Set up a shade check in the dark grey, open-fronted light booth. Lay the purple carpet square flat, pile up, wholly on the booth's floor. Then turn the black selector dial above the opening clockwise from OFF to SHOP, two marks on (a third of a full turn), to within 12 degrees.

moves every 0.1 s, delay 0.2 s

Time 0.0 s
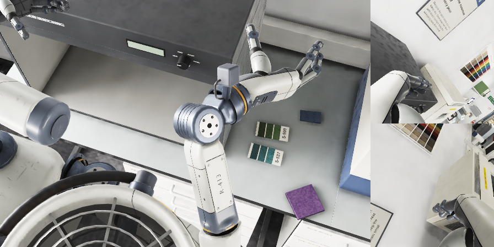C559 R539642374525502597596515475096t515488623i521606624m504606625r487607622l472604602e511689291 L421673419581504442441504419096t515512623i521394624m504394625r487393622l472396602e349737410

hold
Rt500499499i500502499
Rt500492497i500509496m500505498r500503499
Rt498485492i500516491m500513492r500510495l499505497
Rt499480487i500521485m500518487r500513491l499511492
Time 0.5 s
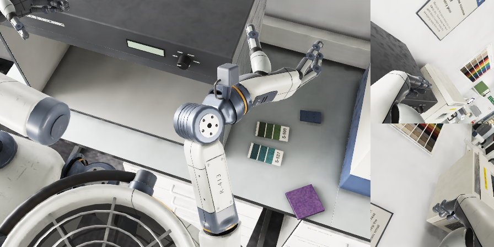C559 R539642374525502597596515475096t515488623i521606624m504606625r487607622l472604602e511689291 L421673419581504442442504419096t515512623i521394624m504394625r487393622l472396602e349737410

Rt500484487i500514489m500518487r500519485l498517485
Rt500491492i500510490m500512491l499513488
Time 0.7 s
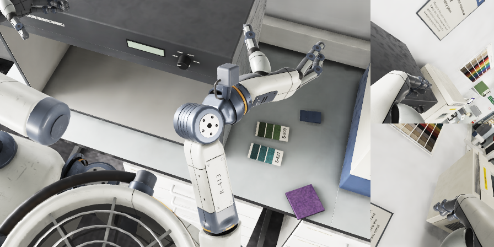C559 R539642374525502597596515475096t515480620i521612622m504612623r487611620l472605602e511689291 L421673419581504442442504419096t515512623i521394624m504394625r487393622l472396602e349737410

Rt501496495i500506494m500506495r500509493
Rr500504497l499504495
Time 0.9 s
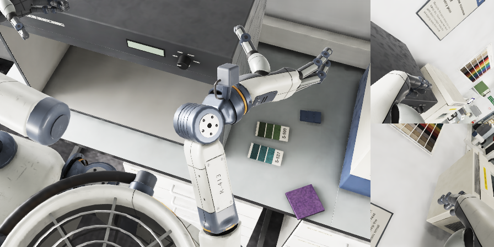C559 R539642374525502597596515475096t514468611i521624613m504624613r487621612l471615594e511689291 L421673419581504442442504419096t515512623i521394624m504394625r487393622l472396602e349737410

Rt501501500i500499501m500498501r500500501l500502498
R507500506497499500500t500509508i500487510m500488510r500488510l502489511
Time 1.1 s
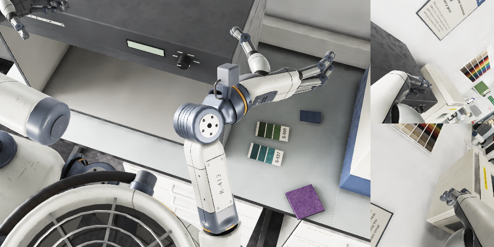C559 R539642374525502597596515475096t514464607i521629608m504630609r487629606l470622588e511689291 L421673419581504442442504419096t515512623i521394624m504394625r487393622l472396602e349737410

R519501515493498499500t500512510m500488510
R529507524489497499500t500511508i500487509m500488509r500487509
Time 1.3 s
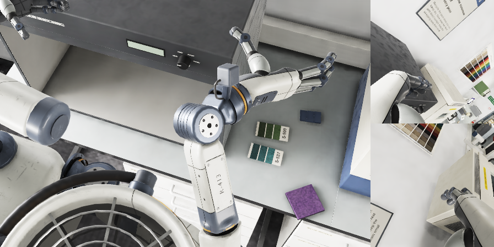C559 R539642374525502597596515475096t515464606i521629607m504630609r487630605l470622587e511689291 L421673419581504442442504419096t515512623i521394624m504394625r487393622l472396602e349737410

R535513530486496498500t500508505i500495504m500494504r500494504
R536521531483496498500i500496503m500495503r500496502
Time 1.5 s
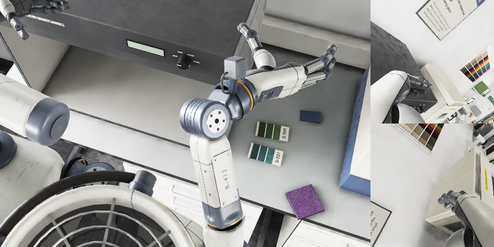C559 R543642377523507597596513476096t515471613i521620615m504621617r487621613l471614595e513689294 L421673419581504442442504419096t515512623i521394624m504394625r487393622l472396602e349737410

R533528529482496498500t500503502
R528533525482495498500t500501501i500496502m500497501
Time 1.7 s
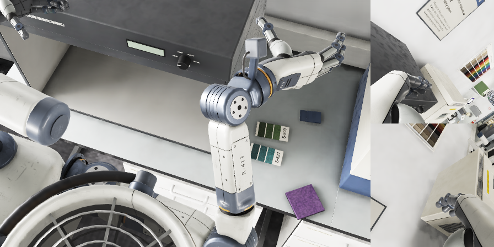C559 R550645383520517597597510478096t515477617i521615619m504616620r487615617l472611597e517689302 L421673419581504442442504419096t515512623i521394624m504394625r487393622l472396602e349737410

R525537521482495498500t500511503i500490503m500494501
R522538518482495497500t500498499i500501500m500501500
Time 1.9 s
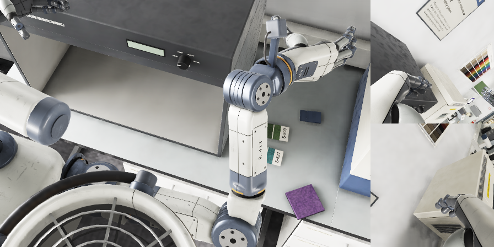C559 R558652390517530594598506481096t515480619i521613620m504614621r487614617l472611598e520692310 L421673419581504442442504419096t515512623i521394624m504394625r487393622l472396602e349737410

R519540515482495497500t500498499
R517541512482496498500i500505498m500503499
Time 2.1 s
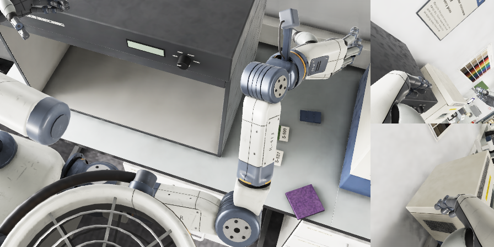C559 R563660395513543590599502485096t515482620i521609622m504611622r487614617l472611598e521693314 L421673419581504442442504419096t515512623i521394624m504394625r487393622l472396602e349737410

R515542509482496498500
R514543507482495498500
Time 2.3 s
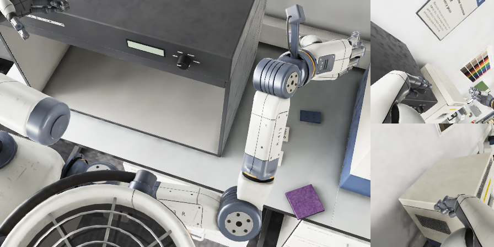C559 R567670398510554583599498489096t515481619i521612621m504613622r487614617l472611598e522695316 L421673419581504442442504419096t515512623i521394624m504394625r487393622l472396602e349737410

R513542504482495498500
R512542502481495498500
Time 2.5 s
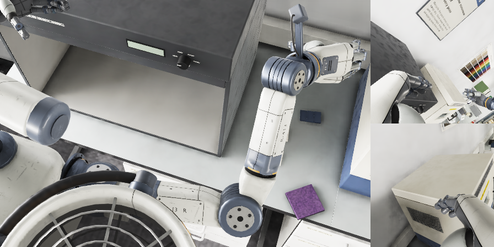C559 R570679400509565575600495493096t515480619i521612620m504613621r487614617l472611598e522696318 L421673419581504442442504419096t515512623i521394624m504394625r487393622l472396602e349737410

R511540500482495498500
R510539499482495498500
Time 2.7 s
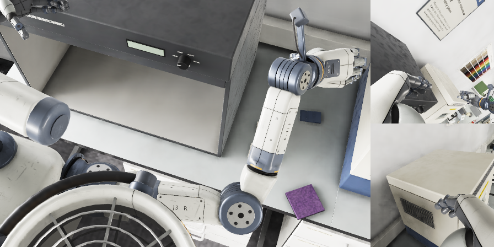C559 R573689401507575566600493498096t515480619i521613620m504613621r487614617l472611598e522697320 L421673419581504442442504419096t515512623i521394624m504394625r487393622l472396602e349737410

R510539497482495497500
R510538494481495497500
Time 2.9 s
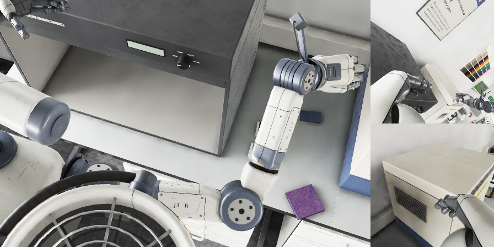C559 R576699400505583555600491503096t515480619i521613620m504613621r487614617l472611598e522698321 L421673419581504442442504419096t515512623i521394624m504394625r487393622l472396602e349737410

R510537493481495498500
R510535492482495498500
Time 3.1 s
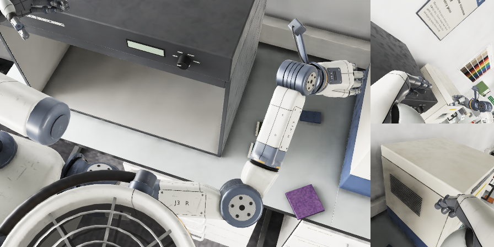C559 R578707399505590543599490509096t515480619i521613620m504613621r487614617l472611598e522700323 L421673419581504442442504419096t515512623i521394624m504394625r487393622l472396602e349737410

R509535491482495498500
R509533489482495498500e500503506
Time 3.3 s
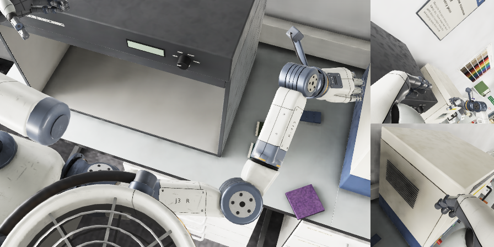C559 R580716397505595530599490514096t515480619i521613620m504613621r487614617l472611598e522701325 L421673419581504442442504419096t515512623i521394624m504394625r487393622l472396602e349737410

R509532488482495498500e500502506
R510530488482495498500
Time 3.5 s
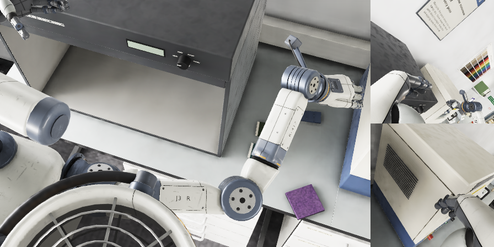C559 R582724395506598516598491519096t515480619i521613620m504613621r487614617l472611598e522702327 L421673419581504442442504419096t515512623i521394624m504394625r487393622l472396602e349737410

R510528488482495497500
R509525489483495497500
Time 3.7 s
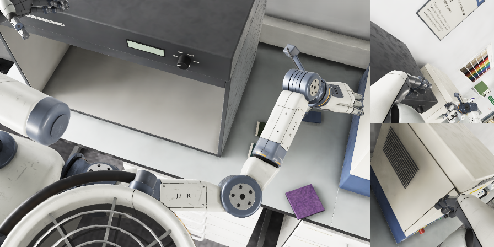C559 R584731391507600503597493525096t515480619i521613620m504613621r487614617l472611598e522703328 L421673419581504442442504419096t515512623i521394624m504394625r487393622l472396602e349737410

R508521489486496498500
R506516491489497499500
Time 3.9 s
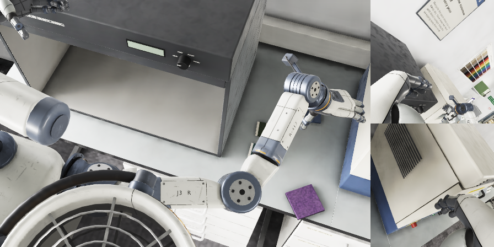C559 R587737388509599489595495529096t515480619i521613620m504613621r487614617l472611598e522704330 L421673419581504442442504419096t515512623i521394624m504394625r487393622l472396602e349737410

R505513493490498499500
R503507496494498499500
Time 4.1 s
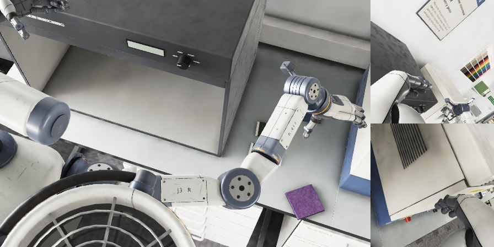C559 R589742386511597479594497533096t515480619i521613620m504613621r487614617l472611598e522705332 L421673419581504442442504419096t515512623i521394624m504394625r487393622l472396602e349737410

hold
R500500499
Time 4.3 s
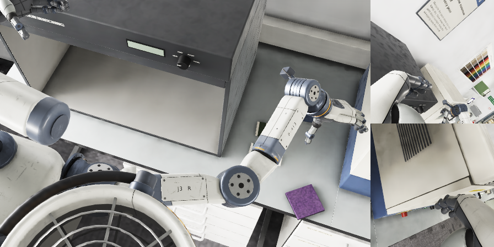C559 R590745384512595471594499535096t515480619i521613620m504613621r487614617l472611598e522706334 L421673419581504442442504419096t515512623i521394624m504394625r487393622l472396602e349737410

hold
hold
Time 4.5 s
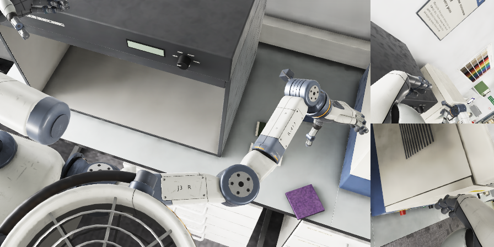C559 R590745383512594470593499536096t515480619i521613620m504613621r487614617l472611598e522706334 L421673419581504442442504419096t515512623i521394624m504394625r487393622l472396602e349737410

R500501500 L500501500
R500504500e500503501 L500504500e500504500
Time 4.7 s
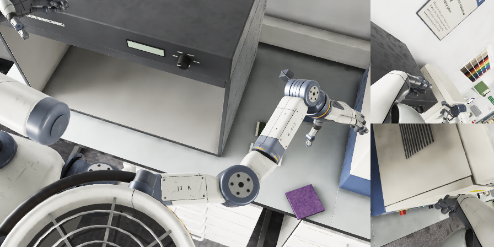C559 R590745383512595470593499536096t515480619i521613620m504613621r487614617l472611598e522706333 L421673419581504442442504419096t515512623i521394624m504394625r487393622l472396602e349737410

R500507500e500507501 L500507500e500508501
R500511500e500511501 L500511500e500511501
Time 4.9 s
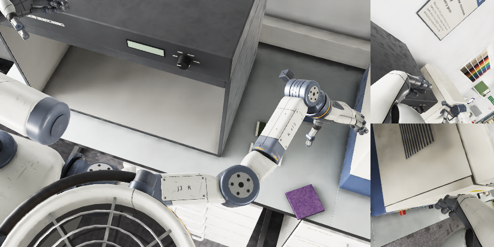C559 R590746383512595470593499536096t515480619i521613620m504613621r487614617l472611598e522706333 L421674419581504442442504419096t515512623i521394624m504394625r487393622l472396602e349737410

R500514500e500515501 L500514500e500514501
R500517500e500518501 L500517500e500518501
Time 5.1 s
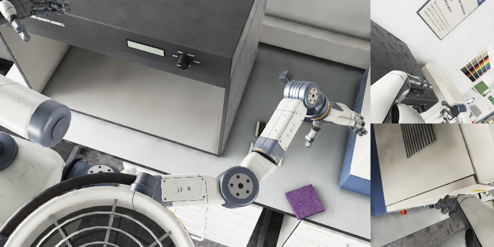C559 R590748383512595470593499536096t515480619i521613620m504613621r487614617l472611598e522708333 L421676419581504442442504419096t515512623i521394624m504394625r487393622l472396602e349739410

R500521501e500520501 L500521500e500521500
R500523500e500521501 L500524500e500523498
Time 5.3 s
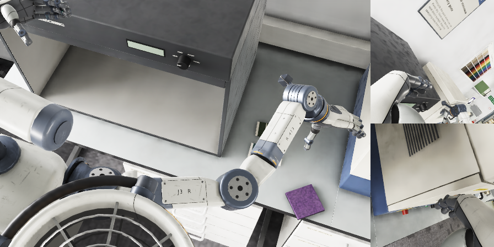C559 R590751383512595470593499536096t515480619i521613620m504613621r487614617l472611598e522711333 L421679419581504442441504419096t515512623i521394624m504394625r487393622l472396602e349742410

R500527500e500522500 L500526500e500525496
R500524500e500521501 L500523500e500522498
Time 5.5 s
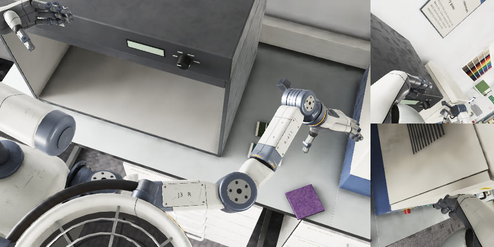C559 R590756383512595470593499536096t515480619i521613620m504613621r487614617l472611598e522715334 L421684419581504442442504419096t515512623i521394624m504394625r487393622l472396602e349747410

R500520500e500520501 L500520500e500520500
R500518500e500519501 L500518500e500518501
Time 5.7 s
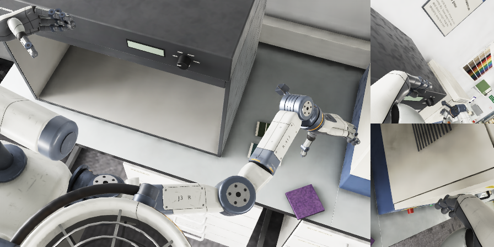C559 R590762383512595470593499536096t515480619i521613620m504613621r487614617l472611598e522720333 L421690419581504442441504419096t515512623i521394624m504394625r487393622l472396602e349752409

R500520500e500520500 L500520500e499519500
R500521499e500520500 L500521500e499520500
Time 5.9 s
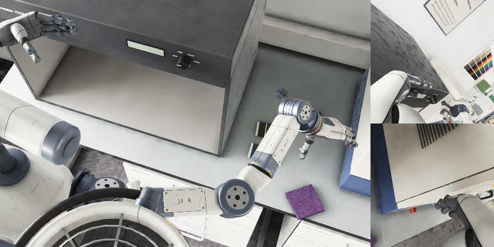C559 R590766383512595470593499536096t515480619i521613620m504613621r487614617l472611598e522725334 L421694419581504442441504419096t515512623i521394624m504394625r487393622l472396602e349757409

R500521499e500521500 L500521500e500521500
R500519500e500520501 L500520500e501520501
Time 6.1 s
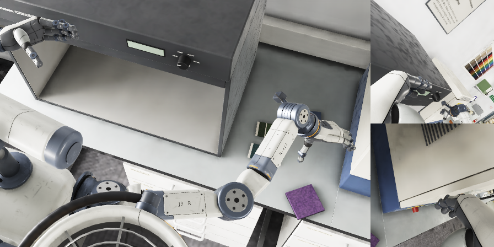C559 R590771383512595470593499536096t515480619i521613620m504613621r487614617l472611598e522729334 L421699419581504442442504419096t515512623i521394624m504394625r487393622l472396602e349761409

R499521501e500520501 L500520500e500520500
R500520500e500519501 L500520500e500519500
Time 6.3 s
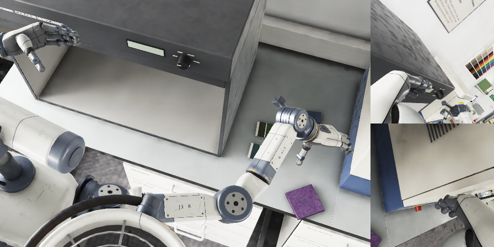C559 R590776383512595470593499536096t515480619i521613620m504613621r487614617l472611598e522734333 L421704419581504442441504419096t515512623i521394624m504394625r487393622l472396602e348766408

R500519500e500519501 L500520500e500519500
R500518500e500519501 L500519500e500519501
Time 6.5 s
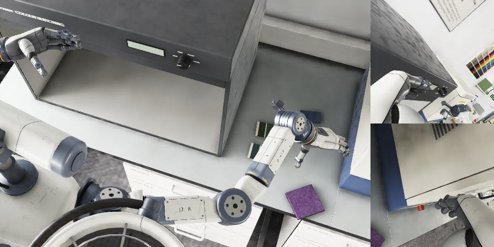C559 R590780383512595470593499536096t515480619i521613620m504613621r487614617l472611598e522738333 L421708419581504442442504419096t515512623i521394624m504394625r487393622l472396602e349770408

R500519500e500520501 L500519500e500519501
R500520500e500520500 L500519500e500519501
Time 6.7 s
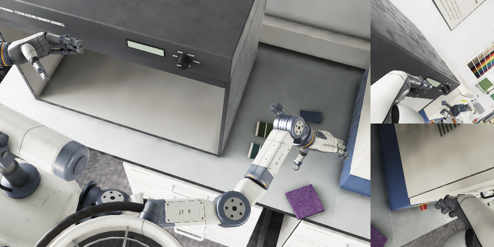C559 R590784383512595470593499536096t515480619i521613620m504613621r487614617l472611598e522743333 L421712419581504442441504419096t515512623i521394624m504394625r487393622l472396602e349775408

R500519500e500519500 L500518500e500519501
R500521500e500520500 L500521500e500521500
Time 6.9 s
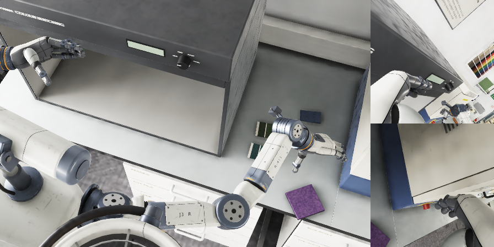C559 R590789383512595470593499536096t515480619i521613620m504613621r487614617l472611598e522747334 L421717419581504442441504419096t515512623i521394624m504394625r487393622l472396602e349779408

R500520499e500521500 L500521500e500521500
R500521500e500521501 L500522500e500521500
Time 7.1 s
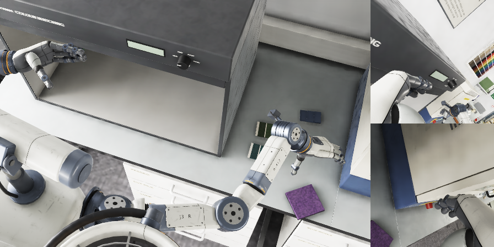C559 R590793383512595470593499536096t515480619i521613620m504613621r487614617l472611598e522751334 L421721419581504442442504419096t515512623i521394624m504394625r487393622l472396602e349783409

R500520500e500520501 L500520500e500520501
R500521500e500521501 L500520500e500520500
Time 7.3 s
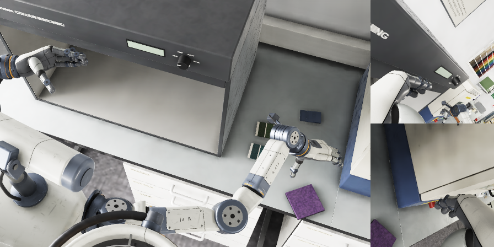C559 R590798383512595470593499536096t515480619i521613620m504613621r487614617l472611598e522756333 L421726419581504442442504419096t515512623i521394624m504394625r487393622l472396602e349788409

R500520500e500520500 L500520500e500520500
R500521500e500520501 L500520500e500520500
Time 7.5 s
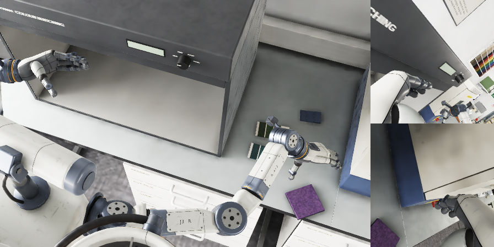C559 R590802383512595470593499536096t515480619i521613620m504613621r487614617l472611598e522760333 L421730419581504442442504419096t515512623i521394624m504394625r487393622l472396602e349793409

R500520500e500520500 L500520500e500520500
R500520500e500519501 L500520500e500520500
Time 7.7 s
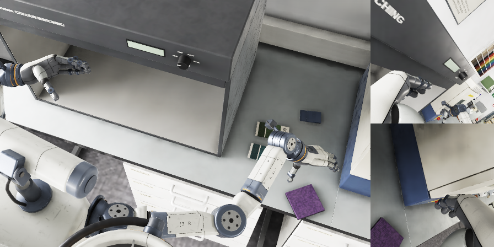C559 R590807383512595470593499536096t515480619i521613620m504613621r487614617l472611598e522765333 L421735419581504442442504419096t515512623i521394624m504394625r487393622l472396602e349797409

R500520500e500520501 L500520500e500520500
R500519500e500519500 L500519500e500519501
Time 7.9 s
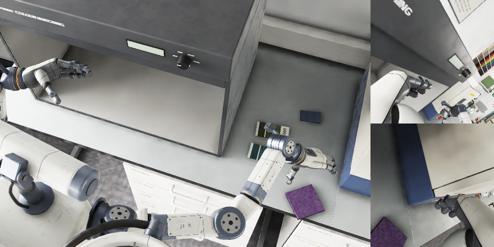C559 R590811383512595470593499536096t515480619i521613620m504613621r487614617l472611598e522769333 L421739419581504442442504419096t515512623i521394624m504394625r487393622l472396602e349801409

R499521500e500520500 L500521500e500521500
R500520499e500521500 L500521500e500521500
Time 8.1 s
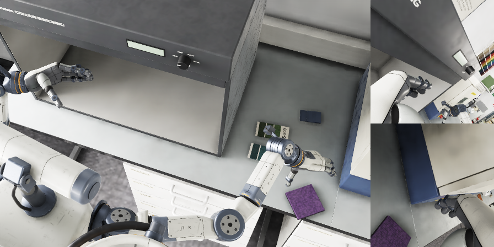C559 R590815383512595470593499536096t515480619i521613620m504613621r487614617l472611598e522774334 L421743419581504442442504419096t515512623i521394624m504394625r487393622l472396602e349806408

R500520500e500520501 L500520500e500520500
R500519500e500519501 L500518500e500519501
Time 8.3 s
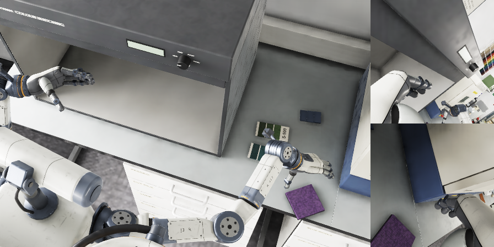C559 R590820383512595470593499536096t515480619i521613620m504613621r487614617l472611598e522778333 L421748419581504442442504419096t515512623i521394624m504394625r487393622l472396602e349810409

R500519500e500520501 L500519500e500519501
R500518500e500519501 L500518500e500518502
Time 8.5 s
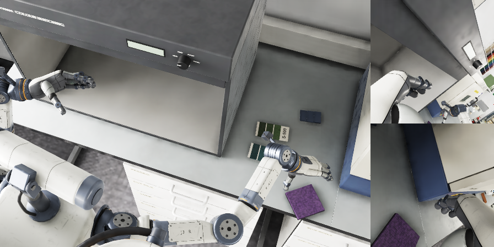C559 R590824383512595470593499536096t515480619i521613620m504613621r487614617l472611598e522783333 L421752419581504442442504419096t515512623i521394624m504394625r487393622l472396602e349815409

R500516500e500519501 L500516500e500517503
R500512500e500515501 L500512500e500513503
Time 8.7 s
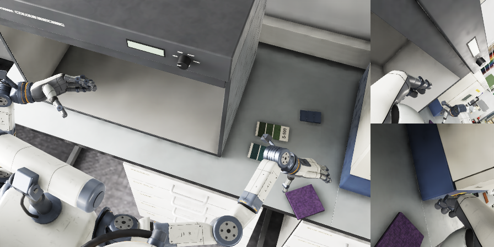C559 R590829383512595470593499536096t515480619i521613620m504613621r487614617l472611598e522787333 L421756419581504442442504419096t515512623i521394624m504394625r487393622l472396602e349819409

R500508500e500509501 L500508500e500508502
R500504500 L500504500e500504500
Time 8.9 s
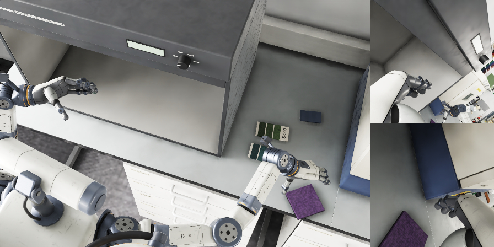C559 R590832383512595470593499536096t515480619i521613620m504613621r487614617l472611598e522791334 L421760419581504442442504419096t515512623i521394624m504394625r487393622l472396602e349823409

hold
hold
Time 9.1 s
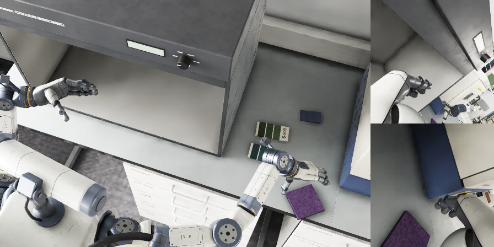C559 R590833383512595470593499536096t515480619i521613620m504613621r487614617l472611598e522794334 L421761419581504442441504419096t515512623i521394624m504394625r487393622l472396602e349825410

hold
R505507495499501500500
R511514489499502500500
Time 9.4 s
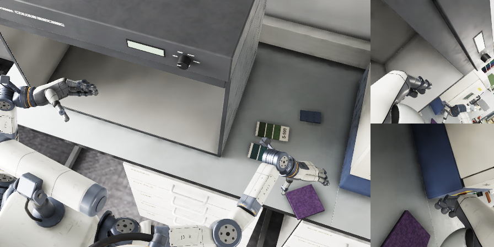C559 R590833383512595470593499536096t515480619i521613620m504613621r487614617l472611598e522794333 L421761419581504442442504419096t515512623i521394624m504394625r487393622l472396602e349825410

R514521486500503500500
R514526486500503500500
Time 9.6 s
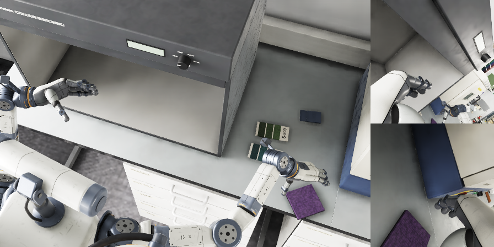C559 R591834382512594469594499535096t515480619i521613620m504613621r487614617l472611598e522794334 L421761419581504442442504419096t515512623i521394624m504394625r487393622l472396602e349825410

R509527491
R504526496499501499500
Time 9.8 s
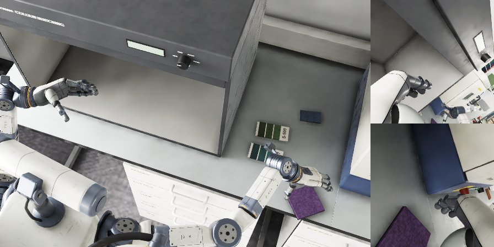C559 R594839379511594469594499533096t515480619i521613620m504613621r487614617l472611598e521795334 L421761419581504442442504419096t515512623i521394624m504394625r487393622l472396602e349825410

R502521498
R501517499
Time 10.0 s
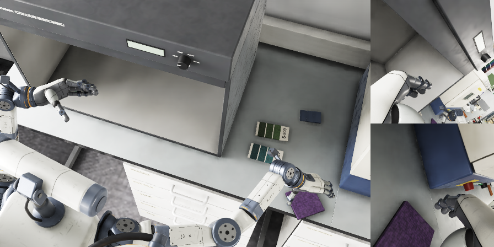C559 R596845377511594469595500532096t515480619i521613620m504613621r487614617l472611598e521797335 L421761419581504442442504419096t515512623i521394624m504394625r487393622l472396602e349825410

R500511500
R500507500
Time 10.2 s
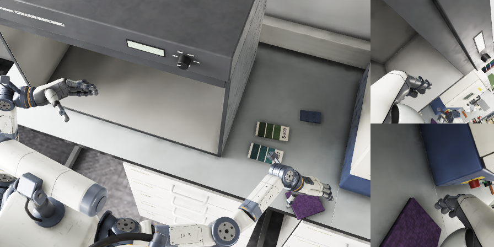C559 R597850376511594468595499531096t515480619i521613620m504613621r487614617l472611598e521799335 L421761419581504442442504419096t515512623i521394624m504394625r487393622l472396602e349825410

R500505500
R500504500
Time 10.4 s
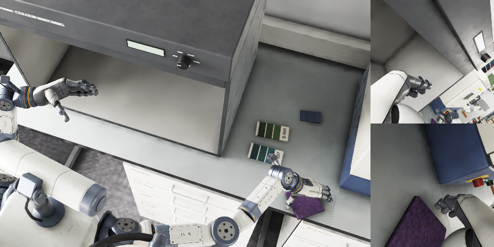C559 R597852376511594468595499531096t515480619i521613620m504613621r487614617l472611598e520800336 L421761419581504442442504419096t515512623i521394624m504394625r487393622l472396602e349825410

hold
R500501500
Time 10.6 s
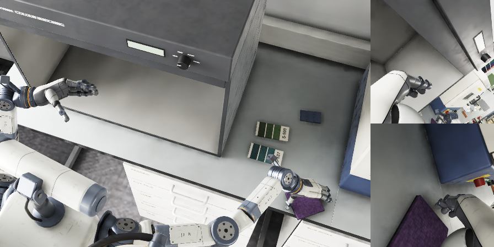C559 R597853376512594468595499531096t515480619i521613620m504613621r487614617l472611598e520800336 L421761419581504442442504419096t515512623i521394624m504394625r487393622l472396602e349825410

hold
hold
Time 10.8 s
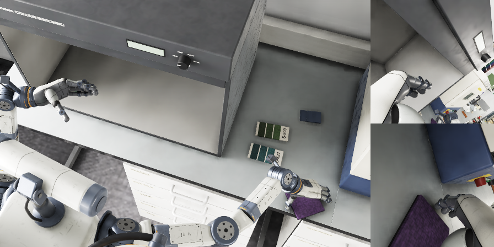C559 R597854376512594468595499531096t515480619i521613620m504613621r487614617l472611598e520800336 L421761419581504442442504419096t515512623i521394624m504394625r487393622l472396602e349825410

Rt500505503i500495503m500495503r500495503l500495503
Rt500512505i500489505m500489504r500489504l500490506
R500501500t500512505i500488505m500489504r500489504l500490506
Rt500510503i500487503m500490502r500491502l500492505
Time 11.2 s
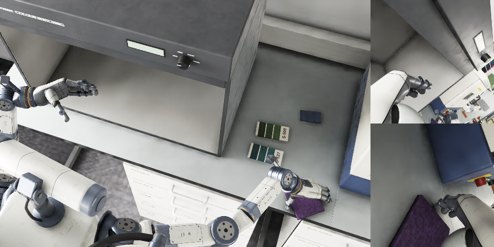C559 R597854376512594468595499531096t515481619i521612621m504612622r487613618l472610598e520800336 L421761419581504442442504419096t515512623i521394624m504394625r487393622l472396602e349825410

R500502500500500501500t501508502r500493501
Rt501501500i501501500m500499500r500498500l500499501
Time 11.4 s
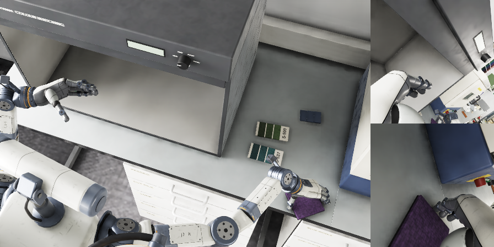C559 R597854376512594468595499531096t514488623i521607624m504604625r487604621l472602603e520800336 L421761419581504442442504419096t515512623i521394624m504394625r487393622l472396602e349825410

Rt500508502i501500501m500497500
Rt500516503i501495502m500494500
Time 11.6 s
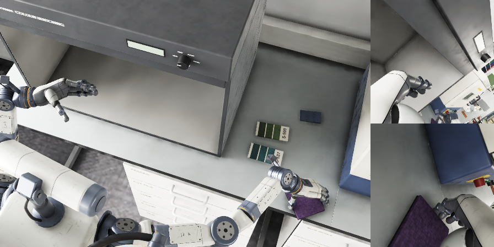C559 R597853376512594468595498531096t515490623i520603624m504602625r488600622l472599605e520800336 L421761419581504442442504419096t515512623i521394624m504394625r487393622l472396602e349825410

Rt500518503i501492502
Rt501523504i500486503m500488500r500497500l501498501
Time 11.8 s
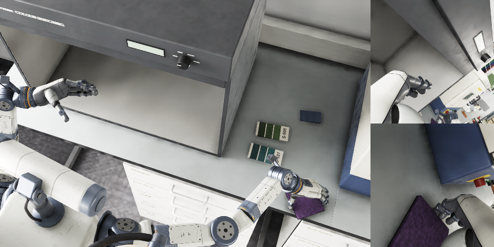C559 R597853376512594468595499531096t515490623i520604624m504602625r488599622l472599605e520800336 L421761419581504442442504419096t515512623i521394624m504394625r487393622l472396602e349825410

Rm500487500r500494500l501496502
R500501499m500486500
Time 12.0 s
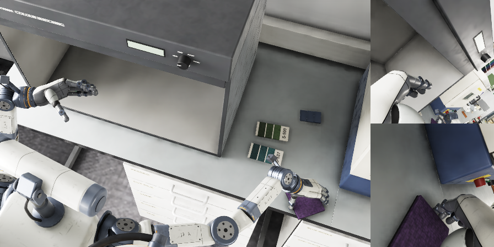C559 R597853376511594468595499531096t514492624i520604625m504602625r487600622l472599605e520800336 L421761419581504442442504419096t515512623i521394624m504394625r487393622l472396602e349825410

R499498499t501520503i501487503
R500491499
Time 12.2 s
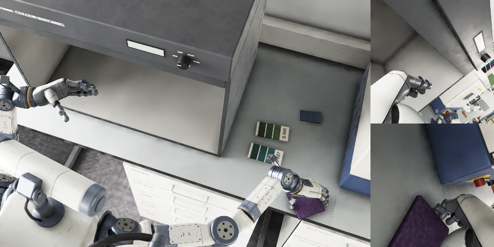C559 R597853377512594468595499531094t514494625i520603625m504601625r488597622l472597606e520800336 L421761419581504442442504419096t515512623i521394624m504394625r487393622l472396602e349825410

R500483499
R500478500t500521503i500491502m500490500
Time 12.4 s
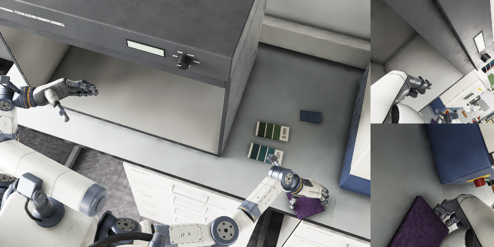C559 R597853376511594468595499531092t515494625i520601625m504600625r488594622l473595607e520800336 L421761419581504442441504419096t515512623i521394624m504394625r487393622l472396602e349825410

R500480500
R500488500
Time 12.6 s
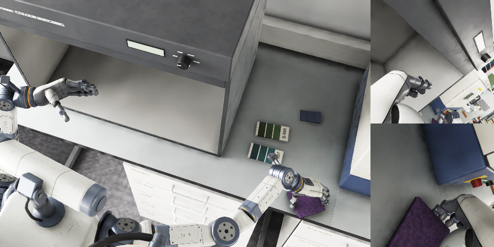C559 R597849376511594468595499531092t515493625i521600626m504599625r488594622l473595607e521799335 L421761419581504442441504419096t515512623i521394624m504394625r487393622l472396602e349825410

hold
hold
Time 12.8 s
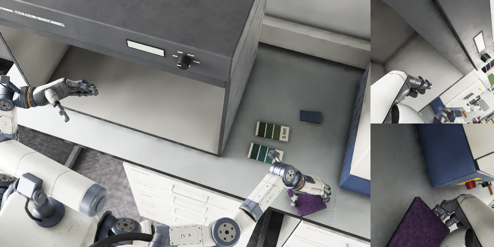C559 R597845376511594468595499531092t515493625i521600626m504599625r488594622l473595607e521797335 L421761419581504442441504419096t515512623i521394624m504394625r487393622l472396602e349825410

hold
R487495501500496500500
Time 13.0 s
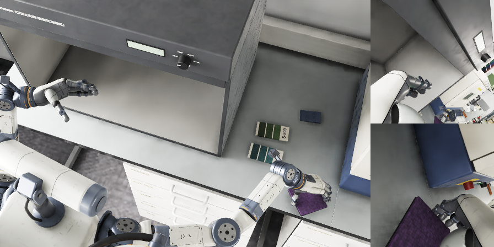C559 R597844376511594468595499531092t515493625i521600626m504599625r488594622l473595607e521797335 L421761419581504442441504419096t515512623i521394624m504394625r487393622l472396602e349825410

R471490502500492500500
R459488502500489500500
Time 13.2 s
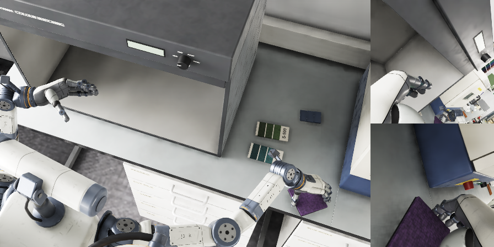C559 R596844376511594468595499532092t515493625i521600626m504599625r488594622l473595607e521797335 L421761419581504442441504419096t515512623i521394624m504394625r487393622l472396602e349825410

R451490504500488501500t499520503m501489501
R446495505500486501500
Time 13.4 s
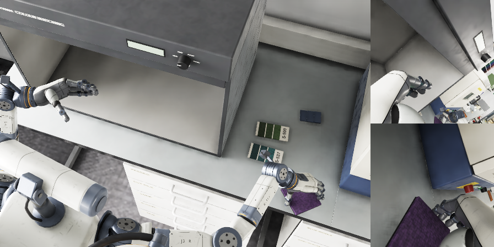C559 R589841377514594469592499539092t515493625i521600626m504599625r488594622l473595607e522795327 L421761419581504442441504419096t515512623i521394624m504394625r487393622l472396602e349825410

R444499506500485501500
R442501508500485502500
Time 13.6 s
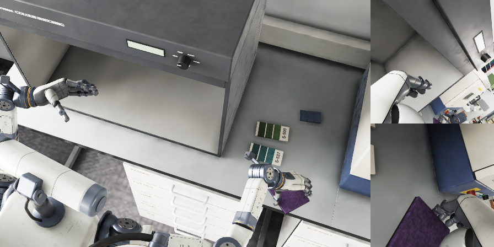C559 R578839378518594470588498547092t515493625i521600626m504599625r488594622l473595607e522791319 L421761419581504442441504419096t515512623i521394624m504394625r487393622l472396602e349825410

R442501509500485502500
R443501511500485501500
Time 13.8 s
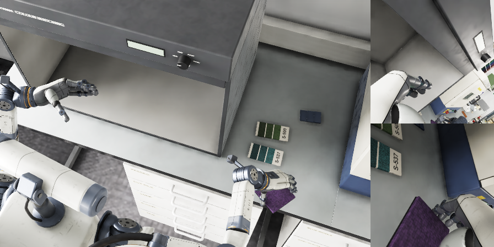C559 R566839379521594473582498558092t514493625i521600626m504599626r488594622l473595607e521786313 L421761419581504442441504419096t515512623i521394624m504394625r487393622l472396602e349825410

R445501512500485501500
R446501514499485501500
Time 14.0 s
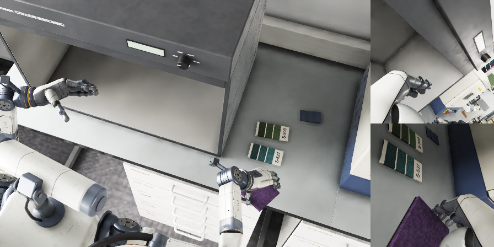C559 R554839381524594475575498567092t514493625i521600626m504599626r488594622l473595607e520783309 L421761419581504442441504419096t515512623i521394624m504394625r487393622l472396602e349825410

R446500517499485501500
R447500520500485501500
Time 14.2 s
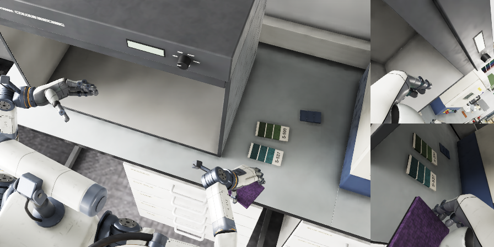C559 R542839384527594478567499575092t514493625i521600626m504599626r488594622l473595607e520782309 L421761419581504442441504419096t515512623i521394624m504394625r487393622l472396602e349825410

R450500523500486501500
R452500526500489501500e503530534
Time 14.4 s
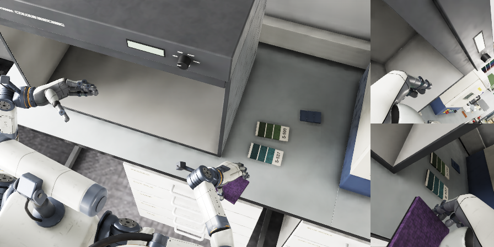C559 R530839388529594481557499582092t514493625i521600626m504599626r488594622l473595607e520784311 L421761419581504442441504419096t515512623i521394624m504394625r487393622l472396602e349825410

R454500530500493501500e500532546
R459500535e495534555
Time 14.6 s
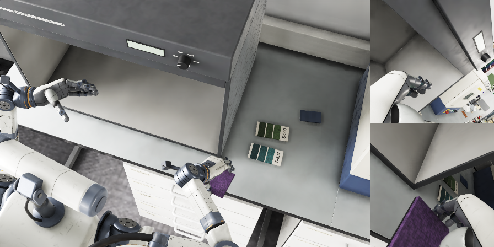C559 R519839394530594484549499587092t514493625i521600626m505599626r488594622l473595607e521790315 L421761419581504442441504419096t515512623i521394624m504394625r487393622l472396602e349825410

R463501539e488532560
R469501545e482525561
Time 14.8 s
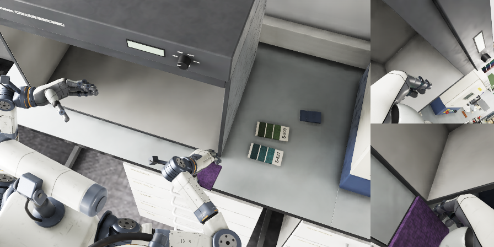C559 R509839400531594485545499589092t514493625i521600626m505599626r488594622l473595607e521797325 L421761419581504442442504419096t515512623i521394624m504394625r487393622l472396602e349825410

R476500550e479515557
R485500553
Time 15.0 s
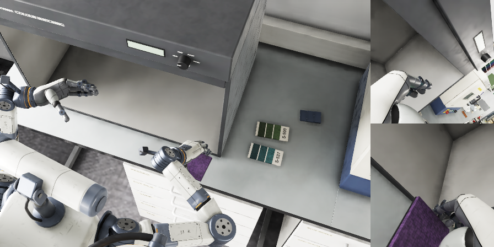C559 R501839409530594485545500589092t514493625i521600626m505599626r488594622l473595607e519804338 L421761419581504442442504419096t515512623i521394624m504394625r487393622l472396602e349825410

R494500555
R504502553t501520503i499492502
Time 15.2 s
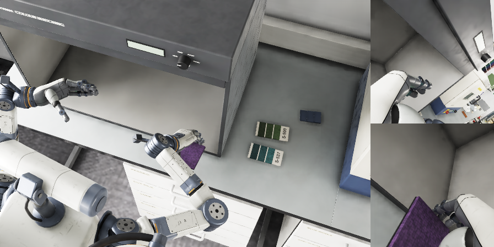C559 R497839421530594485546500589092t514493625i521600626m505599626r488594622l473595607e514808351 L421761419581504442442504419096t515512623i521394624m504394625r487393622l472396602e349825410

R511505551
R515510546
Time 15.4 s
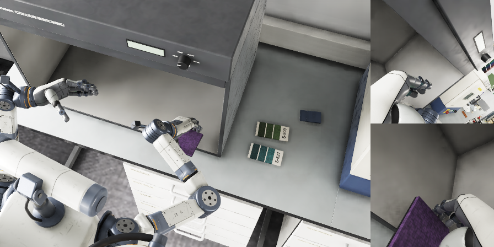C559 R496839433530594484546501589092t514493625i521600626m505599626r488594622l473595607e509808361 L421761419581504442442504419096t515512623i521394624m504394625r487393622l472396602e349825410

R515515537
R513518526
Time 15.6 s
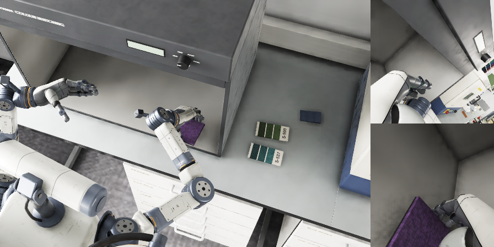C559 R498840444530594484546501589092t515493625i521601626m504600626r488594622l473595607e504808368 L421761419581504442442504419096t515512623i521394624m504394625r487393622l472396602e349825410

R509519516
R505516507
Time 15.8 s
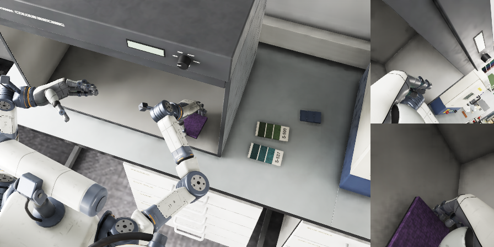C559 R501844451530594484546501589092t515493625i521601626m504600626r488594622l473595607e501807373 L421761419581504442442504419096t515512623i521394624m504394625r487393622l472396602e349825410

R503510501
R501505500
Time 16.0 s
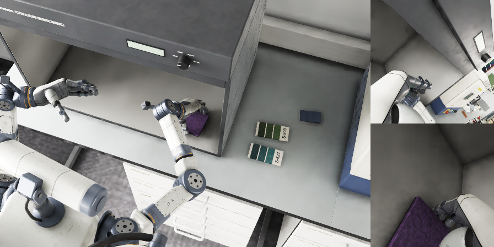C559 R503848454530594484545501589092t515493625i521601626m504600626r488594622l473595607e498808374 L421761419581504442442504419096t515512623i521394624m504394625r487393622l472396602e349825410

R501504500
R501504500
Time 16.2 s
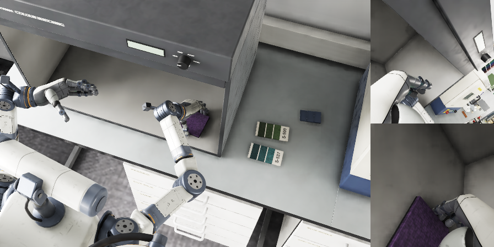C559 R503849454530594485545500589092t515493625i520601626m504600626r488594622l473595607e498809374 L421761419581504442442504419096t515512623i521394624m504394625r487393622l472396602e349825410

R501504499500500500500t499519503
hold
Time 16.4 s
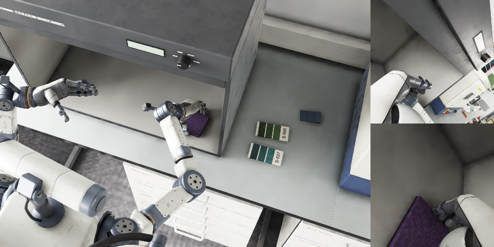C559 R503849454530594485545499589092t515493625i520601626m504599626r488594622l473595607e498809374 L421761419581504442442504419096t515512623i521394624m504394625r487393622l472396602e349825410

hold
R501504499t500510502i500495501m500494500
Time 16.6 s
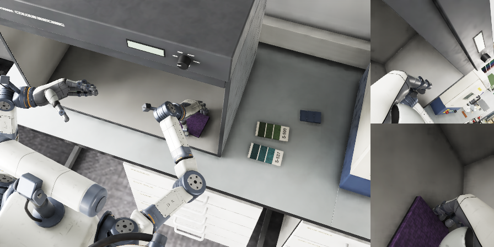C559 R503849454531594486545499589092t514493625i520601626m504599626r488594622l473595607e498809374 L421761419581504442442504419096t515512623i521394624m504394625r487393622l472396602e349825410

R501505499t500501500i500499500m500499500
Rt500498499i500502499m500502500r500502500l500502499
Rt500497499i500504499m500504500r500505500l500504498
Rt501494497i501509496m500511497r500511499l500509495
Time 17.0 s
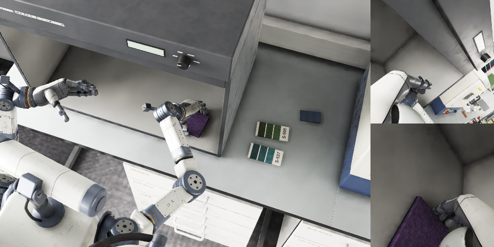C559 R503849454531594486545498589094t514492624i520601625m504600626r488594622l473595607e498809374 L421761419581504442441504419096t515512623i521394624m504394625r487393622l472396602e349825410

R501501500t501489494i501512493m500512495r500517496l500513493
R500489499t502489493i502511493m500508496r500514496e503492502
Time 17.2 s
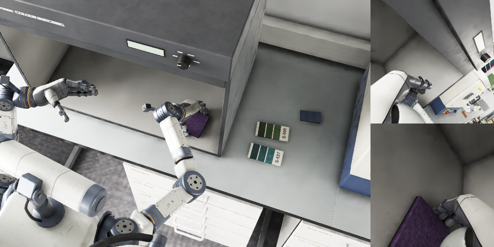C559 R503850454531594486545498589096t514490623i519604625m504602626r487596622l473596607e498810374 L421761419581504442441504419096t515512623i521394624m504394625r487393622l472396602e349825410

R500474497500500500500t501493497i502508494
R500467486502500499500t500499500i501501500l499504497
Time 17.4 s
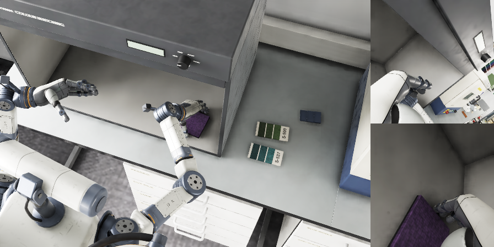C559 R503850454531594485545499589096t515485621i520610623m504610623r487606620l473601604e498809374 L421761419581504442441504419096t515512623i521394624m504394625r487393622l472396602e349825410

R498468472503500498500t500502501i500497502l499504497
R498478459505500497500t500502501
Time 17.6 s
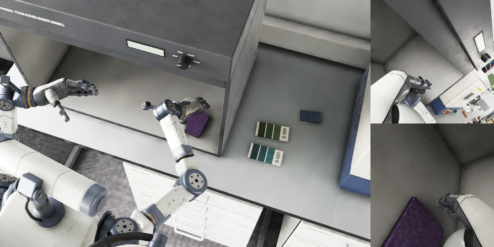C559 R503845453531594486545499589096t516479617i521616618m504613621r487613618l473607600e500807374 L421761419581504442441504419096t515512623i521394624m504394625r487393622l472396602e349825410

R497490450506500497500i500498501
R497496447505501497500l499504497
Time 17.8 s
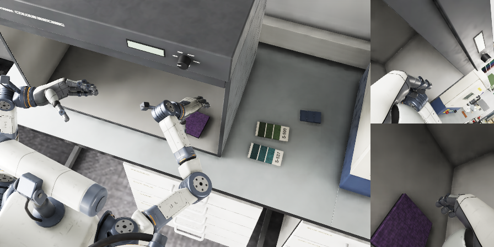C559 R503837448532594488545496589096t515480618i521615619m504613621r487614618l473607600e504806370 L421761419581504442441504419096t515512623i521394624m504394625r487393622l472396602e349825410

R497496449505501498500l499503498e520498460
R497496454505500498500
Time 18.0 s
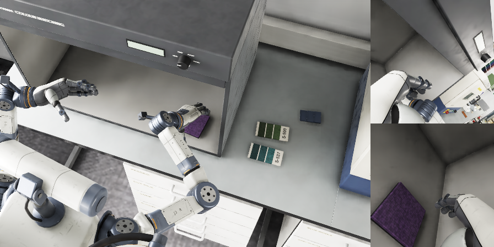C559 R502835437535594493544490589096t515481619i521613620m504613621r487614618l473609599e509807361 L421761419581504442441504419096t515512623i521394624m504394625r487393622l472396602e349825410

R498497462503500498500
R498498470502500498500
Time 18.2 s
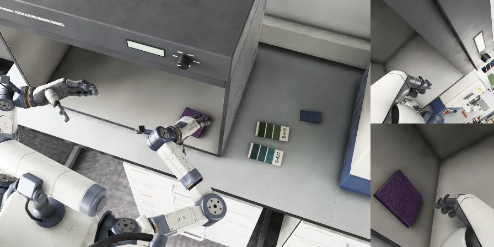C559 R502834426537593498545485588096t515481619i521613620m504613621r487614618l472610598e514807352 L421761419581504442441504419096t515512623i521394624m504394625r487393622l472396602e349825410

R499499477502500499500
R499500487l500499500
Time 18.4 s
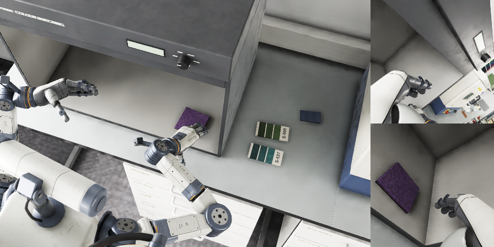C559 R501833418538592501544481588096t515481619i521613620m504613621r487614618l472611597e517806345 L421761419581504442441504419096t515512623i521394624m504394625r487393622l472396602e349825410

hold
hold
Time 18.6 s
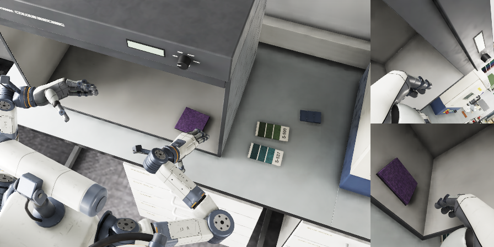C559 R501833413539592503544479587096t515481619i521613620m504613621r487614618l472612597e518805341 L421761419581504442441504419096t515512623i521394624m504394625r487393622l472396602e349825410

Rl500501500
R500497499t500504503i500495503m500495503r500495503l500494505
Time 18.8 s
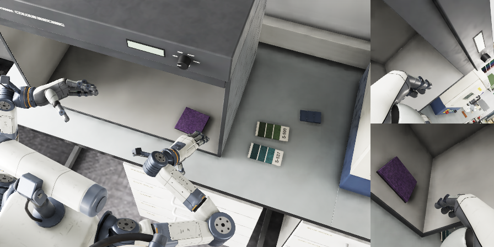C559 R501833412539592503544478587096t515481619i521613620m504613621r487614618l472610598e518805340 L421761419581504442441504419096t515512623i521394624m504394625r487393622l472396602e349825410

R501487496501499499500t500511505i500489505m500489504r500489504l500489507
R501474493502498497500t500513505i500488505m500489504r500488503l501490507
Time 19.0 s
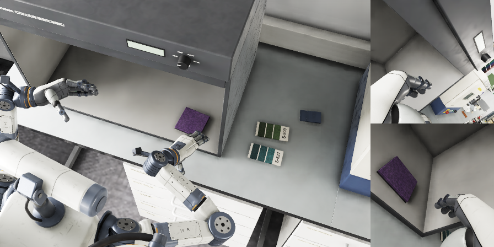C559 R501833412539592503544479587096t515481619i521613620m504613621r487614618l472611597e518805340 L421761419581504442441504419096t515512623i521394624m504394625r487393622l472396602e349825410

R501462490503497496500t500513503i500489503m500490502r500490501l501492504
R502453489504496496500i500490501m500487500r500487500
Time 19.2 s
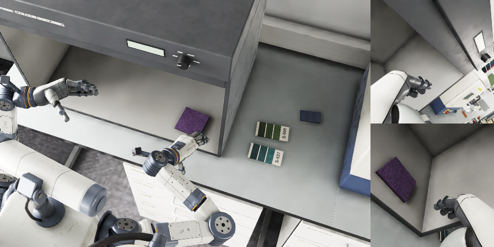C559 R501830411540592504543478587096t515484622i521608623m504608624r487609620l472605602e519804339 L421761419581504442442504419096t515512623i521394624m504394625r487393622l472396602e349825410

R502451488504496496500i500488500m500489500r500487500l500489504
R503450489505495495500t499503500i500489500m500488500r500487500l499488502e505477492
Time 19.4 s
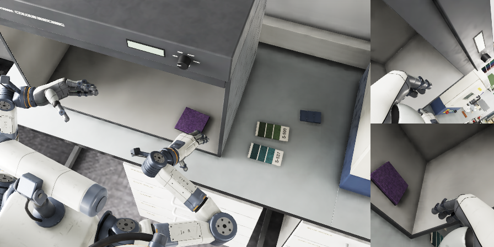C559 R501822409542590507541475588093t515493624i521600625m504601626r488601621l472599605e520801339 L421761419581504442442504419096t515512623i521394624m504394625r487393622l472396602e349825410

R504448491505494495500t499511500i500489500m500488500r500489500l499494501e504476492
R504449491505494495500i500495500m500495500r500495500l500498499
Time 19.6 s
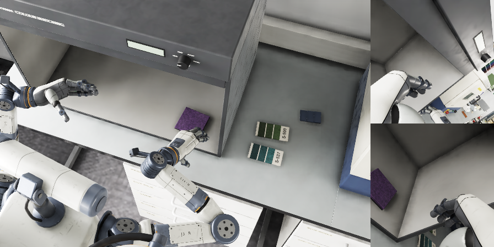C559 R502811407545589511537471588080t516497625i521593626m504592625r488592621l473592608e521797337 L421761419581504442441504419096t515512623i521394624m504394625r487393622l472396602e349825410

R503451490506494494500t500509500i500496500m500495500r500496500l500499500
R503451490507494493500t500498500i500499500m500499500l500498500
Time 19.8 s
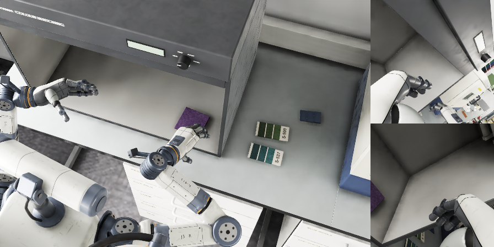C559 R503799405547586517532466588070t515501625i521586626m504585625r488584621l473584610e522791335 L421761419581504442441504419096t515512623i521394624m504394625r487393622l472396602e349825410

R504450491507493493500t501503500i500495500m500496500
R504448492507492492500i500498500m500499500
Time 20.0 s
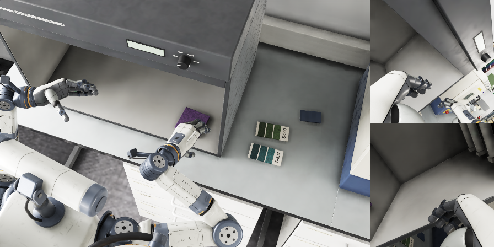C559 R504788403550583523526460588060t515508625i521583626m504583625r488582621l473585609e522788334 L421761419581504442441504419096t515512623i521394624m504394625r487393622l472396602e349825410

R504449493508492492500t500502500m500499500
R503449495509491491500t500504500
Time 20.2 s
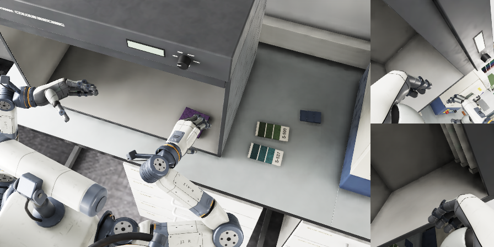C559 R504777401553579530519454587060t515507625i521582626m504581625r488581621l472583609e523785332 L421761419581504442441504419096t515512623i521394624m504394625r487393622l472396602e349825410

R502451496510490490500i500497500m500499500
R502451496510490490500t501512499i500493499m500497499
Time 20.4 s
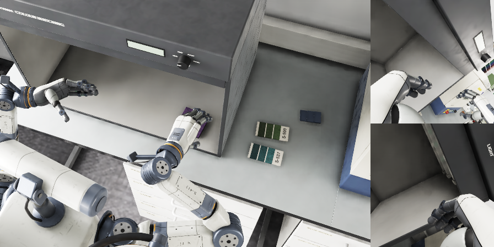C559 R505765399556574538510448585056t515510625i521580626m504580625r488581621l472583609e523782332 L421761419581504442441504419096t515512623i521394624m504394625r487393622l472396602e349825410

R502456497510490490500t500503500i500499500m500499500
R501459499511489490500t500499500i500503500m500501500
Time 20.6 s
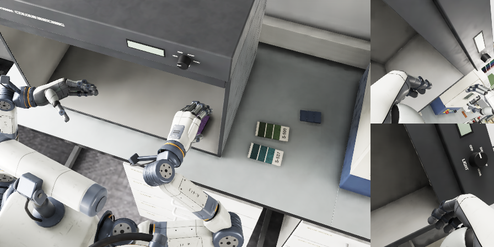C559 R506754399558566548500442581053t515512625i521580626m504580625r488581621l472583609e523780331 L421761419581504442441504419096t515512623i521394624m504394625r487393622l472396602e349825410

R500463500511489490500e500500493
R499467501511490490500e500501493
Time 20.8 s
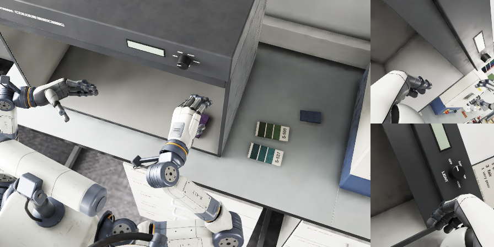C559 R506744398558558557489437577044t516518624i521576625m504578625r488581621l472583609e523779331 L421761419581504442441504419096t515512623i521394624m504394625r487393622l472396602e349825410

R499470502511490489500e500503494
R499473503510490490500e501505494
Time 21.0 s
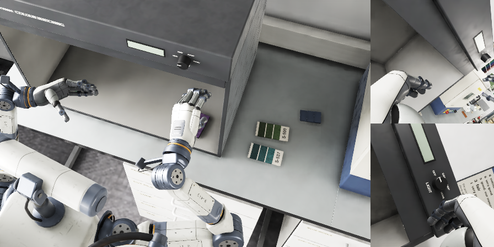C559 R506735399557549566478432570050t515515625i521579625m504580625r488581621l472583609e523779330 L421761419581504442441504419096t515512623i521394624m504394625r487393622l472396602e349825410

R498476505510489490500e501507496
R497479505511489490500
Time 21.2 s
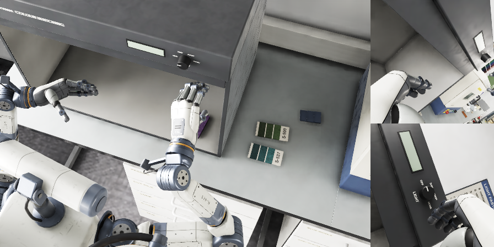C559 R506728399555539574467429562051t515514625i521580625m504580625r488581621l472583609e523779329 L421761419581504442441504419096t515512623i521394624m504394625r487393622l472396602e349825410

R497481506511489490500
R498483506510490490500
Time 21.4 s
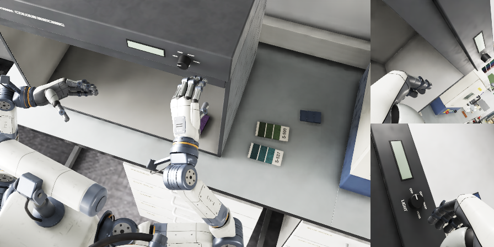C559 R505722401551529581457427554051t515514625i521580625m504580625r488581621l472583609e523780328 L421761419581504442442504419096t515512623i521394624m504394625r487393622l472396602e349825410

R498487505509491491500
R498490504508492493500
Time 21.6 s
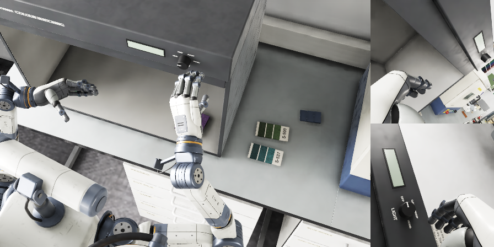C559 R504717402546518587447427544051t515514625i521580625m504580625r488581621l472583609e523782328 L421761419581504442442504419096t515512623i521394624m504394625r487393622l472396602e349825410

R498493504506494494500
R499495503505495496500
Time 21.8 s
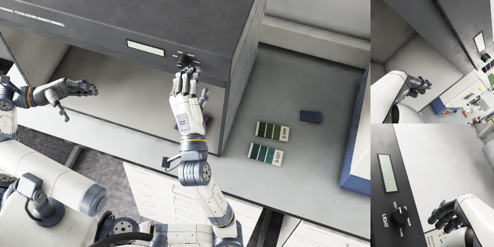C559 R504714403541509591439429535051t515514625i521580625m504580625r488581621l472583609e523784328 L421761419581504442442504419096t515512623i521394624m504394625r487393622l472396602e349825410

R500497502503497498500
hold
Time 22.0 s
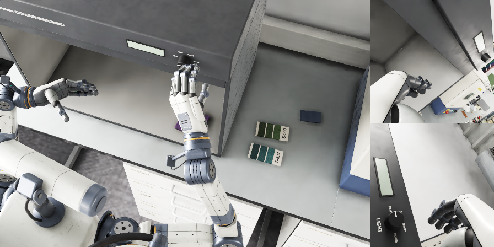C559 R503712404537503593434430528051t515514625i521580625m504580625r488581621l472583609e523785329 L421761419581504442442504419096t515512623i521394624m504394625r487393622l472396602e349825410

R499500500
hold
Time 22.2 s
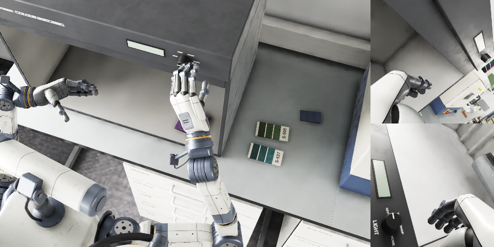C559 R503711405534500594432431525051t515514625i521580625m504580625r488581621l472583609e523786330 L421761419581504442442504419096t515512623i521394624m504394625r487393622l472396602e349825410

R499501500t500501500r500497500l500497500
R494505502t500506499i500497500m500499500
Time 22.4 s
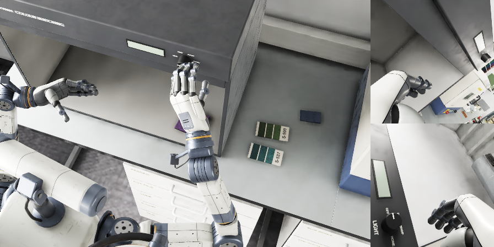C559 R503711405534500594432431524051t515514625i521580625m504580625r488581621l472583609e523786330 L421761419581504442442504419096t515512623i521394624m504394625r487393622l472396602e349825410

R488509504t500502500m500497500
R482512506t500507499i500496500
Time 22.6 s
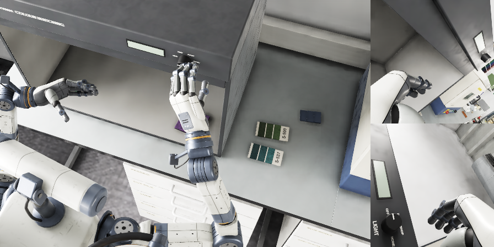C559 R503711405534500594432431525051t515514625i521580625m504580625r488580621l472582609e523786330 L421761419581504442442504419096t515512623i521394624m504394625r487393622l472396602e349825410

R480515509t500499500i500499500
R483515515
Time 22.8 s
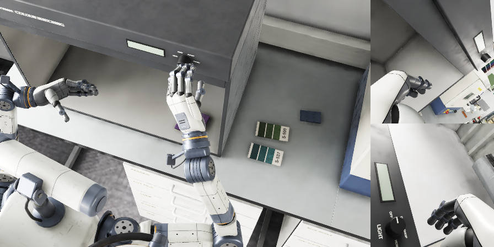C559 R500713406535500594432431525046t515517624i521578625m504579625r488578621l472580609e523787330 L421761419581504442442504419096t515512623i521394624m504394625r487393622l472396602e349825410

R489512519i500501500
R496507521
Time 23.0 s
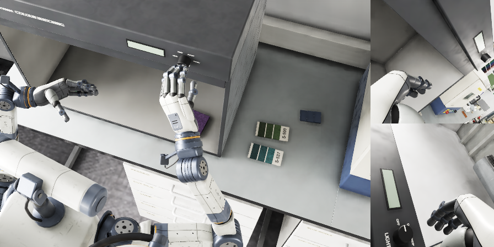C559 R496716408535500594432431525042t515519624i521576625m504577625r488578621l472580609e523788331 L421761419581504442441504419096t515512623i521394624m504394625r487393622l472396602e349825410

R503502520
R506500517
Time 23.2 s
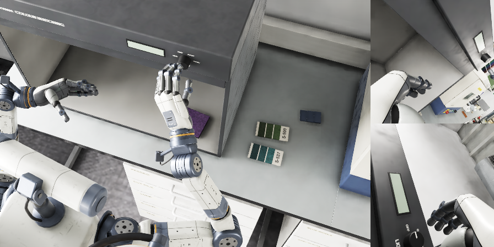C559 R493719412535500594433430525045t515517624i521577625m504577625r488578621l472580609e522789334 L421761419581504442441504419096t515512623i521394624m504394625r487393622l472396602e349825410

R505501512
R502500506
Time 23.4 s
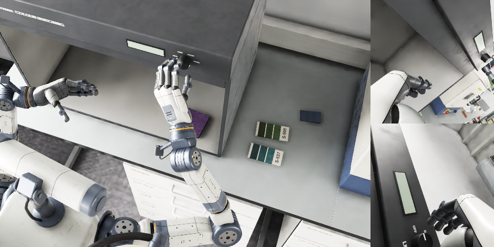C559 R494720416535500594432431525046t515517624i521577625m504577625r488578621l472580609e522790338 L421761419581504442442504419096t515512623i521394624m504394625r487393622l472396602e349825410

hold
R500500500
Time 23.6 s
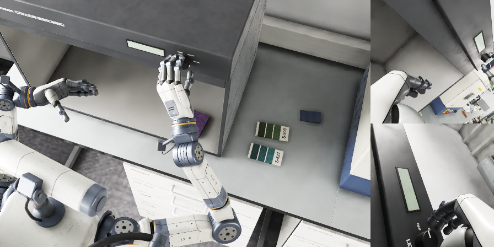C559 R495720419535500594432431525046t515517624i521577625m504577625r488578621l472580609e521790340 L421761419581504442442504419096t515512623i521394624m504394625r487393622l472396602e349825410

hold
Rt500506500i500494500m500494500r500494500l500494500
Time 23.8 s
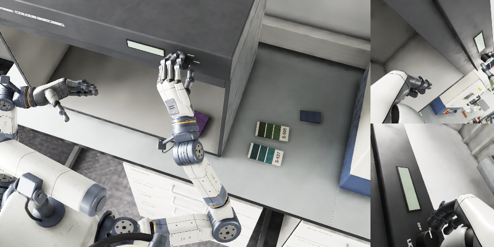C559 R495720420535500594432431525046t515517624i521577625m504577625r488578621l472580609e521790340 L421761419581504442442504419096t515512623i521394624m504394625r487393622l472396602e349825410

R501499501t500512500i500488500m500488500r500488500l500488500
R501499502i500488500m500488500r500488500l500488500
Rt500510500i500488500m500488500r500488500l500488500
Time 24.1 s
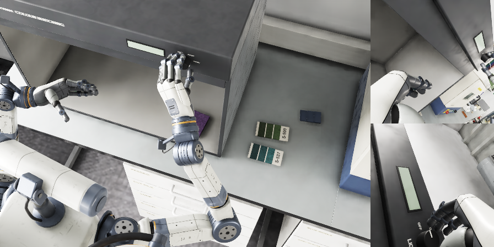C559 R495720420535500594432431525039t515520624i521574625m504574625r488574621l472576609e521790340 L421761419581504442442504419096t515512623i521394624m504394625r487393622l472396602e349825410

Rt500499500i500499500m500500499r500494500l500494500
Rt501509497i499496498m500499498
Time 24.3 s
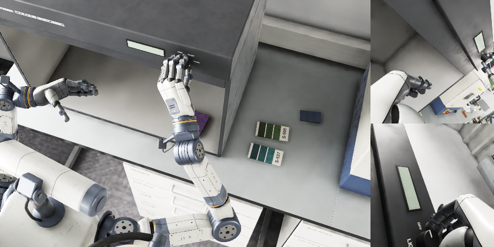C559 R495719420534500594432431524026t515526625i521567626m504567626r488566621l472568609e521790340 L421761419581504442442504419096t515512623i521394624m504394625r487393622l472396602e349825410

Rt502520494i499492497m500497498
Rt502525492i499487496m500494498
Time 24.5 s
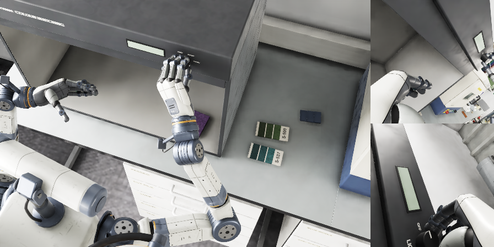C559 R495719420534500594432431524027t515525625i521566626m504566626r488561621l472563609e521790340 L421761419581504442442504419096t515512623i521394624m504394625r487393622l472396602e349825410

hold
Rt501516495i500489497m501493498r500499500l500499500
hold
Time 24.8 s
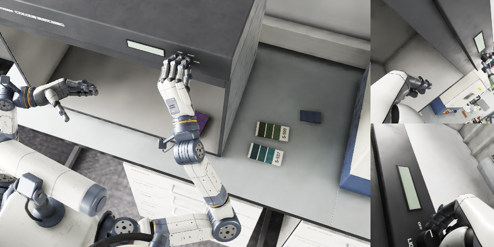C559 R495720420535500594432431525024t516528624i521566625m504567625r488561621l472563609e521790340 L421761419581504442441504419096t515512623i521394624m504394625r487393622l472396602e349825410

hold
R499499500502500506500i499489497
R499499500504500513500
R499499501507500519500
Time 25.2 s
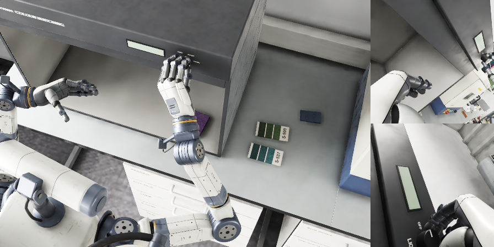C559 R495720420534500594432431525024t516528624i522566625m504566625r488561621l472562609e521790340 L421761419581504442442504419096t515512623i521394624m504394625r487393622l472396602e349825410

R499499500509500524500t501518495
R500499500509500526500t502520494
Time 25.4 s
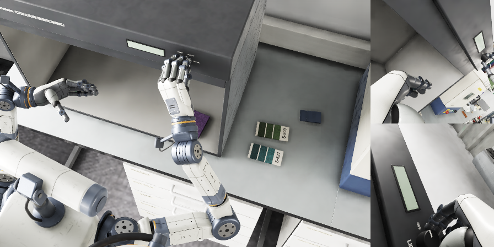C559 R495719420534500594439424522024t515527624i522565625m504566625r488561621l472562609e521792343 L421761419581504442442504419096t515512623i521394624m504394625r487393622l472396602e349825410

R500499500510500526500t502523493i499488496
R500499500510500526500t503525492i499487496m500493498
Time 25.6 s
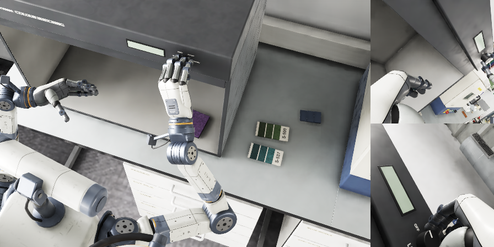C559 R495719420534500594454413517024t515527624i522565625m504566625r488560621l472562609e518797349 L421761419581504442441504419096t515512623i521394624m504394625r487393622l472396602e349825410

R500499500510500526500
R500499500509501526500
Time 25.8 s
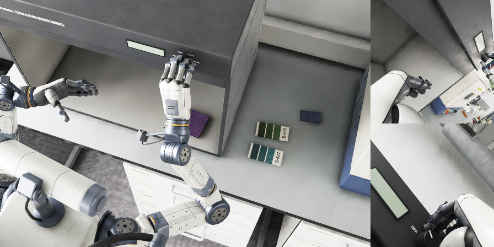C559 R495719420534500594472404510024t515527624i522565625m504566625r488560621l472562609e513802358 L421761419581504442442504419096t515512623i521394624m504394625r487393622l472396602e349825410

R500498500509501526500
R500498500510501526500
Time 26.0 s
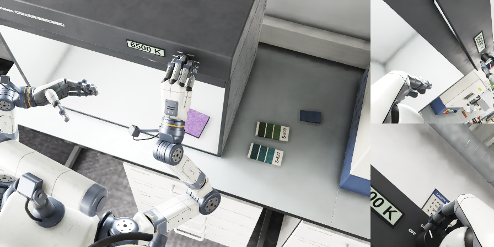C559 R495719420534500594492400503023t515527624i522565625m504566625r488560621l472562609e507806366 L421761419581504442442504419096t515512623i521394624m504394625r487393622l472396602e349825410

R500498500510500526500e467499529
R500498500509500525500e481492518
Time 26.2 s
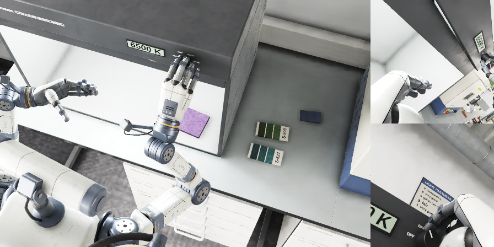C559 R495719420534501594512401496023t515527624i522565625m504566625r488560621l472562609e499807374 L421761419581504442442504419096t515512623i521394624m504394625r487393622l472396602e349825410

R500498500509500525500e493485511
R501499500509500525500e500481507
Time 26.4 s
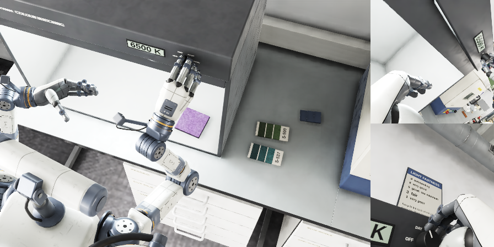C559 R495719420534500594532406489023t515527624i522565625m504566625r488560621l472562609e492807380 L421761419581504442441504419096t515512623i521394624m504394625r487393622l472396602e349825410

R501498501510500526500e501478507
R501498501510501526500e496477509
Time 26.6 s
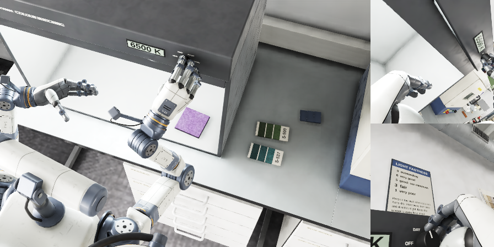C559 R495719420534500594550415482023t515527624i522565625m504566625r488560621l472562609e490804383 L421761419581504442441504419096t515512623i521394624m504394625r487393622l472396602e349825410

R501499500509500526500e491477511
R501498500509500526500
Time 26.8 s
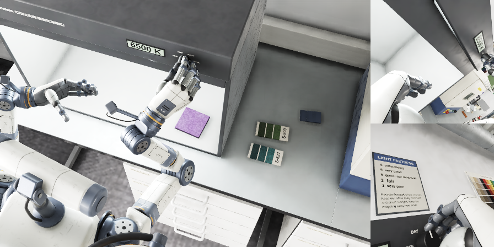C559 R495719420534500594565428476023t514527624i522564625m504566625r488560621l472562609e490800384 L421761419581504442441504419096t515512623i521394624m504394625r487393622l472396602e349825410

R502498501509500525500
R501499500508500519500
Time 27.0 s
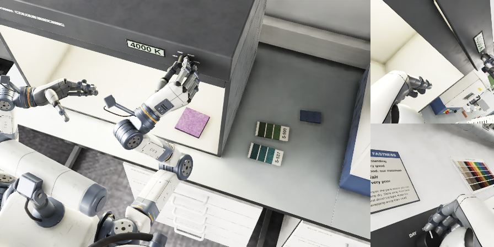C559 R495719420534500594578444472023t514527624i522565625m504566625r488560621l472562609e488795387 L421761419581504442442504419096t515512623i521394624m504394625r487393622l472396602e349825410

R501499500505500514500
R501499501502500507500
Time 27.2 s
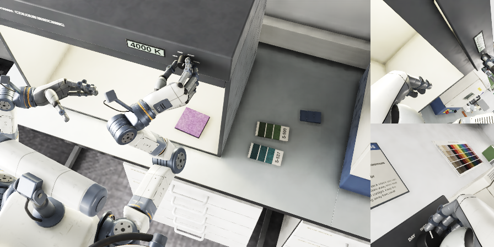C559 R495718420534500594587462468023t514527624i522564625m504566625r488560621l472562609e482791390 L421761419581504442441504419096t515512623i521394624m504394625r487393622l472396602e349825410

R501499501501500502500
Rt506525491m501492497
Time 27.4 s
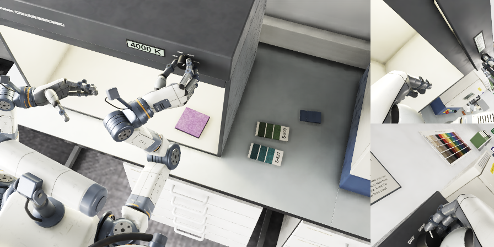C559 R495719420534500594591474467023t514527624i522564625m504566625r488560621l472562609e479789392 L421761419581504442441504419096t515512623i521394624m504394625r487393622l472396602e349825410

hold
Rt504519494i499491497m500494498
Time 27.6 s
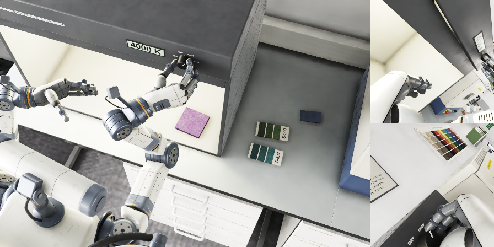C559 R495718420535500594591476467023t514527624i522564625m504566625r488560621l472562609e478789392 L421761419581504442441504419096t515512623i521394624m504394625r487393622l472396602e349825410

R501499500t501507498i500497499m500498499
Rt499499500i500501500m500501500r500501500l500501500
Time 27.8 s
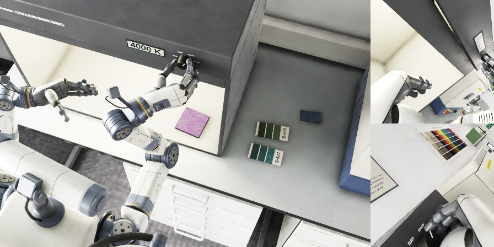C559 R495719420535500594591476466023t514527624i522564625m504566625r488560621l472562609e478789392 L421761419581504442442504419096t515512623i521394624m504394625r487393622l472396602e349825410

Rt500497500i500503500m500504500r500504500l500504500
Rt500496500i500505500m500505500r500506500l500506500
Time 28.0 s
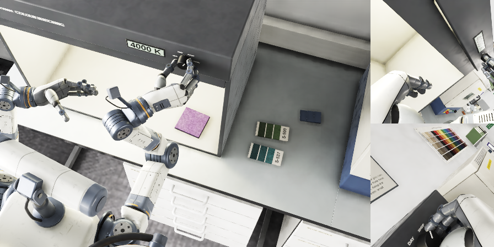C559 R495718420535500594591476467025t514526624i522565625m504566625r488561621l472562609e478789392 L421761419581504442442504419096t515512623i521394624m504394625r487393622l472396602e349825410

R500500500t501485500i500516500m500516500r500517500l501517501
Rt501483500i500517500m500515500r500516501l500518500
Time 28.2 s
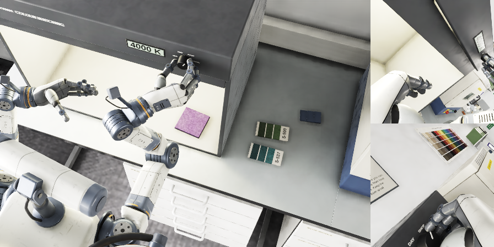C559 R495718420534500594591476467029t514524624i522567625m504568625r488563621l472565609e479789392 L421761419581504442442504419096t515512623i521394624m504394625r487393622l472396602e349825410

Rt501489500r500513500l501513499
R499500499r500509500l500508499
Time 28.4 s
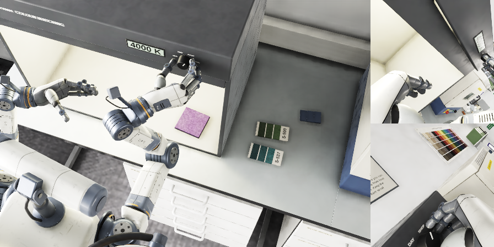C559 R495718420535500594591476466046t514516624i522576625m504578626r488573622l472575610e479789392 L421761419581504442442504419096t515512623i521394624m504394625r487393622l472396602e349825410

R497500493
R495500486t500501500
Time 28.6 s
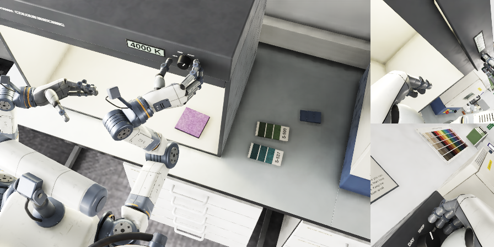C559 R495718420535500594591476467060t515509624i522584625m504584625r488580622l473583609e479789392 L421761419581504442442504419096t515512623i521394624m504394625r487393622l472396602e349825410

R493500480e501492500
R491500476e500491501
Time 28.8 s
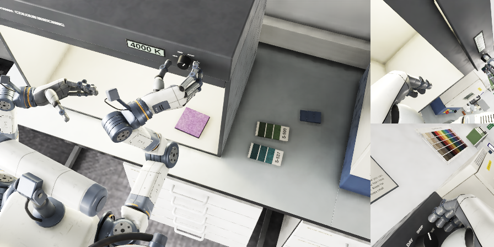C559 R494718418534500594591476467061t515509624i522584625m504584625r487584622l472587609e479788392 L421761419581504442441504419096t515512623i521394624m504394625r487393622l472396602e349825410

R492500477e488491504
R493499480e480495507
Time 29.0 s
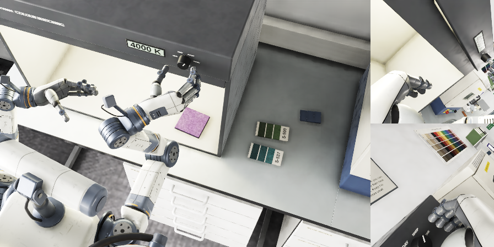C559 R492718413534500594591476467060t515509624i522584625m504584625r487585622l472587609e479787392 L421761419581504442441504419096t515512623i521394624m504394625r487393622l472396602e349825410

R494500484e481496506
R495500488e485496505
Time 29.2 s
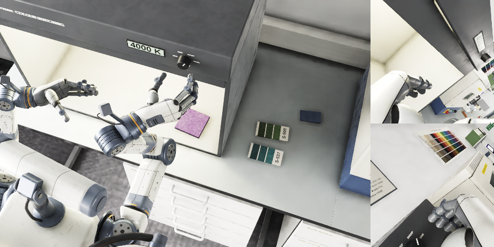C559 R491718408534500594591476467060t515509624i522584625m504584625r487585622l472587609e477785393 L421761419581504442441504419096t515512623i521394624m504394625r487393622l472396602e349825410

R498500494e492498502
Re498499501
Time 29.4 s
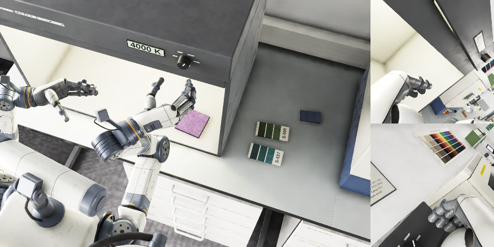C559 R489718405534500594591476467060t515509624i522584625m504584625r487585622l472587609e472784394 L421761419581504442441504419096t515512623i521394624m504394625r487393622l472396602e349825410

hold
R500500500
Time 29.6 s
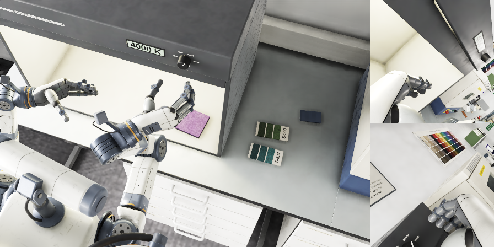C559 R489718404534500594591476467060t515509624i522584625m504584625r487585622l472587609e470783395 L421761419581504442441504419096t515512623i521394624m504394625r487393622l472396602e349825410

hold
hold
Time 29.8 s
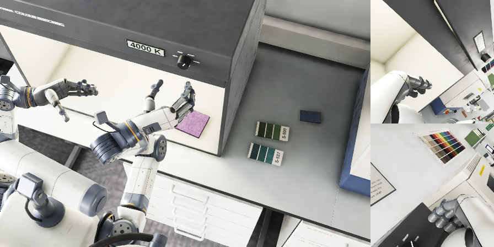C559 R489718404534500594591476467060t515509624i522584625m504584625r487585622l472587609e470783395 L421761419581504442441504419096t515512623i521394624m504394625r487393622l472396602e349825410

hold
hold
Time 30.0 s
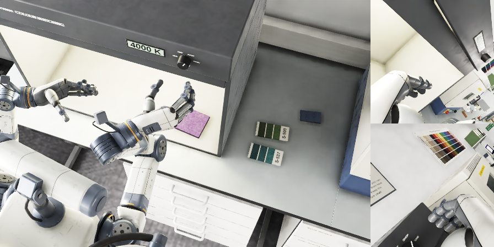C559 R489718404534500594591476467060t515509624i522584625m504584625r487585622l472587609e470783395 L421761419581504442442504419096t515512623i521394624m504394625r487393622l472396602e349825410

hold
hold
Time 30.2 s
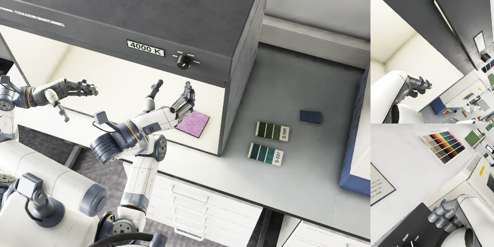C559 R489718404534500594591476467060t515509624i522584625m504584625r487585622l472587609e470783395 L421761419581504442442504419096t515512623i521394624m504394625r487393622l472396602e349825410

done
